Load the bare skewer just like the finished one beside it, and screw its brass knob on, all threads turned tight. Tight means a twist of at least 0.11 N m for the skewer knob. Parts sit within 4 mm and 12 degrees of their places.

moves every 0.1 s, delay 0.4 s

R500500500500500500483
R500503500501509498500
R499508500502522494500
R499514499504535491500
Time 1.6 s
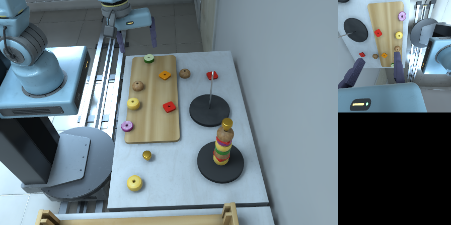C550 R466613401503599484402500481072e393532435

R499516499506543490500
R499518499507548490500
R498518500507548490500
R498519500508549490500
R498518499509549490500
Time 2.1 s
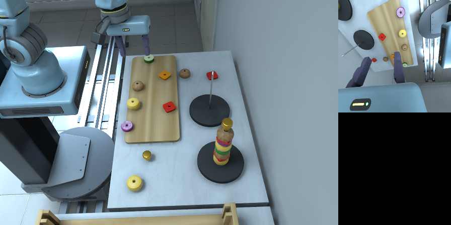C550 R465618401508599488405511528055e393532435

R499518499510550491500
R499518499511549491500
R499519499512548492500
R498518499513548493500
R498518499513548494500
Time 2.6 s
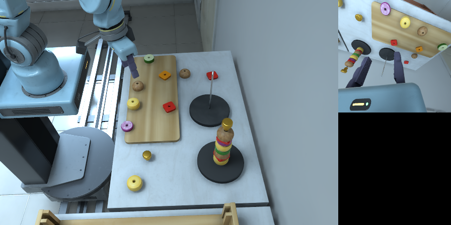C550 R464627400515599492458513590055e394533434

R498518500514548494500
R499517499515548494500
R499518499516547495500
R498518499517547496500
R498518499517547496500
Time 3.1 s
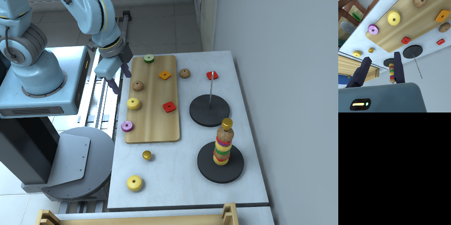C550 R464637400523597498547491588055e399534433

R498518499518546497500
R499518499519546497500
R498518499520546498500
R498517500520545498500
R499517499521545499500
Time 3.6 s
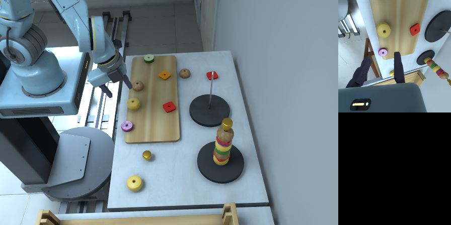C550 R463648399532595504595468504055e406536430

R499518499522545499500
R499517499521541500500
R498513499518534500500
R499509500512523500500
R499504500505510500500
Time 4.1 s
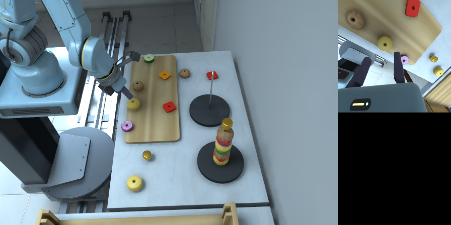C550 R462656399538592509565480427055e413539426

hold
hold
R501500500
R504503501
R508507502
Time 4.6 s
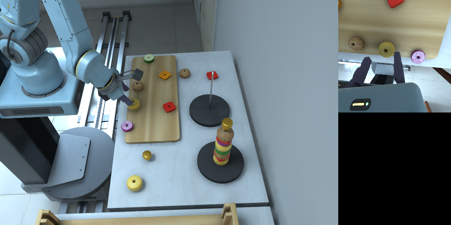C550 R462661399542590512527500404055e419543423

R508514502
R506519501e522513496
R503518501e520513496
R501513501e514510497
R499508501
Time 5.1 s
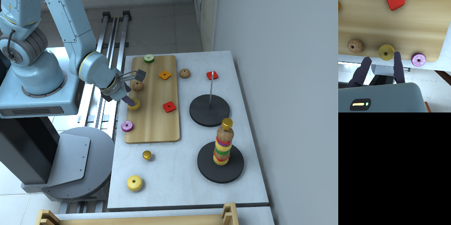C550 R464663399542590512527500404055e421544422

R500504502
hold
hold
R500500500501500500483
hold
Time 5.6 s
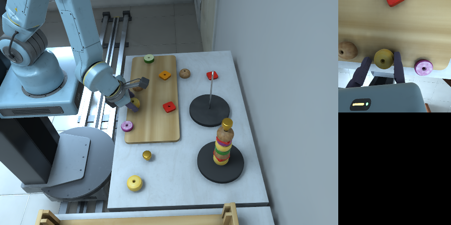C550 R465671400542590512527500404055e430549421

hold
hold
R500500500499500500496
hold
hold
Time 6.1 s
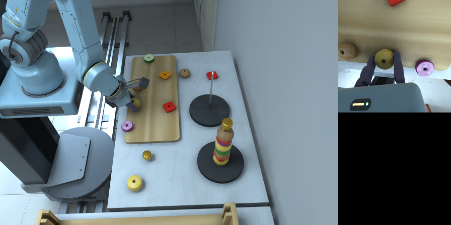C550 R465671400542590513527501404041e430549421

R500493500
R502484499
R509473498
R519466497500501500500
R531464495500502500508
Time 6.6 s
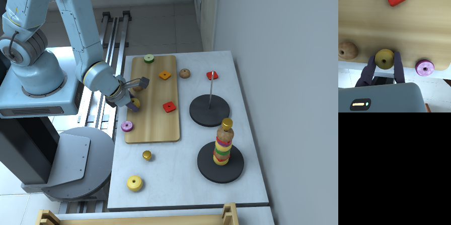C550 R465671400542590512527500404040e430549421

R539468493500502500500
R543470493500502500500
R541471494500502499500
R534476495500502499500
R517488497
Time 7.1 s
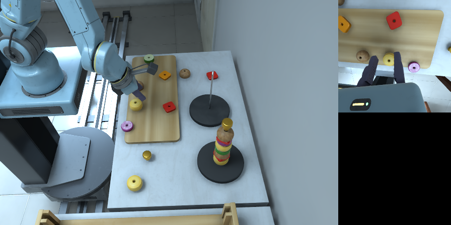C550 R477653398543590511526500403039e421543428

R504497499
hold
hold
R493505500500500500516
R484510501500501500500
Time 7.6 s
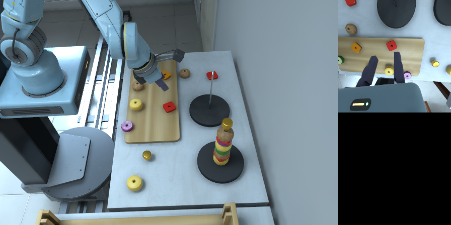C550 R490644397543590510523500403039e424543432

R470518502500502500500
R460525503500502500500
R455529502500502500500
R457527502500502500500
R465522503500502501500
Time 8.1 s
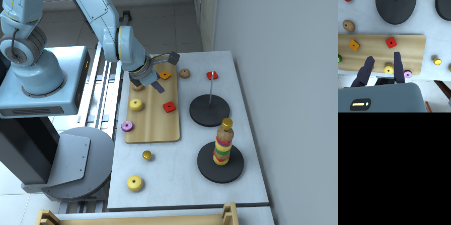C550 R486647396543590510522500403053e423543431

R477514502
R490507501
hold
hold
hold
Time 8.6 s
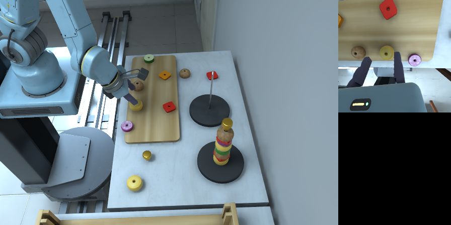C550 R465660397544590508519500402055e419542424

R503504501
R507509501
R508516501
R505520501
R503519501
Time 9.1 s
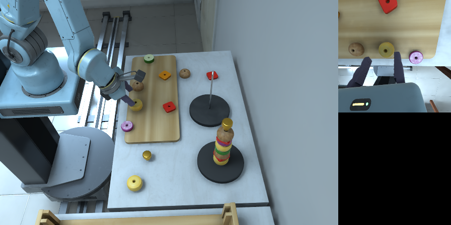C550 R464661397543590508519500402055e419542423

R501514501
R500508501
R500504502
hold
hold
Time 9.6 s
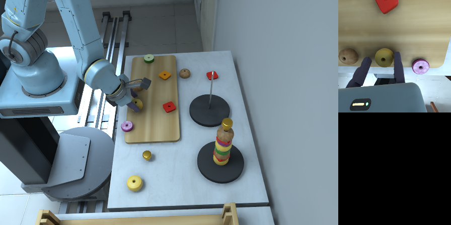C550 R467670398543590508519500402055e428548421

hold
R499500500500500500483
hold
R500500500
hold
R500500500501500500495
hold
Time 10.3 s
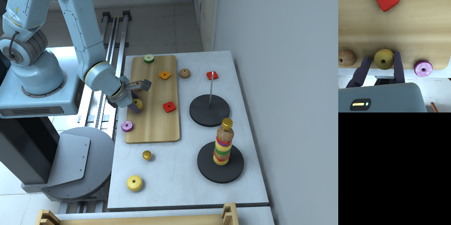C550 R466671399543590508519500402053e431549421

hold
hold
R501493500
R502484500
R509473499
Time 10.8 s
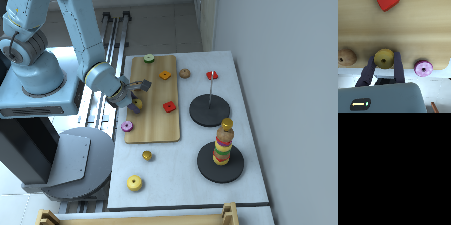C550 R466671399543590509519500402040e430550421

R518466497
R529465496
R537468494499501499500
R541470494
R540470494500500500500
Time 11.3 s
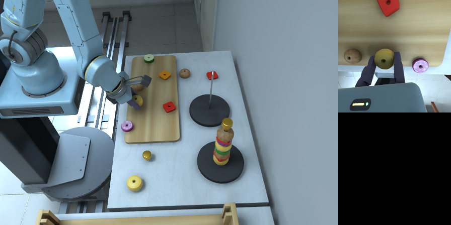C550 R468665399543590509519501402040e425546423

R541469494
R541470494
R540471494
R541470494
R539472494
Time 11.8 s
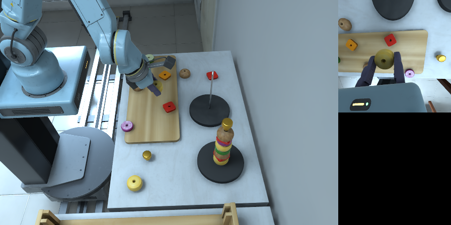C550 R487647396544590508519500402040e422543430

R536473495
R528480496
R518487498
R508494499
hold
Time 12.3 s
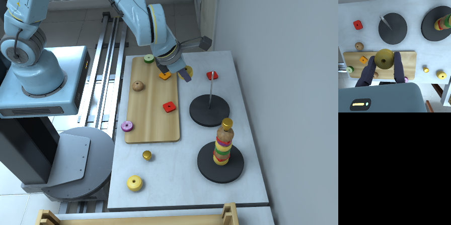C550 R511630393543590509519500402040e432548434

hold
hold
R504500501
R509501502
R514502504
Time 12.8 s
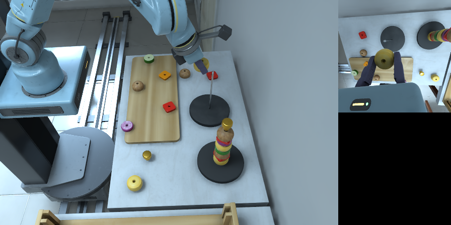C550 R518625392543590508519500402040e435550434

R516503505
R515505504
R511506503
R506507502
R503508501
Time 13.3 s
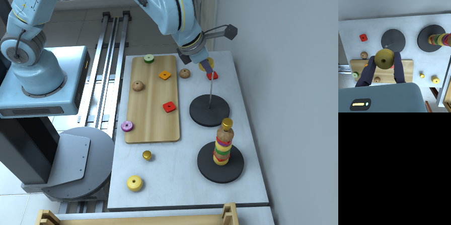C550 R522626394543590508519500402040e437552434

R501509500
R500510499
R500515500
R500522500
R500528500
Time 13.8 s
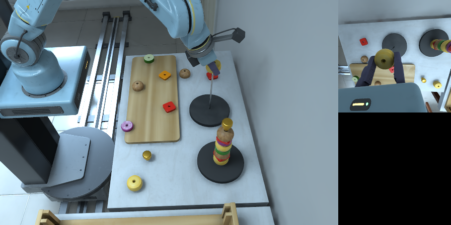C550 R526630395543590509519500402040e441556434

R500534500
R499538500
R500540501
R500539501
R500537501
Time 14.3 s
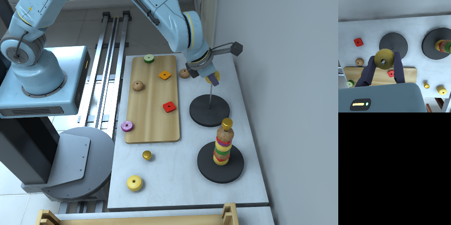C550 R526641395543590508519500402040e444558433

R500534501
R499529501500499500500
R500521501
R500514501
R500507501
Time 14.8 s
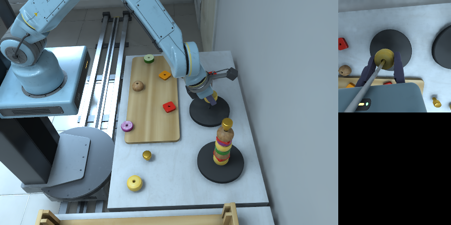C550 R526661395543590508518500402040e451566430

R500503501500500500513
R500501500
hold
hold
hold
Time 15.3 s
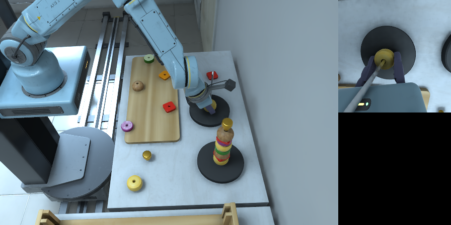C550 R526670395544590508519500402040e454570427

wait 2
R493496499
R485493497
R473488495
R465485493
R461483492
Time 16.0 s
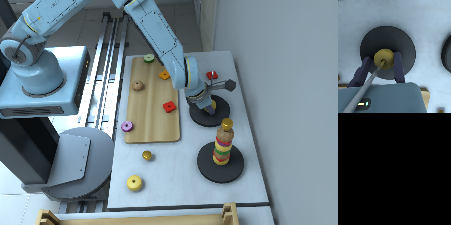C550 R526670395543590508519500402053e454571426

R463483495500500500496
R473480508500499500500
R486478522501498499500
R507483534501498499500
R523490539500498499500
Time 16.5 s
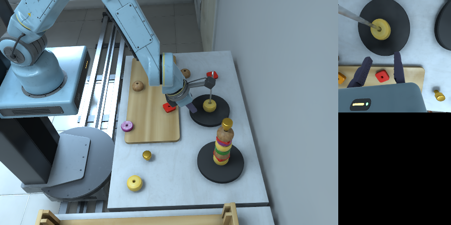C550 R509663391544590508519500402053e445560423

R531499543500497499500
R532504542500497499500
R532511542500497499500
R532515541500498498500
R530518538501498498500
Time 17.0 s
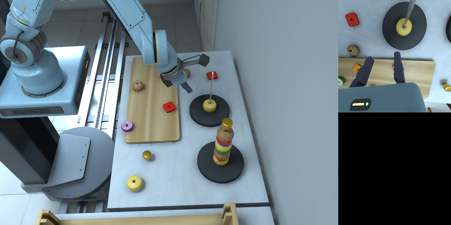C550 R511655409545589511523500403049e438553433

R527519535501498499500
R520515526500498499500
R513509518
R506504507
R502501502
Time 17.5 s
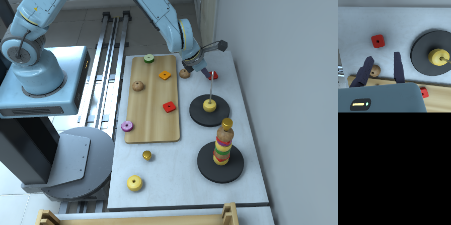C550 R526662428546588513527500404049e446560442

hold
hold
hold
R503508502500499500500
R506516504
R506520503
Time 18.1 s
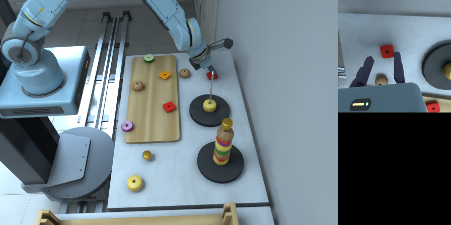C550 R531666435547587514528500404049e451565446

R503518502
R501512501
R501506502
hold
hold
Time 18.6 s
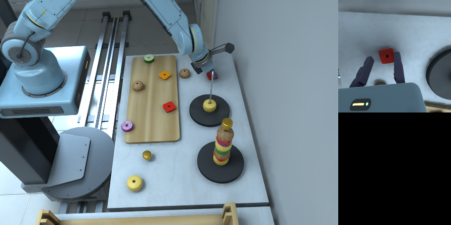C550 R533673436547587514529500404049e455569445

R500500501500500500486
hold
hold
R499500500
R499500500500500500497
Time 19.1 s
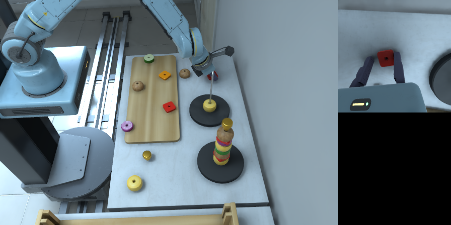C550 R533675437547587514529500404049e455570445

R500500500
hold
hold
hold
hold
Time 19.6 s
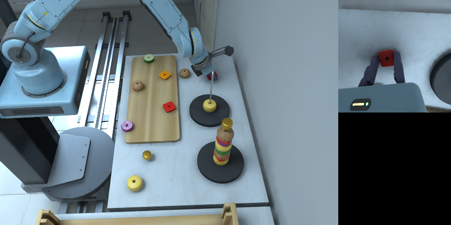C550 R533675437547587514529500404035e455570445

R500492500
R499482499
R498468495
R496459490
R494453484500501500500
R492452479500502500500
R491452478500502500500
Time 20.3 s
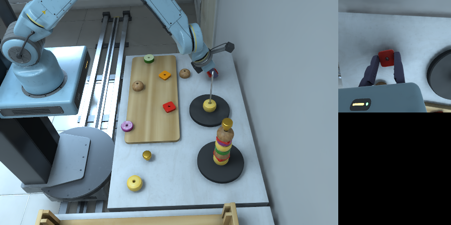C550 R532669437547587514529500404034e454568446

R490452477500502500500
R490455474500502500500
R489457470500502500500
R486465464500503500500
R484475458500503501500
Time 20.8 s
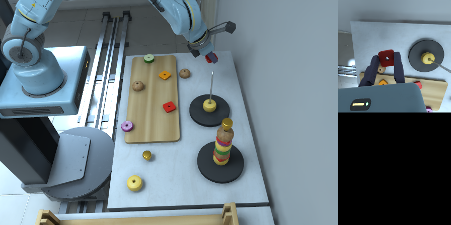C550 R529644427547587513527500404034e443557447

R482485454500503500500
R483495456500503500500
R487501466500503500500
R492503478
R496502490
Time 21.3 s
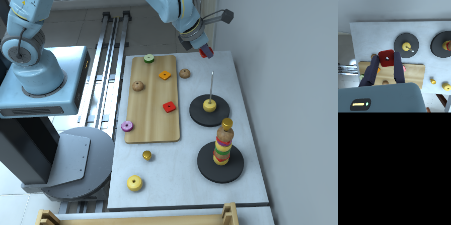C550 R522625407548587511522500403034e434549442

hold
hold
R500500500
R500500500
R504500501
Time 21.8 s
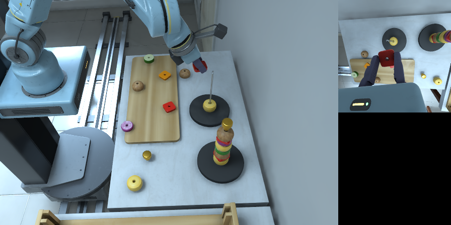C550 R517625394548587509519500402034e432549434

R509501502
R514502502
R518503502
R517504502
R513505502
R507506501
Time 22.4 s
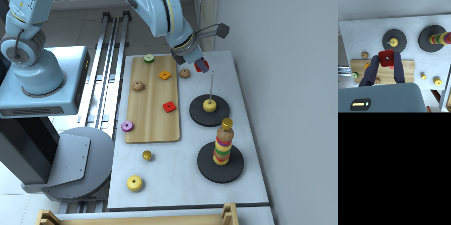C550 R520626395548587509519500402034e435551435

R503507500
R501508500
R500510500
R500515500
R500521500
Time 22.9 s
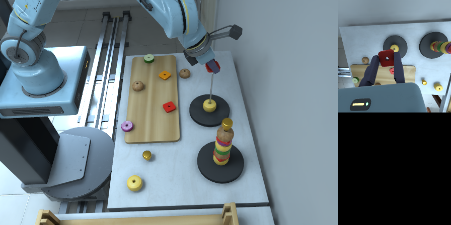C550 R526628396548587509519500402034e439554435

R500528500
R500535500
R500539500
R500540500
R500537500
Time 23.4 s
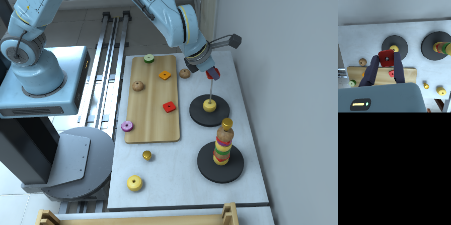C550 R526635396548587509519500402034e442556434

R500534500
R500525500
R500517500
R500510500
R500505500500500500513
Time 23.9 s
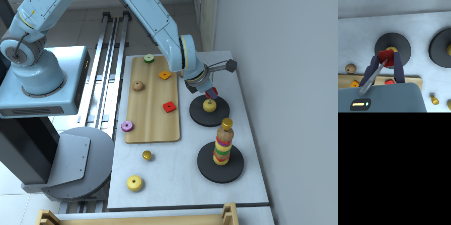C550 R526655396548587509519500402034e448563430

hold
R500500499
hold
hold
hold
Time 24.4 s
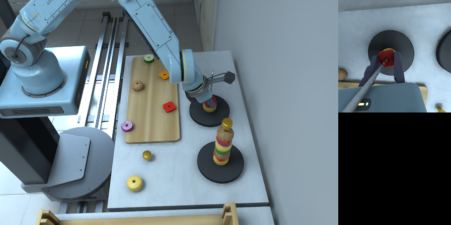C550 R527664396548587509519500402037e451567427

R493497498
R485494497500500500507
R475489499
R468487505500499501500
R471485520500498501500
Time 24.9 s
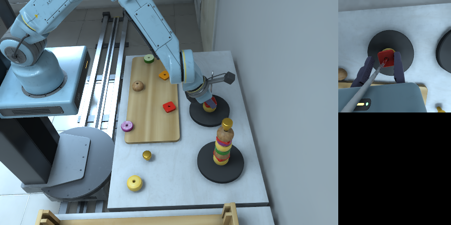C550 R526664395548587509519500402047e451566427

R479487536500498501500
R487492547500497501500
R491497550500497501500
R494506549500497501500
R494513548
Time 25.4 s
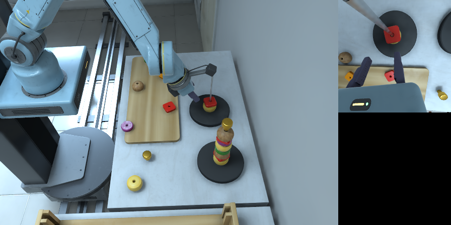C550 R512657402547587510521500402054e440555430

R494517545500498500500e500500508
R494518542500497500500
R495515530
R497510520500499501500
R498505509
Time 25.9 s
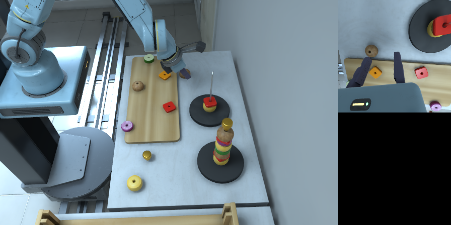C550 R507661429546588512526500403054e436551440

hold
R500500500
hold
R501500500
R503503500
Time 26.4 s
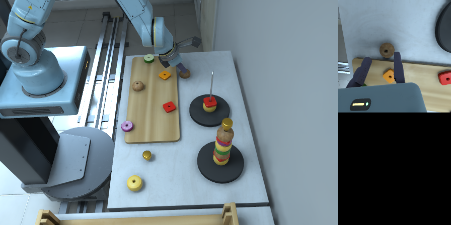C550 R505665438545588512528499404054e438552442

R506508501
R507515502
R506519502
R504517501
R502512500
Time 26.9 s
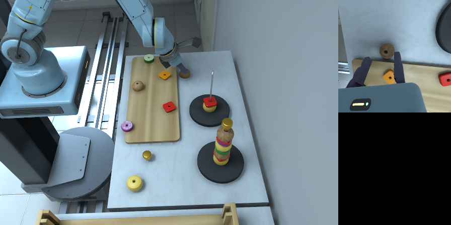C550 R507667438545588513528500404054e439554442

R500507501
R499504502501499500500
hold
R500500500500500500500
R500500500
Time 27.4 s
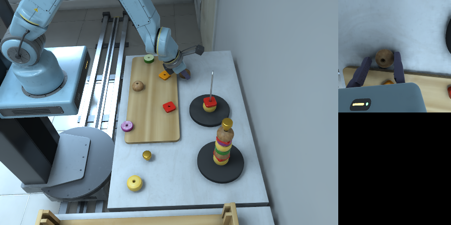C550 R508674438545588512528500404054e445559443

R500500500500500500485
hold
hold
R500500501
hold
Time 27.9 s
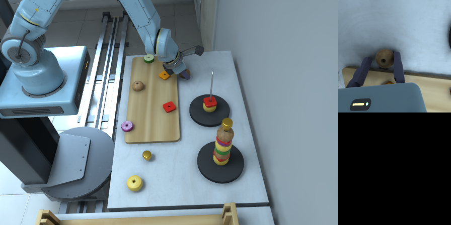C550 R508675439545588513528500404054e445559443

hold
hold
hold
hold
hold
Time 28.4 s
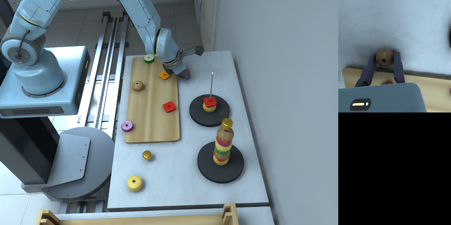C550 R508675439545588513528500404040e445559443

R500493499
R500485498
R501475493e485486497
R503469487500501500500e483485504
R504465478500502500500e482485502
R505466469500502500500e485488497
R506467463500502500500
R506468463500502500500
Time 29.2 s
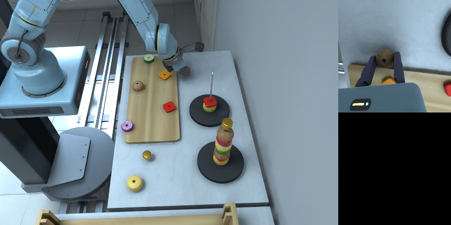C550 R508669438545588514528500404040e442556441

R506468463499502500500
R507468462499503500500
R507468463
R506468463500502500500
R506468463500502500500
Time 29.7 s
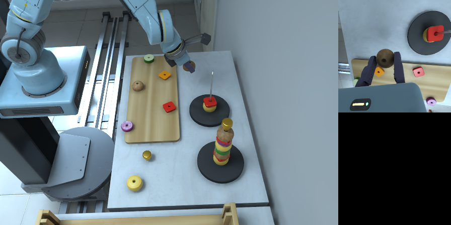C550 R512649420546588512525500403040e433549440

R506470467500502500500
R505477474500502500500
R503485483
R502493491
R501498497
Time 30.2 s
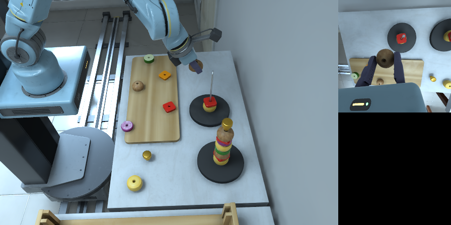C550 R515633402546588510521500402040e432548436

hold
hold
hold
hold
R504500501
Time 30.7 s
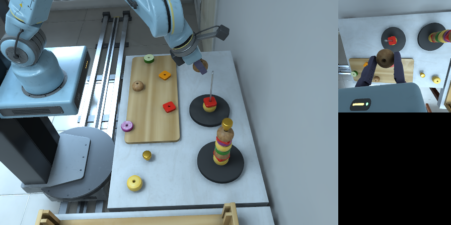C550 R517626393546588509519500402040e433549433

R510500501
R515502502
R517504502
R515505502
R512506502
R507506501
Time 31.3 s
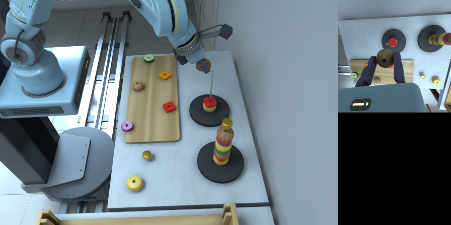C550 R520626394546588509519500402040e434550433

R503507500
R500509499
R500511500
R500515500
R500521500
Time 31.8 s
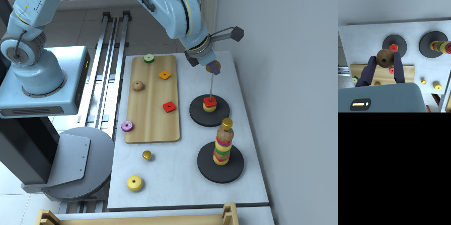C550 R526629395546588509519500402040e440554433

R500528500
R500532500
R500535500
R500536500
R500534500
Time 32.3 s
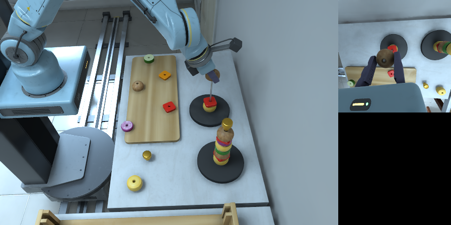C550 R526639395546588509519500402040e443557432

R500530500
R500522500
R499515500
R499507500
R500504500500500500513
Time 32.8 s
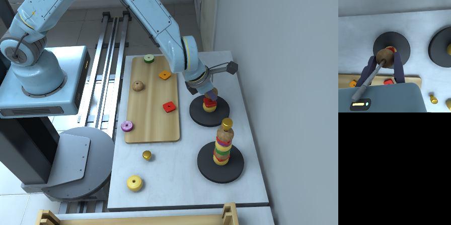C550 R526657395546588509519500402040e449564428

hold
R500500499
hold
hold
hold
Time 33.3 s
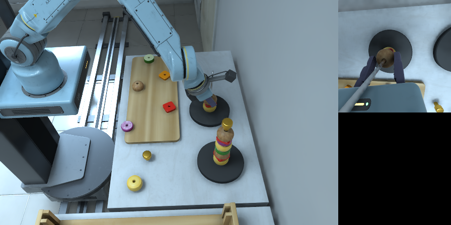C550 R526662395546588509519500402052e451566427

R493497498
R483494497
R470490499
R461490506
R460494521
R465499535500500501500
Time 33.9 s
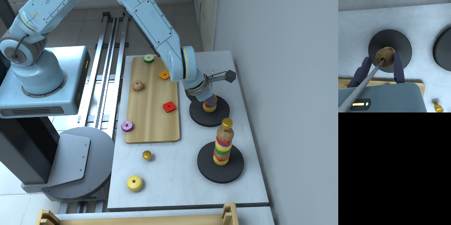C550 R525661394546588509519500402053e450565427

R469503545
R471504547
R472505547
R472505547500499501500
R473505546
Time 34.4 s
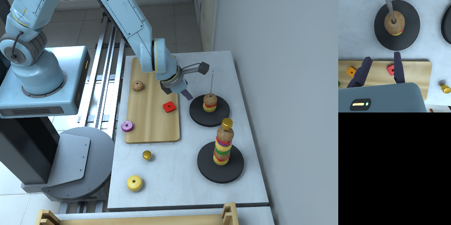C550 R507658402546588509519500402053e437553428

R475505544500500501500e490492527
R474505544e491494535
R474504546e489495538
R474504544e488497537
R475505543500500501500e487498537
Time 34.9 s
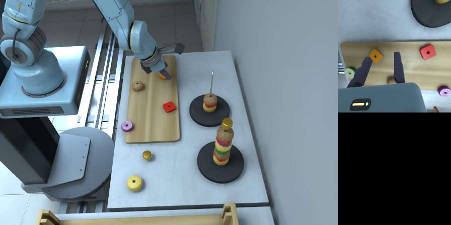C550 R491660426545589509520499402053e427545436

R478504537e488499532
R484502527e491499523
R491501516e494499513
Re498500505
R499501501
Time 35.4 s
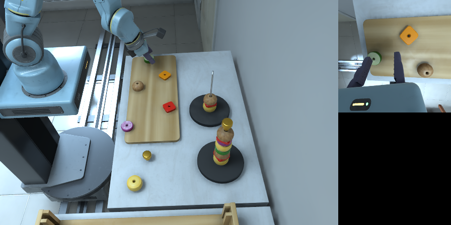C550 R476662450544589508520499402053e421543455

hold
hold
R505507500
R509515500
R508520500
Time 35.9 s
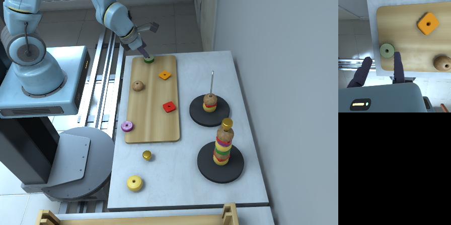C550 R471663458544589508520499402053e418542462

R504518501
R501512502
R500505502
R499501500
hold
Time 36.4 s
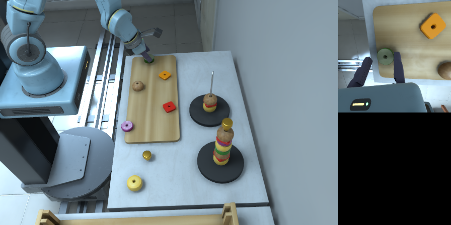C550 R474669458544589508520500402053e424547466

hold
R500500500501499500485
hold
R500500501500500500500
hold
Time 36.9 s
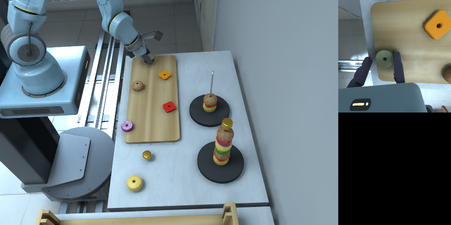C550 R474672458544589508520500402053e427550469

hold
hold
hold
hold
R501493499
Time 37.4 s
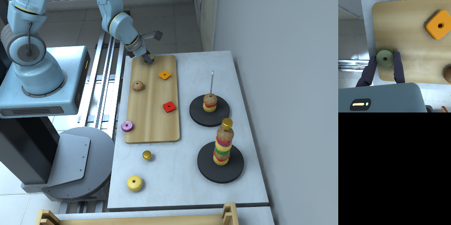C550 R474672459544589509520500402039e427550469

R502484497
R505475490
R510470483
R514473478e484485464
R515482476e492493472
R516487477e497496473
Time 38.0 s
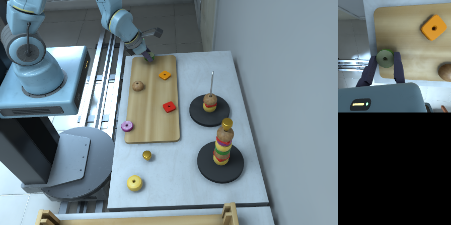C550 R475666457544589509520500402039e422545462

R515487477e497497473
R513488479e498498484
R512489480e499499497
R512488480500501500500e501500505
R516485474
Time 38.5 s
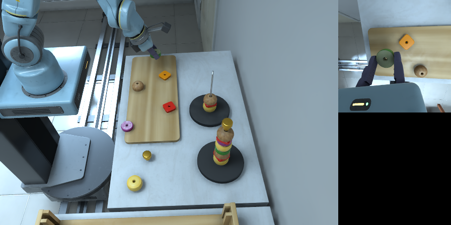C550 R482656446544589509520500402039e418541448

R521481467
R524479462
R525478460
R525478460
R524478461
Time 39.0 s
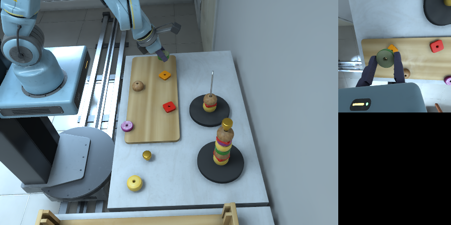C550 R491648433544589509519500402039e418540445

R524478462
R525477461
R524479462
R523480464499500500500
R518484472
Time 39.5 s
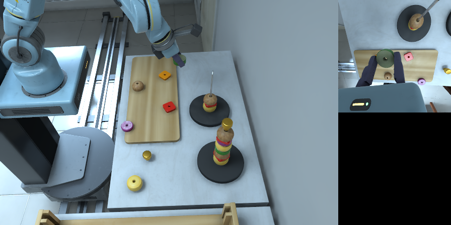C550 R506635411544589509519501402039e426544441

R512490482
R506495491
hold
hold
hold
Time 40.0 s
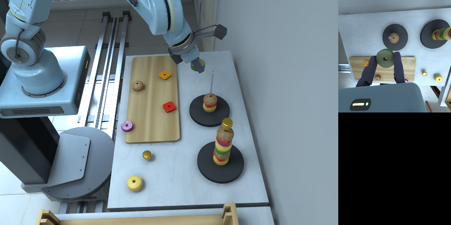C550 R517626395544590509519500402039e434549435

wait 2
R504500501
R510500501
R515502502
R518503502
R515504502
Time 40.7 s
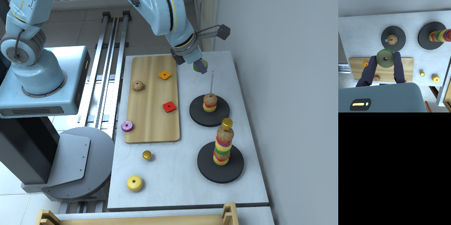C550 R517626394544589509519500402039e434550434

R511506501
R506506501
R503507500
R501508500
R500511499
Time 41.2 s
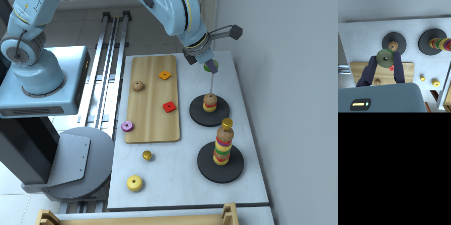C550 R525628395544589509519500402039e440554435

R500517500
R500523500
R500530500
R500535500
R500535499
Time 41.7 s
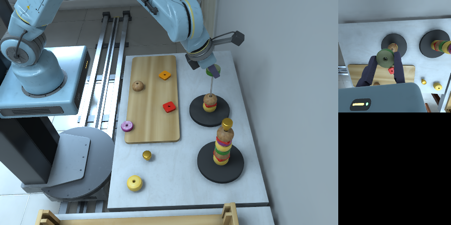C550 R526632395544589509519500402039e442556434

R500533500
R500525500
R500517500
R500510500
R500504500500500500512
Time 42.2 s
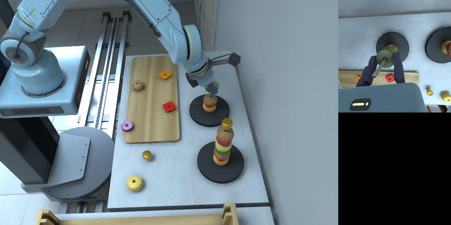C550 R526649395544589508519500402039e447561432

hold
R500500499
hold
hold
hold
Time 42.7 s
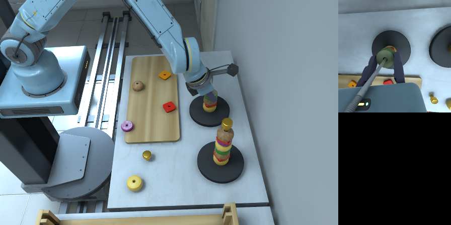C550 R526656395544589508519500402041e450564430

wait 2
R492497498
R482493495500500500504
R470490489
R462492482
R459497472
R462502465
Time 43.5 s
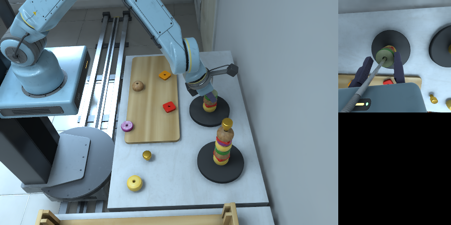C550 R524655394544589508519500402051e447562429

R464507459501500500500
R465509457
R465510457
R465510457500500499500
R465510456
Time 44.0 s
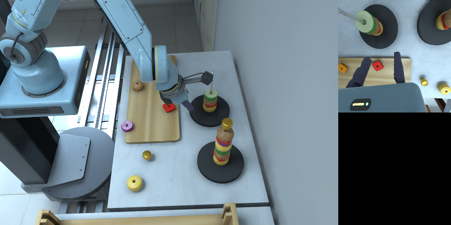C550 R507653382544589508519500402055e439555422

R466510456
R467509457
R466509457
R466510457500501500500
R468509459500501499500
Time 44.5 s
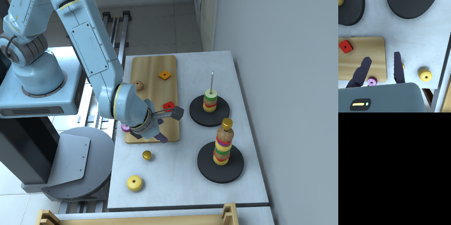C550 R488658358546589509519500402055e433557404

R475507469
R485504481
R493502491
hold
hold
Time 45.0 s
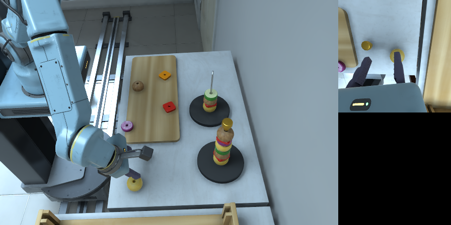C550 R471663335546588509519500402055e427563387

hold
hold
R505503501
R510507502
R511515503
R509520502
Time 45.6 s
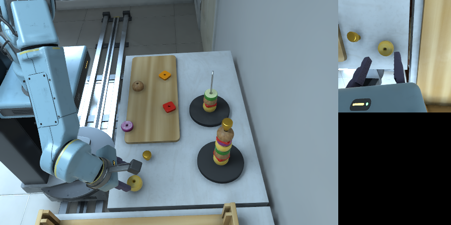C550 R467664329547588509518500402055e426565384

R505518501
R502514501
R500508501
R499504502
hold
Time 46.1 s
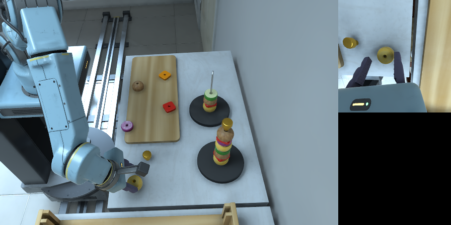C550 R471670330547588509518500402055e429569382

hold
hold
R500501500500500500484
hold
hold
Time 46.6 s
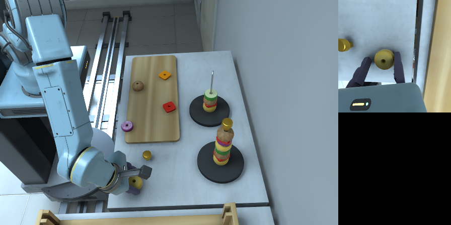C550 R471674331547588508518500402055e430571381

hold
R500499500500500500494
hold
hold
hold
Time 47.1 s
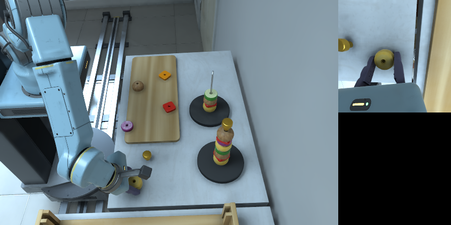C550 R471674331547588508518500402041e430571381

R501493500
R502485502
R507474509
R513467517
R521468527
R526473533
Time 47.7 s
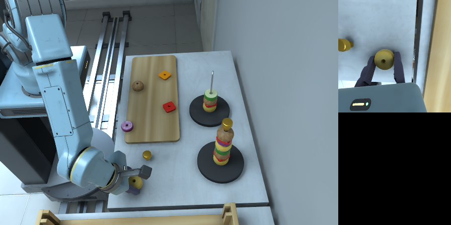C550 R471672331547588508518500402041e429569382

R529476536
R528477536
R528476537
R528476537
R528476536
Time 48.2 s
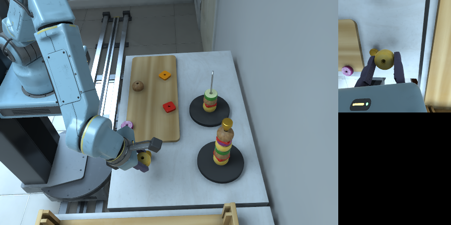C550 R479658342547588509518500402041e430560395

R529476536
R529476536
R529476536
R528476536
R528476536500499499500
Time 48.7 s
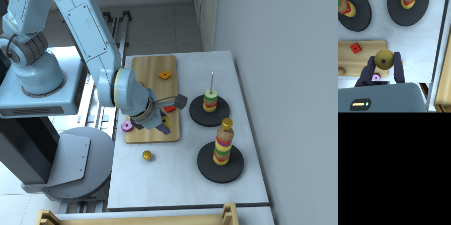C550 R495644364546588509518500402041e431552415

R528477535
R525479531
R519484525
R512490516
R506495507
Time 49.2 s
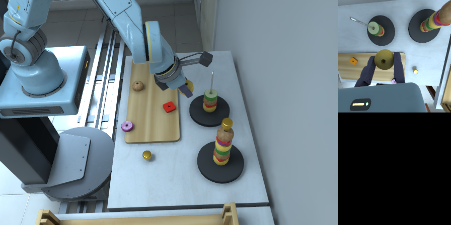C550 R510631384547588509519500402041e432549428

hold
hold
hold
R504500500
R510501501
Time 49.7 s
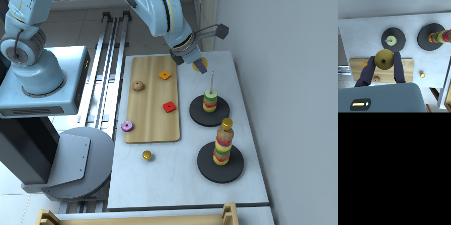C550 R517625393547588509519500402041e433549433

R516502502
R518503503
R516505502
R512506501
R506507501
R503508500
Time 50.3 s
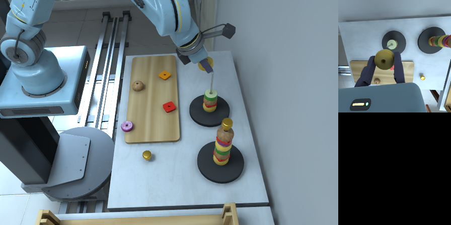C550 R523626394546588509519500402041e437552433

R501509500
R500511500
R499515500
R500520500
R500526500
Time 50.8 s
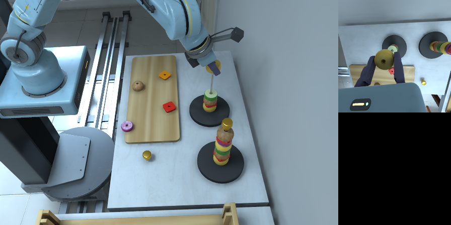C550 R526629395547588509519500402041e440554433

R500530500
R500531500
R500528500
R500521500
R500514500
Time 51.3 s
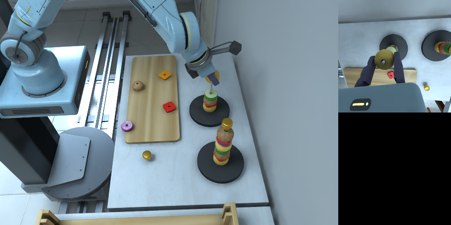C550 R526642395547588509519500402041e444558431

R500508500
R500504500500500500512
hold
R500500499
hold
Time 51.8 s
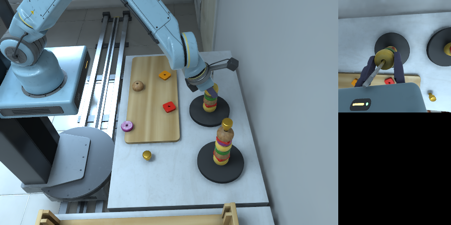C550 R526652395547588509519500402041e447561429

hold
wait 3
R494498499e494495496
R486495497
R474492493
R465492491500498501497
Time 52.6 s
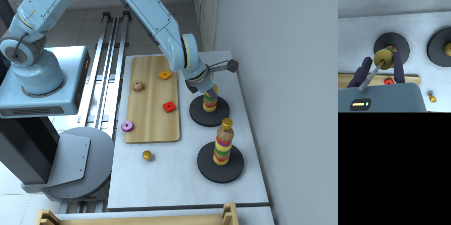C550 R526652395547588509519500402053e447562429

R458496490499495502500
R454502489499492503500
R454509489499490504500
R453513489498488504500
R452515489498487504500
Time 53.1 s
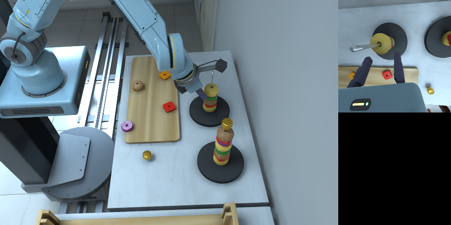C550 R517650392546588509520500402050e440556426

R452515489499486504500
R453515489499486504500
R452515489499487504500
R454514490499488504500
R457513490500488503500
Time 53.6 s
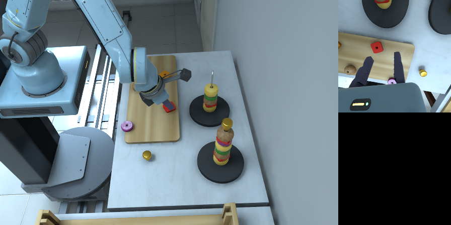C550 R491654385539591514539498408050e430550418

R468509493500491502500
R481506496500494502500
R491503498
hold
hold
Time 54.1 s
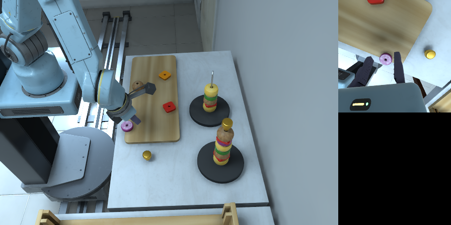C550 R467661379530593521560499420050e423549408

hold
R503508503
R505516506
R505520505
R502518503
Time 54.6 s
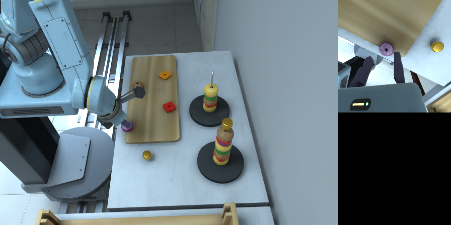C550 R461663378527594523565500424050e422549406

R500512502
R499505501
hold
R500501500
R500500500500500500486
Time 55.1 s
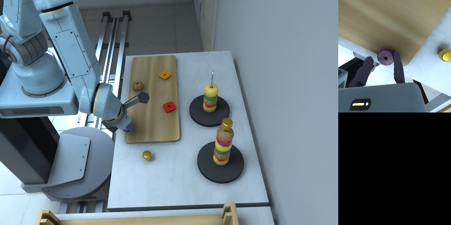C550 R463671380527594523564500424050e426553403

hold
hold
hold
hold
hold
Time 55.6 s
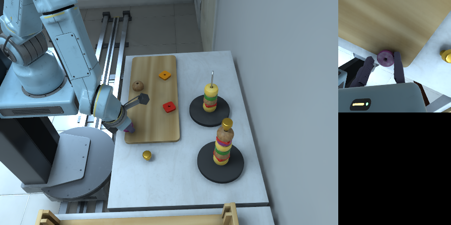C550 R463672380527594523564500423045e426553402

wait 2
R500493501
R502484501
R510472503500503500500
R521466504500506500500
R532465507500508500500
R540469509499510501500
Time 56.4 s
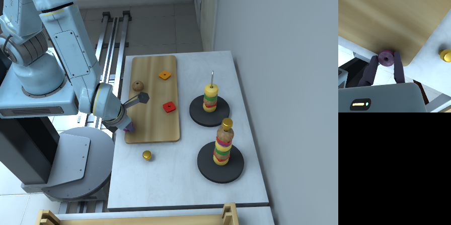C550 R463670380527594523564500423036e426553403

R544470510499512500500
R544470511500512500500
R543471510500512500500
R543471510500512500500
R544470510500512499500
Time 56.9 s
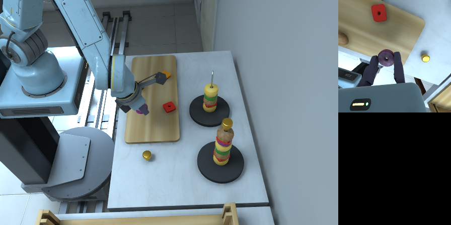C550 R478653384529594518553500415036e425547416

R542471509500511499500
R541472509500511499500
R539474509500510499500
R530480507500508499500
R519487504500505499500
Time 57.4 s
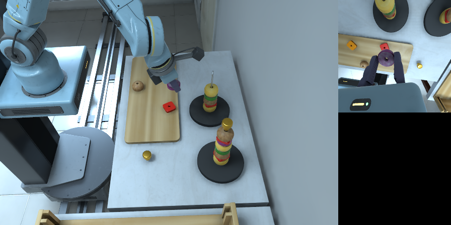C550 R503635391532594511531500405036e431548430

R508494501
R503498501500501499500
hold
R500500500
hold
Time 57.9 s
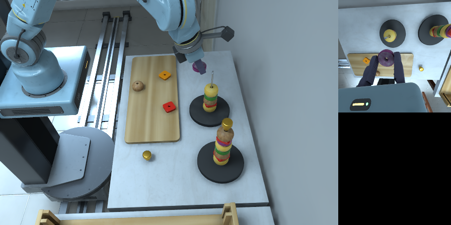C550 R517626394534594507519500402036e436551435

R503500500
R508501501
R514502502
R518503502
R517504502
R513506502
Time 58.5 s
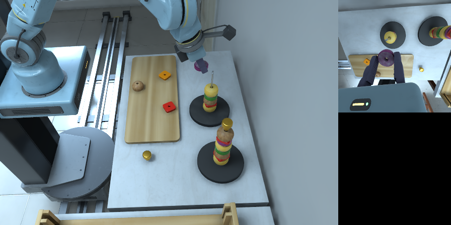C550 R518626394535593507519500402036e437552435

R508506501
R503507500
R501508500
R500510500
R500515500
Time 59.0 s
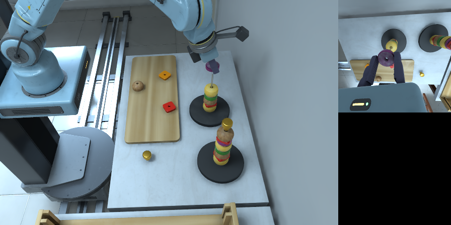C550 R526628395535594507519500402036e442557435

R500520500
R500524500
R500526500e506507494
R500523500
R500518500
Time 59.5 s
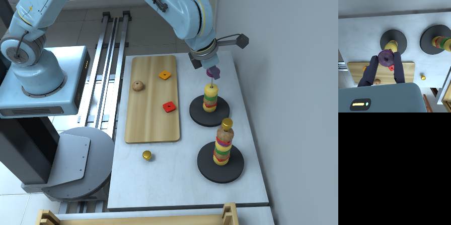C550 R526634395535594507519500402036e444558434

R500510500
R500504500500500500513
R500501500
R500501500
R500500499
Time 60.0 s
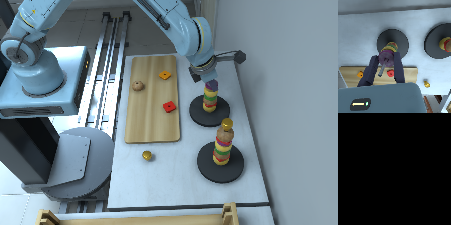C550 R526646395535594507519500402036e448562433

hold
hold
hold
hold
R492497498
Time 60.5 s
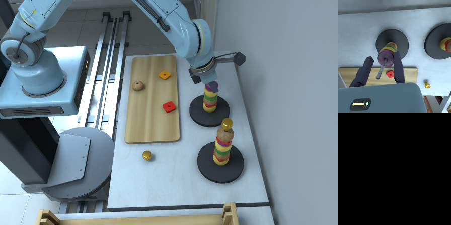C550 R526646395535594507519500402049e448562432

R483495496
R469495495500498500500
R459500495500496501500
R456512499500492501500
R458527505500488500500
R460536508500486500500
R464536508500486500500
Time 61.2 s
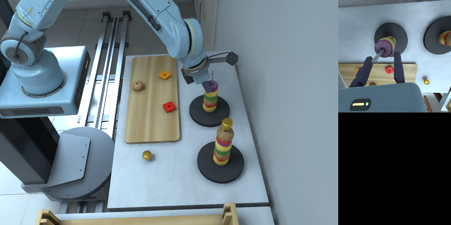C550 R517645393535594507521500402049e441555431

R473529507500489501500
R483519505501493501500
R492508502
hold
R500500500
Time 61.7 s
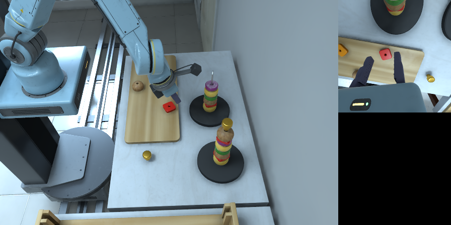C550 R496660396532594514542499409049e435553422

hold
R501501500
R504508502
R506515504
R506519504
R503518503
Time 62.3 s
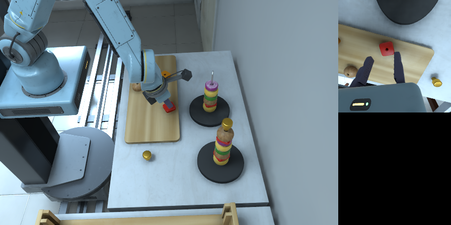C550 R493663396531594516546500411049e435553420

R501512502
R500505502
hold
hold
R500500500500500500485
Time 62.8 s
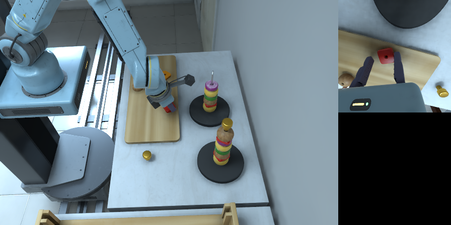C550 R495671398531594516545500411049e440558418

hold
hold
R499500500
hold
hold
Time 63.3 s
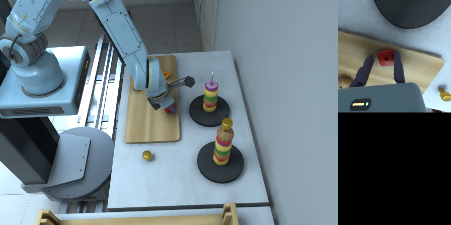C550 R495672398531594516545500411049e440558418

hold
hold
R501492500
R502483500
R506470500500502500500
R512460498500504500500
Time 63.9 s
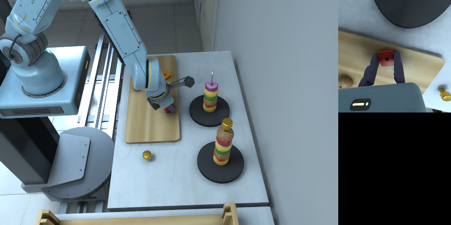C550 R495672398531594516545500411035e440558418

R519455496500507500500
R524454494499509500500
R527455494499510500500
R528455494500510500500
R527456494500510500500
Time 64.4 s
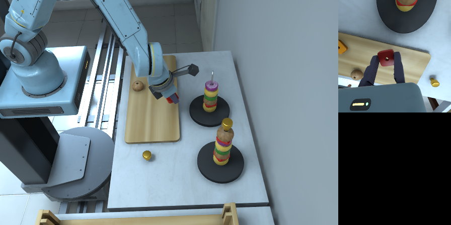C550 R498657398532594515542500409035e436553424

R525459495500509499500
R519469496500507499500
R512481497500504500500
R506491499500502500500
hold
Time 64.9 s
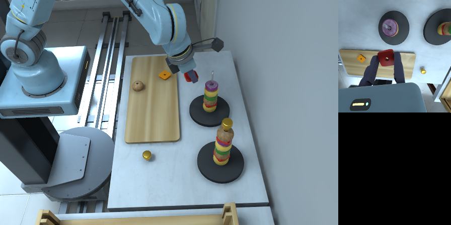C550 R513633395534594508524500403035e435551433

hold
hold
hold
R504500501
R510501501
R515502502
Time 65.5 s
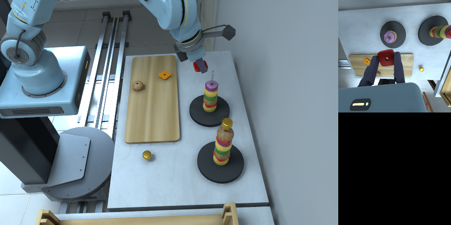C550 R517626394534594507519500402035e436551435

R517504502
R515505502
R512506501
R507506500
R503508500
R501509500
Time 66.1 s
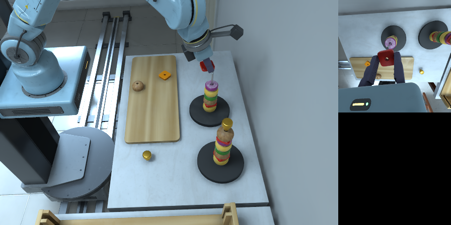C550 R523626395534594507519500402035e440555434

R500510500
R500514500
R500518500
R500520500
R499520500
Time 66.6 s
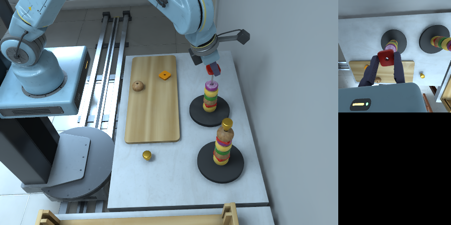C550 R526630395534594507519500402035e444558434

R500516500
R500512500
R500507500
R500503500500500500512
R500501499
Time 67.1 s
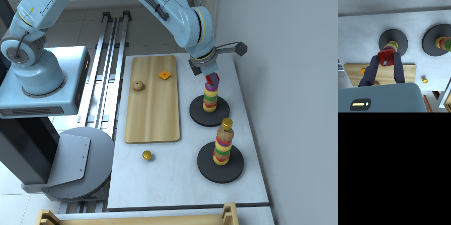C550 R526640395534594507519500402035e446560434

hold
hold
hold
hold
hold
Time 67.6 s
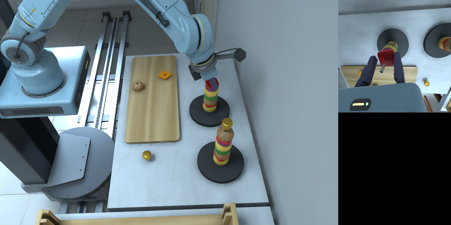C550 R526644395534594507519500402046e447561433

R493497498
R485495497500500500508
R472493496500499500500e479481496
R462494499500498500500
R456500506500497500500
R456509515500495501500
R457516521500494502500
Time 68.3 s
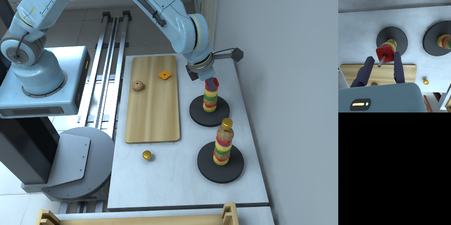C550 R523642394535594507519500402051e445559433

R457519525500493501500
R459521527500492501500
R459521526500493501500
R460521526500493501500
R460521526500493501500
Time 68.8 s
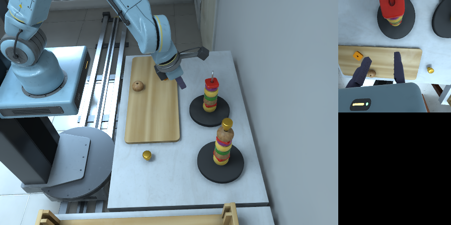C550 R501645399533594509526500403055e431548432

R461521525500493501500
R463519523500493501500
R472514518500495501500
R482509512500497501500
R492505505
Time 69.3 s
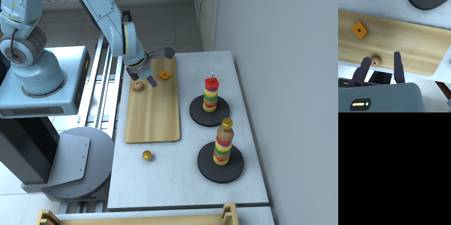C550 R476657414531594513540499408055e420542430

hold
R500500500
hold
R501500501
R503504501
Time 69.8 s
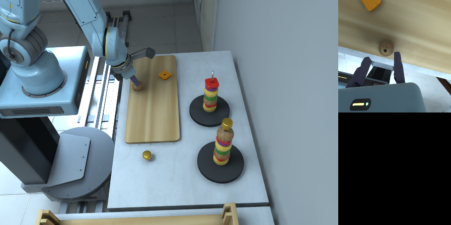C550 R465662421529595514546499411055e418541428

R505508502
R506514502
R505519502
R503517501
R500513501
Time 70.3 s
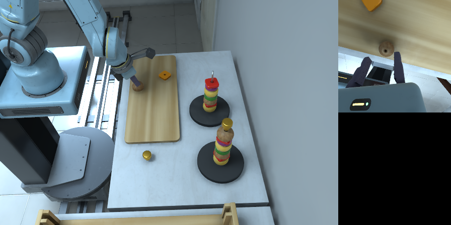C550 R466663421529595515546500411055e418541428

R499507502
R499504501
hold
hold
hold
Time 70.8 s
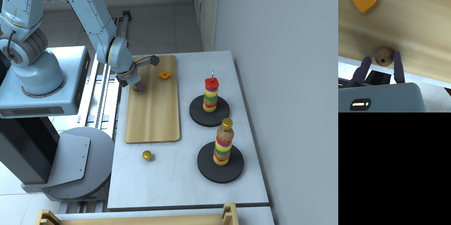C550 R468671422529595515546500411055e426546423

R500500501501500500485
hold
hold
hold
hold
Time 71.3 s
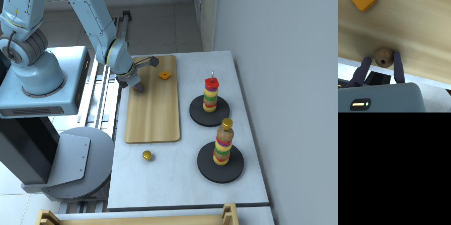C550 R467672422529595515546500411055e427547423

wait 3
R500492500
R502484499
R507477496499501500500
R512475493500502500500
R516473490500503500500
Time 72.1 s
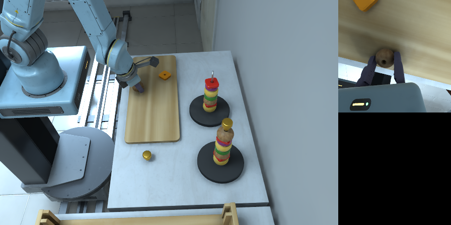C550 R467672422529594516546500411040e427547423

R524473484500504500500
R534472479500506500500
R538471477500507500500
R539470476499507500500
R538471476499506500500
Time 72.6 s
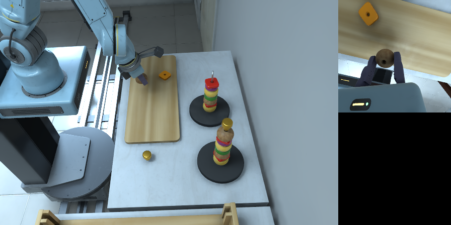C550 R475657418530594514543500410040e419541432

R539471476500506500500
R539471476500507500500
R539471476500507500500
R537472478500506499500
R535474479500506499500
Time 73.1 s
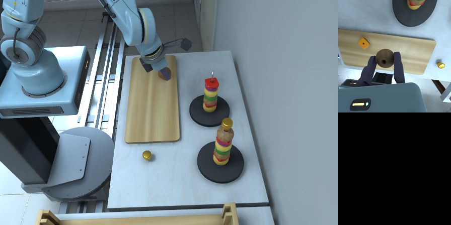C550 R496641406531595510531500405040e425544435

R526481484499505499500
R518487489
R507493495500501500500
R502498498
hold
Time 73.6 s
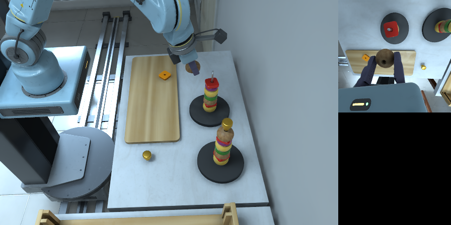C550 R514628395532595507521500402040e434550434

hold
hold
R504500501
R510500501
R515502502
R518503502
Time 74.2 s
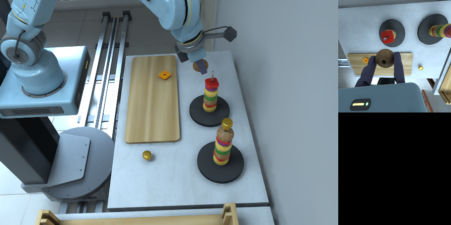C550 R517626393532595506519500402040e437552433

R516505502
R511507501
R506507501
R503507500
R501508500
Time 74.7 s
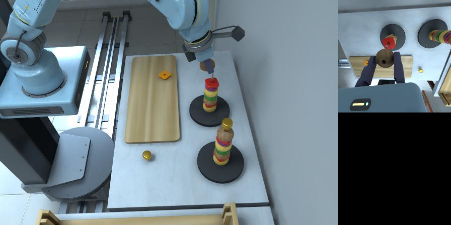C550 R523627394532595506519500402040e441555433

R500511500
R500516500
R500520500
R500520500
R500517500
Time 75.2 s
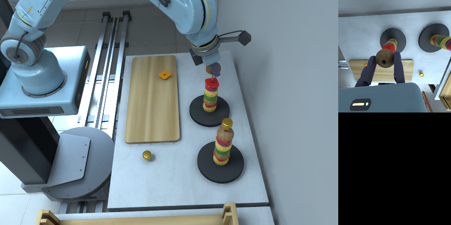C550 R526631395532595506519500402040e444558433

R500510500
R500505500500500500513
R500501500
hold
R500500499
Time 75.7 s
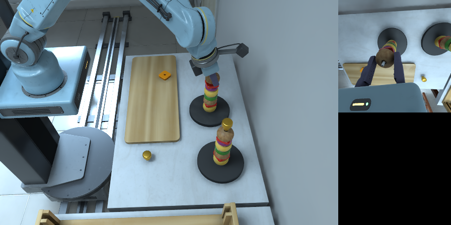C550 R526641395532595506519500402040e447561432

hold
hold
hold
hold
hold
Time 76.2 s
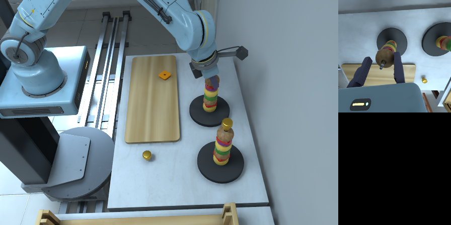C550 R526641394532595506519500402053e447561432

R493497499
R485495496
R475492492499496500500
R469491488497491501485
R467493485494484502500
R468498483492476503500
R470503480490467504500
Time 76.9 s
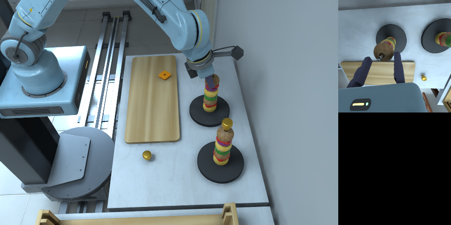C550 R522640393532595506520500402053e445559432

R472505477488460505500
R472508476488456506500
R473512476490455506500
R474517477491456506500
R474523476491455507500
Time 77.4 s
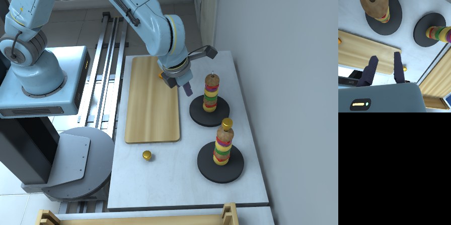C550 R505638384526597505560488421038e435552426

R473529477492455507500
R473534477494455507500
R475534477495457506500
R477532479496460506500
R481525484498469505500
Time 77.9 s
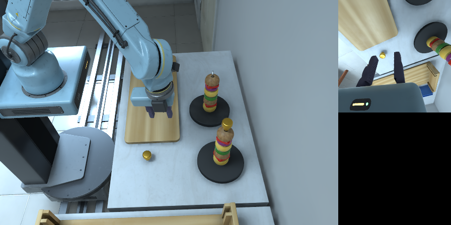C550 R491647370512599503599488495038e432552414

R488515490499480503500
R494507495499490502500
hold
hold
hold
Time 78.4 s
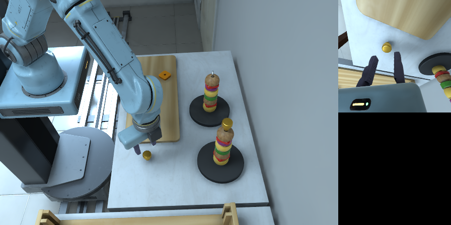C550 R479663360501600501580499560038e432558400

R501504501500501500500
R502509501500502500500
R502514501
R502517500
R501516500
R500512500
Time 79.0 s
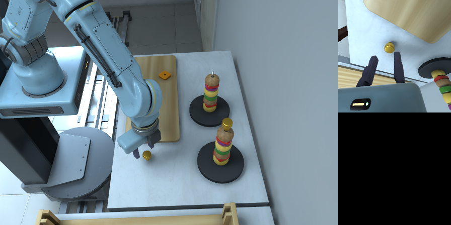C550 R478665359500600500577500564038e432560399

R498506499
R498503499
R499501499
hold
R500500500500501500482
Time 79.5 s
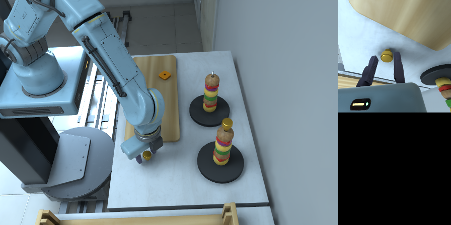C550 R479673359500600500578500563038e436564397

hold
R500500500
hold
R500500500500500500492
hold
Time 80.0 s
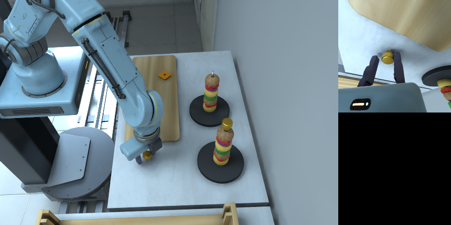C550 R479673359500600500578500562026e436564396

hold
hold
R500493500500499500500
R501484501500498500500
R504473503500492500500
R509465508500484500500
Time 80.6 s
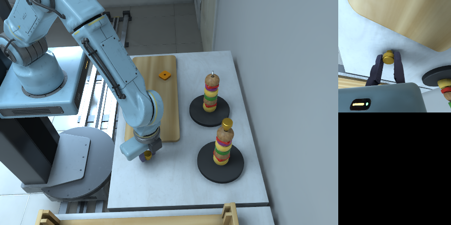C550 R479673359500600500578500562024e436564396

R516463514500471500500
R522463519500459500500
R525465521500454501500
R526465522500452501500
R526469523500452500500
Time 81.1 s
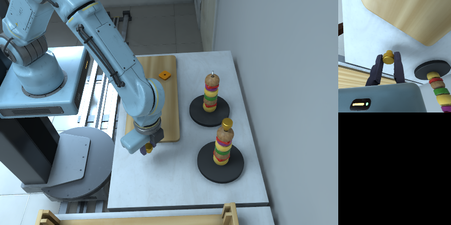C550 R480663361500600500570500572024e432559399

R526472523500452500500
R526475523500451500500
R526477523500451500500
R526480522500451500500
R526483522500452501500
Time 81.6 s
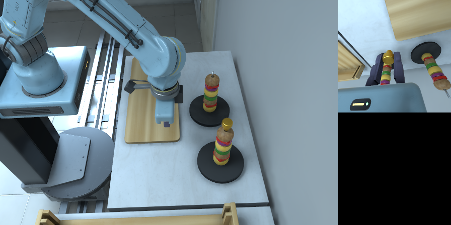C550 R493644372500600500494500600024e428554403

R526485522500452501500
R526486523500452500500e512511497
R526488523500451500500
R525490521500453500500
R520492518500462500500
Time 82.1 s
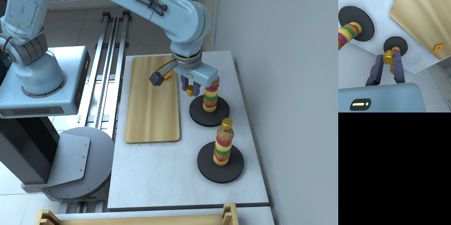C550 R508631386500600500412500548024e433557404

R514494513500473500500
R507497506500486500500
hold
R500500500
R500499500500500500500
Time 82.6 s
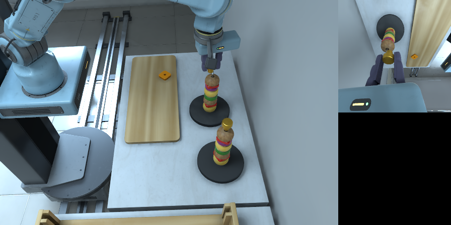C550 R520626397500600500403500475024e439562404

hold
hold
R499503500
R499506500
R500507500
R500507500
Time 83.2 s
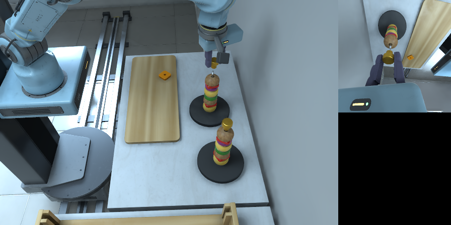C550 R521625398500600500407500462024e441564405

R500507500
R500507500
R500506500
R500505500
R500503500
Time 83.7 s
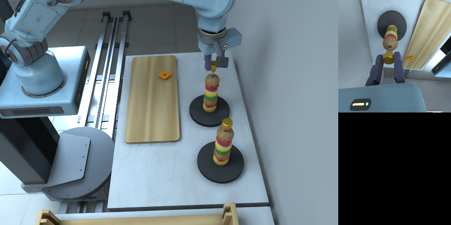C550 R521629398500600500407500463024e441564404

hold
hold
R500501499
R500502499
hold
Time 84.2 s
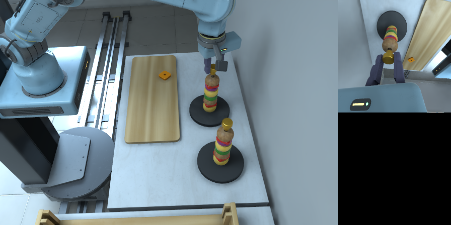C550 R521631398500600500407500463024e441565404

hold
R500502501500514500500
R499501503500529500500
R500501504500540500500
R500501505500548499500
R501500505500551499500
R502500505500553499500
R503500505500554499500
R504500504500553499500
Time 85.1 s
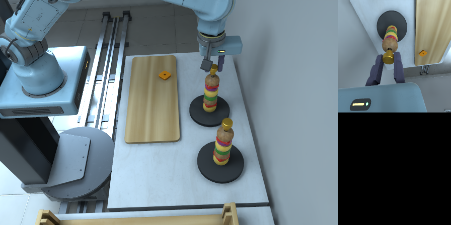C550 R521631400500600500401500516024e441563408

R505500503500553500500
R505500502500554500500e506502509
R506500501500556499500
R506500500500556499500
R505500499500556499500
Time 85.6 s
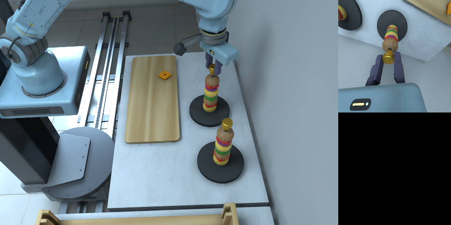C550 R523631402500600500451500587024e443562414

R505500498501556499500
R504500497501555500500
R504500496501555500500
R503500495501557499500
R502500495500556499500
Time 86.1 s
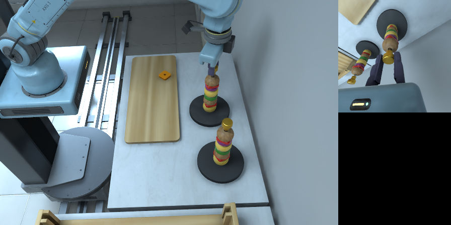C550 R526631402500600500550500586024e447564419

R500500495500556499500
R499500495500555499500
R498500496500549499500
R498499497500541498500
R499499498500527499500
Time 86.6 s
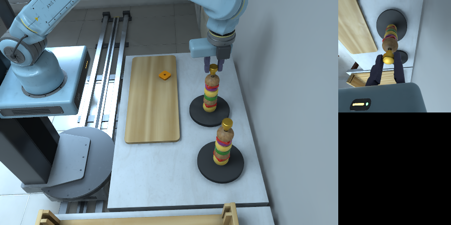C550 R527631399499600500600500490024e451567426

R499499500500511499500
hold
hold
R500500500500500500512
hold
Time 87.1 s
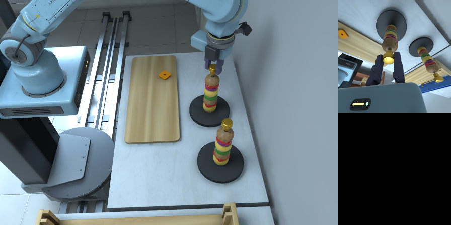C550 R526631397500600500575500434024e453568429

hold
R500500501
R500500501500497500500
R502500501500486500500
R504500502500473500500
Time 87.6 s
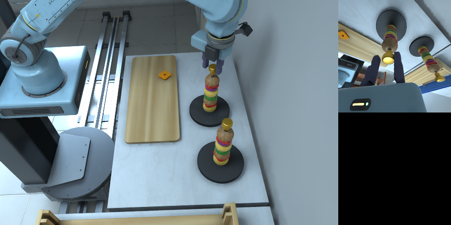C550 R527631397500600500575500434036e452568429

R504500503500458501500
R502500505500448501500
R501500507500443500500
R499500508500442500500
R498500508499442501500
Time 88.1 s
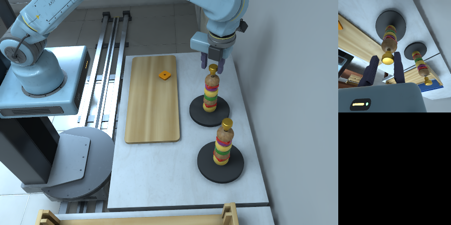C550 R528631398500600500590500457036e452568428

R496500507499442501500
R495500505500444500500e491494487
R493500503500444500500
R493500502500445501500
R493500503500445501500
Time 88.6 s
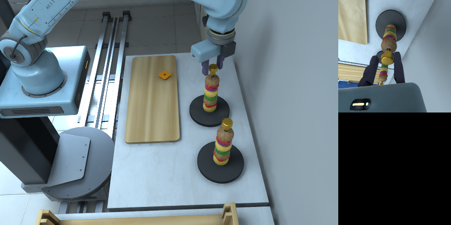C550 R527631402500600500581500558036e450566423

R493500500500445500500
R493500498499445500500
R494500497499446500500
R495500496500447501500
R495500494500447501500
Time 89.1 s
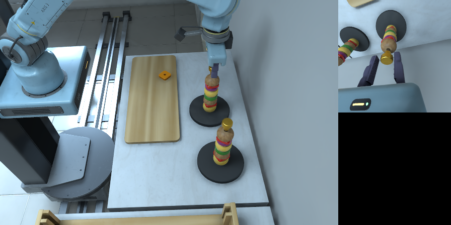C550 R524631403500600500491500600036e445563417

R496501494500448500500
R497500494500448500500
R499500493500448500500
R501500494500453501500
R502500495500464501500
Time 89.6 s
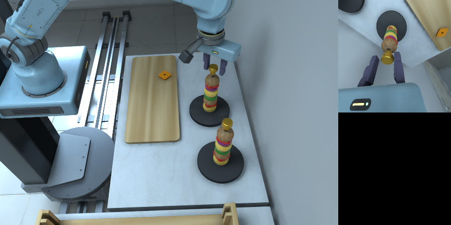C550 R521631401500600500407500537036e441562409

R502500498500478500484e501505492
R502500499500490500500
hold
hold
R500500500500500500492
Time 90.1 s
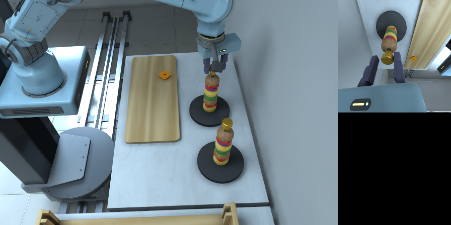C550 R521631398500600500406500467036e441564405

hold
R499500500500504500500
R499500502500516500500
R499500503500529500500
R500500505500540499500
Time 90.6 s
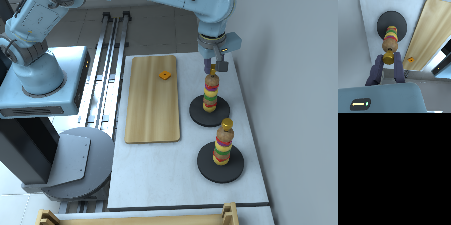C550 R521631398500600500407500462024e441565403

R500500505500547499500
R501500506500551499500
R502500505500552499500
R503500505500553499500
R504500504500553499500
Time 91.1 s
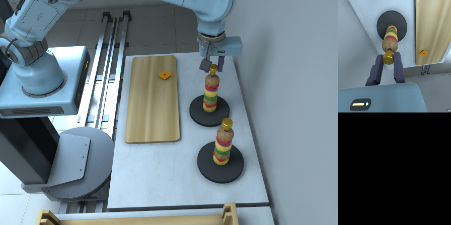C550 R521631400500600500402500519024e442563407

R505500503500555499500
R506500502500555499500
R506500501500556500500
R506500500500556500500
R506500499500555499500e507504508
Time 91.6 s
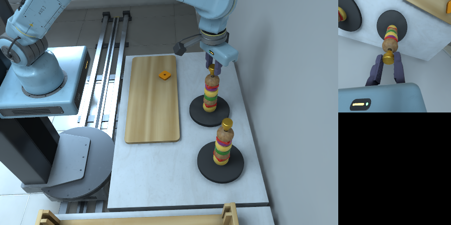C550 R523631402500600500462500592024e444563415

R505500497500556499500e507504507
R505500496500556499500e507504508
R504500495500556499500
R503499495500555499500
R501500494501556499500
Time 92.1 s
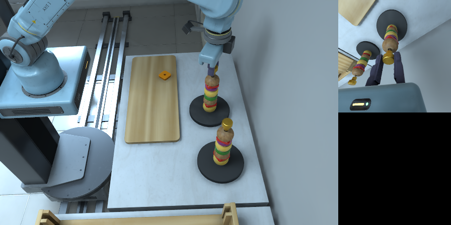C550 R526631402500600500560500580024e448565420

R500500494501555499500
R499500494500556499500
R498499495500549499500
R498499496500540499500
R498499497500525499500
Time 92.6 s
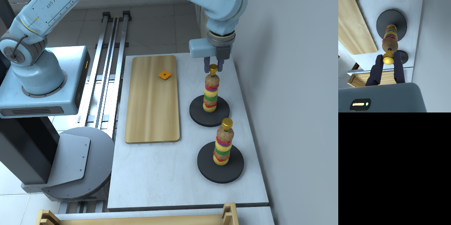C550 R527631399500600500600500498024e451566424

hold
R500499499499502499500
hold
hold
hold
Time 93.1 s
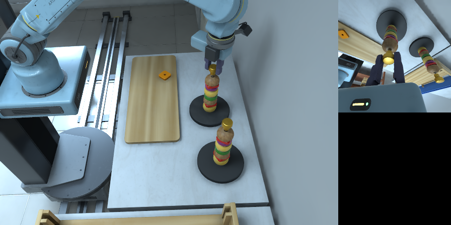C550 R527631397500600501575501434024e452568428

hold
R500500499500500500512
hold
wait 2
R501500501499496500500
R502500501499485500500
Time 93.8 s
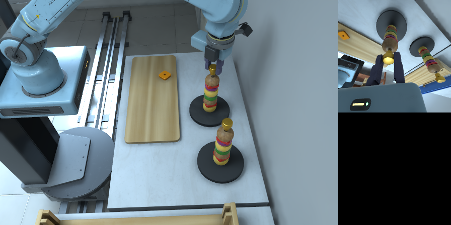C550 R527631397500600501575500434031e452568428

R504500502500472500500
R504500504500457501500
R502501507500447501500
R501500508500444500500
R499499507500442500500
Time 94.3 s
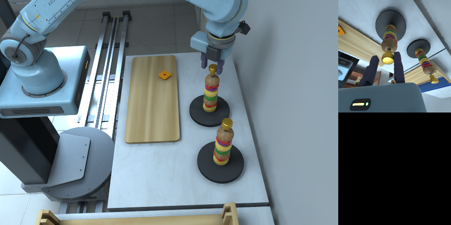C550 R527631398500600500588500452036e452568427

R497500507500442501500
R496500507499442501500
R495500505499444500500
R494500505500445501500
R493500502500445501500
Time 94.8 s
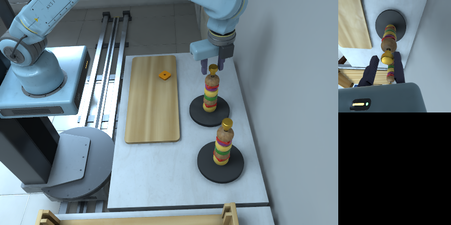C550 R528631401500600500591500541036e450566424

R493500501500444501500
R493500500500445500500e490496485
R493500499500445500500
R493500496500445500500
R494500496500447500500
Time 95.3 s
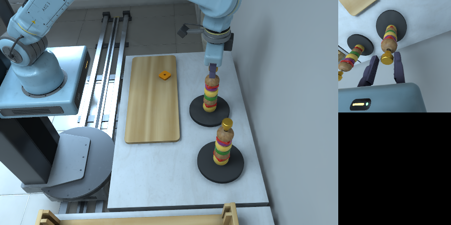C550 R524631403500600500509500600036e446563419

R496500495499448500500
R497500494499448501500
R498500493500448501500
R499500493500448501500
R500500494500453500500
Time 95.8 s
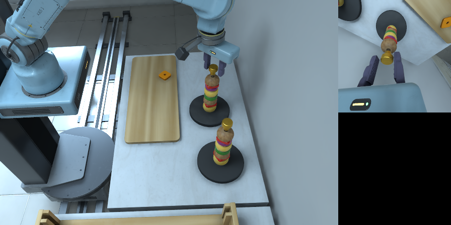C550 R521631402500600500420500561036e442562411

R502501496500466500500
R503501498500480500484
R502500500500492500500
R500499500500498500500
hold
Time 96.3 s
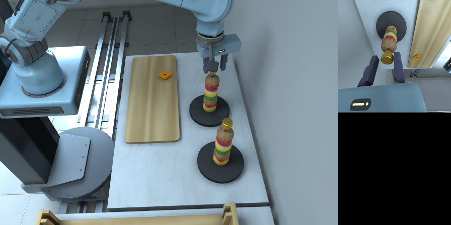C550 R521631399500600500403500474036e441563405

R500499500500500500492
hold
R499499500500504500500
R499499502500517500500
R499499503500530500500
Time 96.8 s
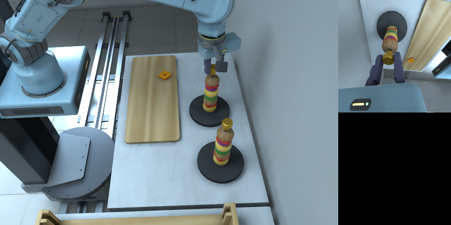C550 R521631398500600500407500462025e441564404

R500499505501542500500e501497506
R500499505500548499500e501497508
R501499505500551499500
R502499505500552499500
R504499505500553499500
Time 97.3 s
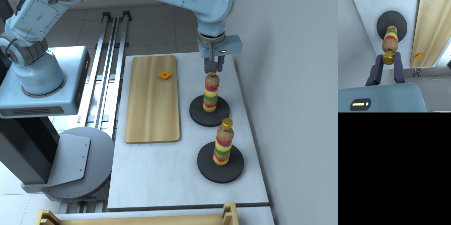C550 R521631399500600500400500493024e441564406

R504499504500553499500
R505499503500555499500
R506499502500556499500
R506499501500556500500
R506499500500555500500
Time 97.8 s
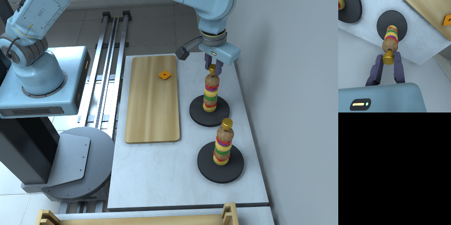C550 R522631402500600500437500578024e443563411

R506499498500556499500
R505499497500556499500
R505499496500556500500
R504499495500556500500
R503499495500556499500
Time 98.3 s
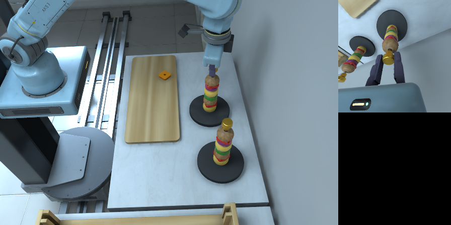C550 R525632402500600500544500590024e447564420

R501499494500556499500
R500499494500556499500e503502506
R499499494500554499500e502501505
R498499495500548499500
R498499496500539499500
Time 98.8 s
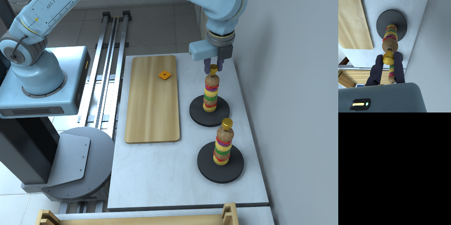C550 R527632400500600500599500517024e450566424

R499499498500523499500
R499499499500509499500
hold
hold
R500499500499499500512
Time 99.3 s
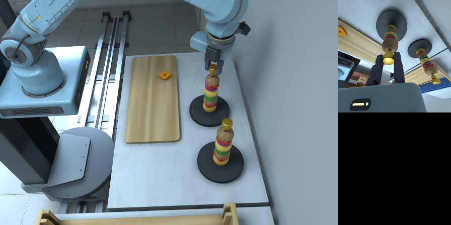C550 R527632398500600500577501437024e452568428

hold
hold
hold
R501500500500496500500
R502500501500485500500
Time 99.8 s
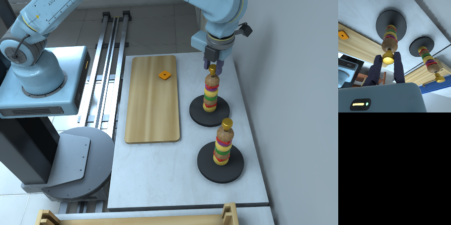C550 R527631397500600500575500434037e452567428

R503501502500471500500
R504501504500456501500
R503500506500446501500
R501500507500442501500
R498499508500442500500
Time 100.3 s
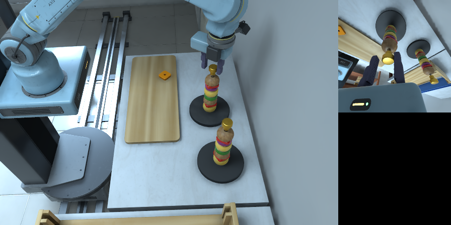C550 R527632398500600500588500453036e452568427

R497500508500443500500
R496500507500442501500
R495500505499443501500
R494500504500445500500
R493499503500445500500
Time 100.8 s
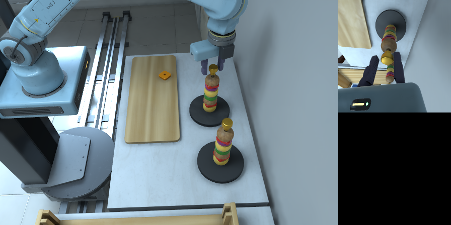C550 R528631401500600500590500543036e450567423

R493500500500446501500
R493500500499445501500
R493500498500445500500
R493500497500446500500
R494500495500446500500e492499483
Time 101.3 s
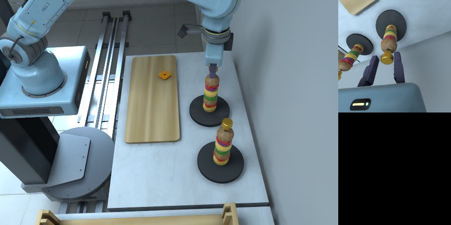C550 R524631403500600500508500600036e446563418

R496500495500447500500e494501483
R497500493500447501500e495502485
R498500494499449501500e497503487
R499500493500450500500
R500501494500455500500
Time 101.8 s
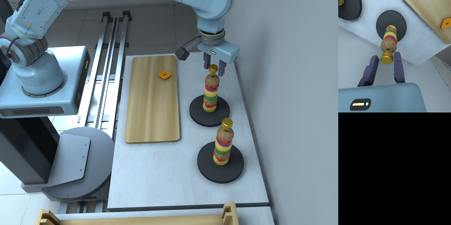C550 R521631402500600500419500559036e442562411

R502501496500467500500
R503500499500480500484
hold
hold
R500500500500500500500
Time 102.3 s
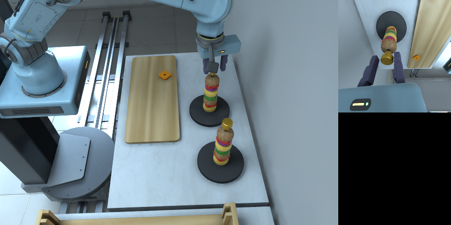C550 R520631398500600500403500474036e440564404

hold
R499500500500500500492
hold
hold
R499500500500505500500
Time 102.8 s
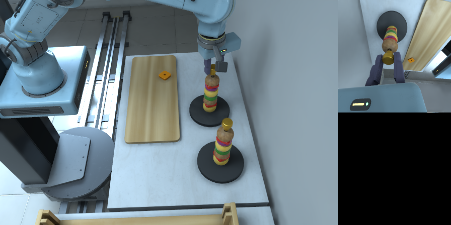C550 R521631398500600500407500462025e441565403

R499500502500518500500
R499500504500532500500
R500500505500543500500
R501500505501548500500
R502500505500551499500
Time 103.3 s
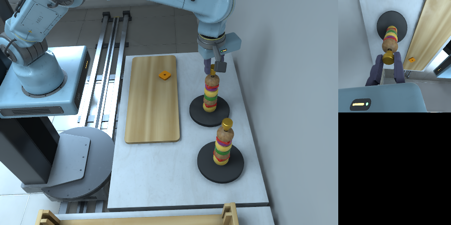C550 R521631399500600500404500473024e441564404

R503500505500552499500
R504500505500553499500
R505500504500554499500
R505500503500554499500
R506500502500555499500
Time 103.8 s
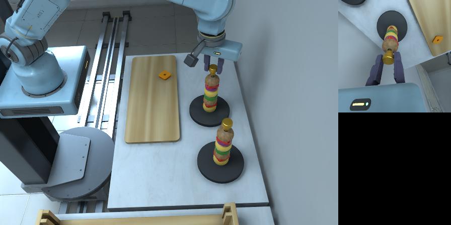C550 R521631401500600500413500549024e442563409

R506499501500556499500
R506500499500556500500e507505509
R506500498500555500500e507505508
R505499497500556499500e507504509
R505500496500556499500
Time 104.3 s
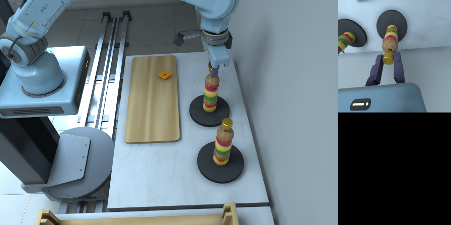C550 R524632403500600500496500600024e445563416

R504500495500556499500
R503500495500555499500
R501500494500556499500
R500500494500556499500
R499500494500555499500
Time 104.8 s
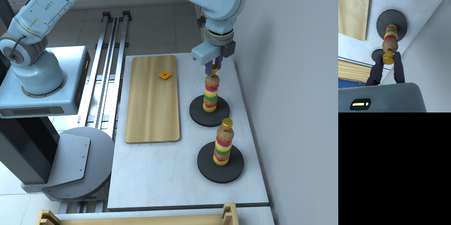C550 R527632401500600500589500545024e450566422

R498500495500547498500
R498500496500538498500
R499500498500522499500
hold
hold
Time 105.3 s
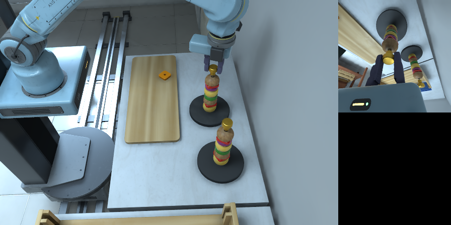C550 R527632398499600500590501457024e452568427

R500500499500500500512
hold
hold
hold
R500500500500499500500
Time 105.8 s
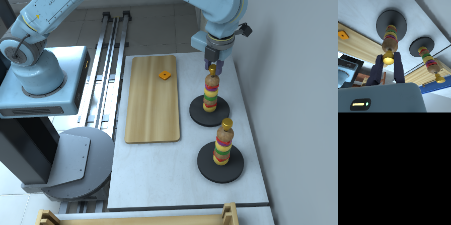C550 R527632397500600501575501434024e452568428

R502500501500489500500
R504500501499477500500
R504500503500462500500
R502500506500449500500
R501499508500443500500
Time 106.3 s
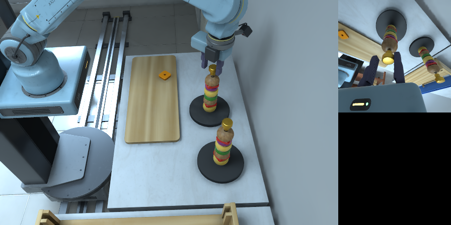C550 R527632397500600500579500439036e452568428

R500500508500441501500
R498500508499442501500
R496500507499443500500
R495499506500444500500
R495500504500444501500e492495487
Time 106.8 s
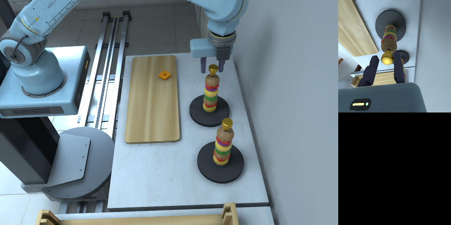C550 R528632400500600500597500525036e451567424

R494500503500445501500e491495486
R492500501500444501500
R493500500500444500500
R493500499500445500500
R493500498499446500500
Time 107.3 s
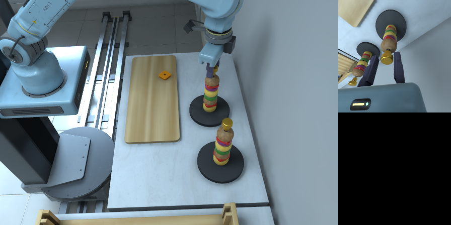C550 R525631403500600500526500597036e447564418

R494500496499446500500
R495500495500447501500
R496500494500448501500
R498500494500448500500
R499500493500448500500
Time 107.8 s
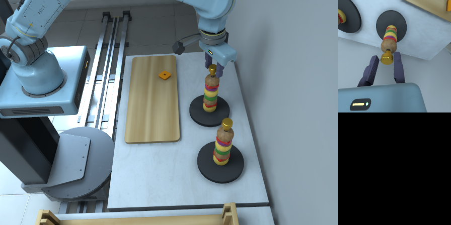C550 R522631403500600500438500579036e443562413

R500501493500450501500
R501501495500462501500
R502500498500476500484
R502499499500488500500
R501500500500496500500
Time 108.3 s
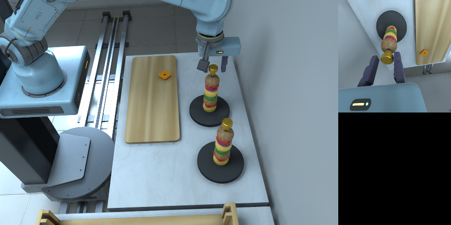C550 R520631399500600500400500494036e441563406

hold
hold
R500500500500500500492
hold
hold
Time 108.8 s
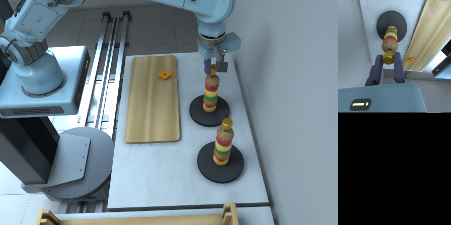C550 R521631398500600500407500462025e441564404

R499500500500502500500
R499500501500513500500
R499501503500527500500e500499503
R500501504500539499500
R500500505500546499500
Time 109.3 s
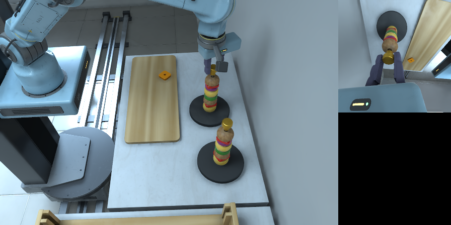C550 R521631398500600500407500463024e441564404

R501500506500551499500
R502500505500553499500
R503500505500552499500
R504500504500553499500
R505500503500553499500
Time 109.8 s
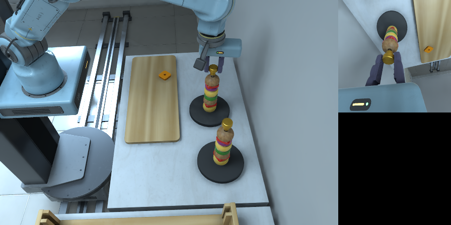C550 R521631400500600500406500534024e442563408

R505500502500553499500
R506500501500554499500
R506500500500554500500
R506500499500556500500
R505500498500555499500
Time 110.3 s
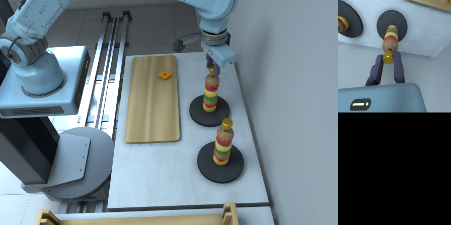C550 R523632402500600500477500597024e445563415

R505500497500556499500e506505507
R504500496500556499500e506505506
R503500495501556499500
R502500494501556499500
R501500494501555499500
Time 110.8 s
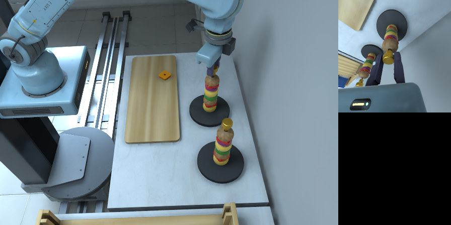C550 R526632402500600500563500577024e448564420

R500500494500556499500
R499500494500552499500
R498500495500543499500
R498500497499529499500
R499500499499514499500
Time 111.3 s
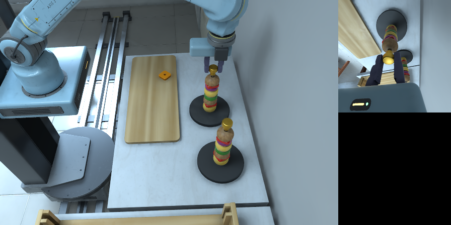C550 R527632399499600500597501474024e452567426

hold
hold
R500501499500500500512
hold
R500500500
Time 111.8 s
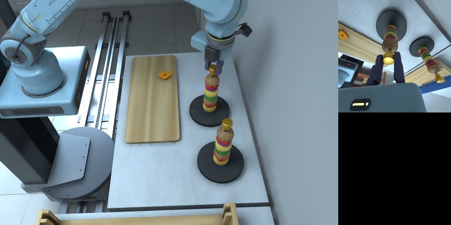C550 R526632397500600500575500434024e452568428

hold
R500500501500499500500
R502500501500489500500
R504499501500476500500
R504500503500461500500
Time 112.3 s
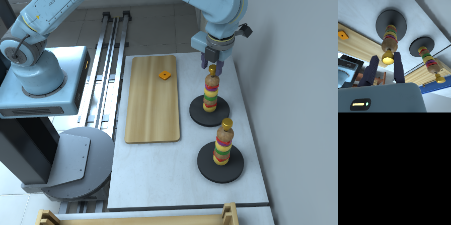C550 R527632397500600500575500434036e452568428

R502500506500449500500
R501500507499444500500
R500499508499442501500
R498500507500443501500
R496500507500443501500
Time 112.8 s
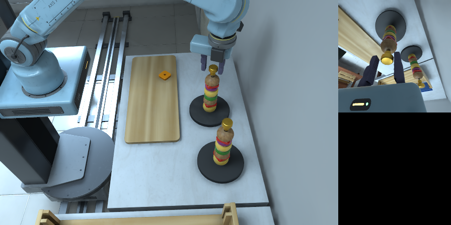C550 R528632398500600500596500472036e452568426

R495500505500444500500
R495500505500445500500
R493500503499445500500
R493500502499444501500
R493500500500445501500e491496485
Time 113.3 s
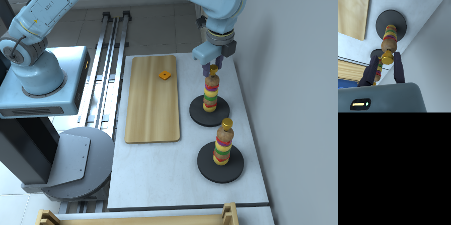C550 R527632402500600500570500572036e449566422

R493500498500445501500e491496483
R493499497500446500500e491497486
R494500497500447500500e493499488
R495501495500447500500e494500487
R496500493500447500500e495501486
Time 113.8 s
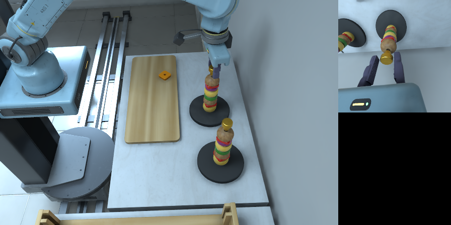C550 R523632403500600500474500597036e445563416

R498500494500447501500e496503486
R499500494499448501500
R500500493500450500500
R501501495500462500500
R502500497500476500484
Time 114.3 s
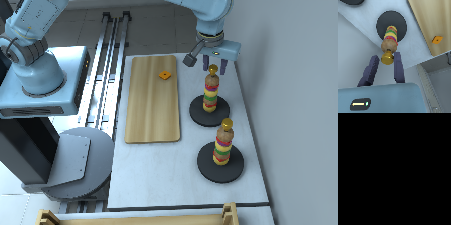C550 R521632401500600500405500532036e441562408

R502500500500487500500
hold
hold
hold
R500500500500501500492
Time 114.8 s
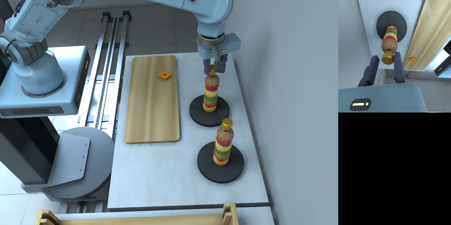C550 R521631398500600500407500464032e441564403

hold
hold
R499500500500501500500
R499500501500512500500
R500500502500526500500
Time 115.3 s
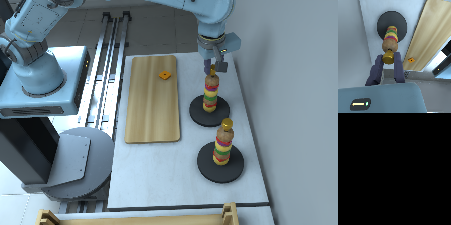C550 R521631398500600500407500463024e441565403

R500500504500539500500
R500500505500547500500
R501500505500551499500
R502500505500553499500
R503500505500552499500
R504500504500552499500
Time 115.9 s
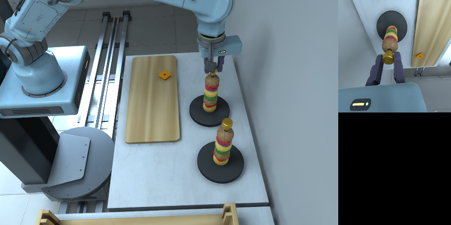C550 R521632399500600500400500497024e441564406

R505500503500553499500e505501509
R505500502500554499500
R505500501500554499500
R506500500500554500500
R506500499500555500500
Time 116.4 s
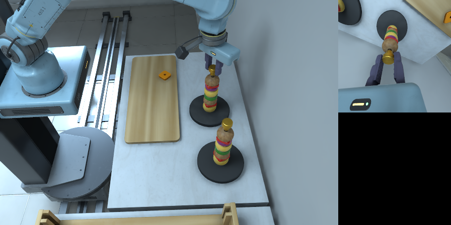C550 R522632402500600500440500580024e443563413

R505500498500556499500
R504500497500555499500
R504500496500556500500
R503500495501555500500
R502500495501555499500
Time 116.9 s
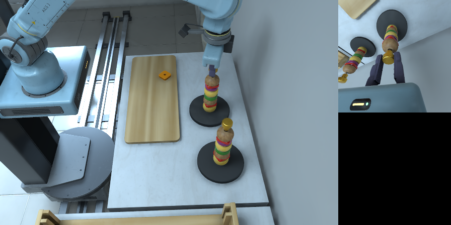C550 R525632402500600500537500593024e447564418

R501500494500556499500
R500500494500556499500
R499500495500552499500
R498500496500543499500
R498500497500531499500
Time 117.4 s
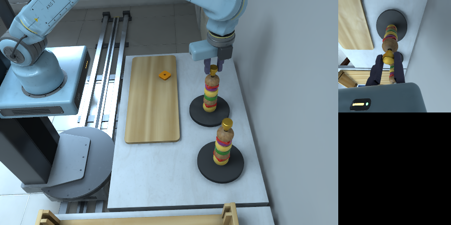C550 R527632400500600500599500516024e451567424

R499500498500515499500
hold
hold
R500500500500501500521
hold
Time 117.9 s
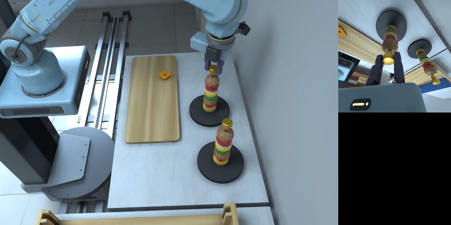C550 R527632398500600500578500437025e452568428

hold
hold
R500499500
R501494499
R501487498
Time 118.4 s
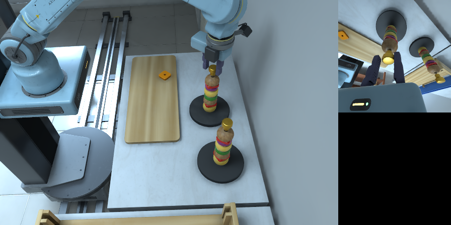C550 R527632397500600500575500434044e452567428

R499475499
R494464501
R479468506
R463478510e465464511
R455485513e459461512
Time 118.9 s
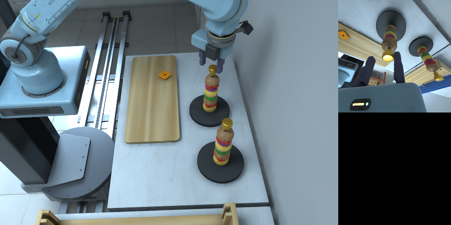C550 R527628397500600500575500434045e452567428

R457489513
R467494510
R478496506
R490498502
hold
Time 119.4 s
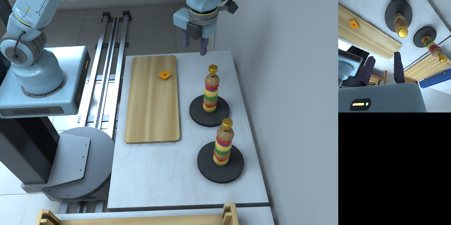C550 R511615401501600500575500434045e434550433

hold
hold
hold
hold
hold
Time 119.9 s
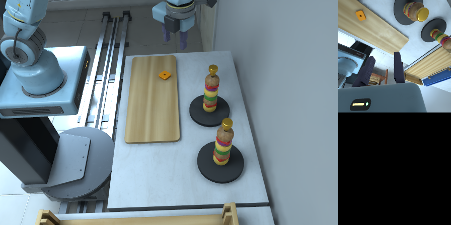C550 R503613403500600500575500434045e429546434

hold
hold
hold
hold
hold
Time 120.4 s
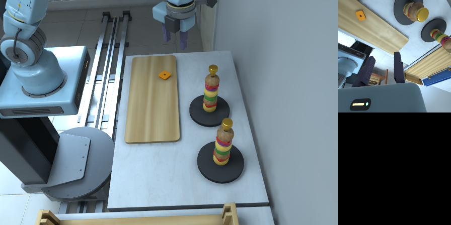C550 R503613403500600500575500434045e429546434

hold
hold
hold
hold
hold
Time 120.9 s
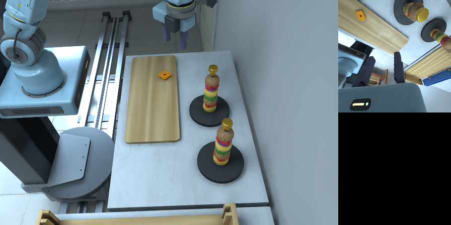C550 R503613403500600500575500434045e429546434

done
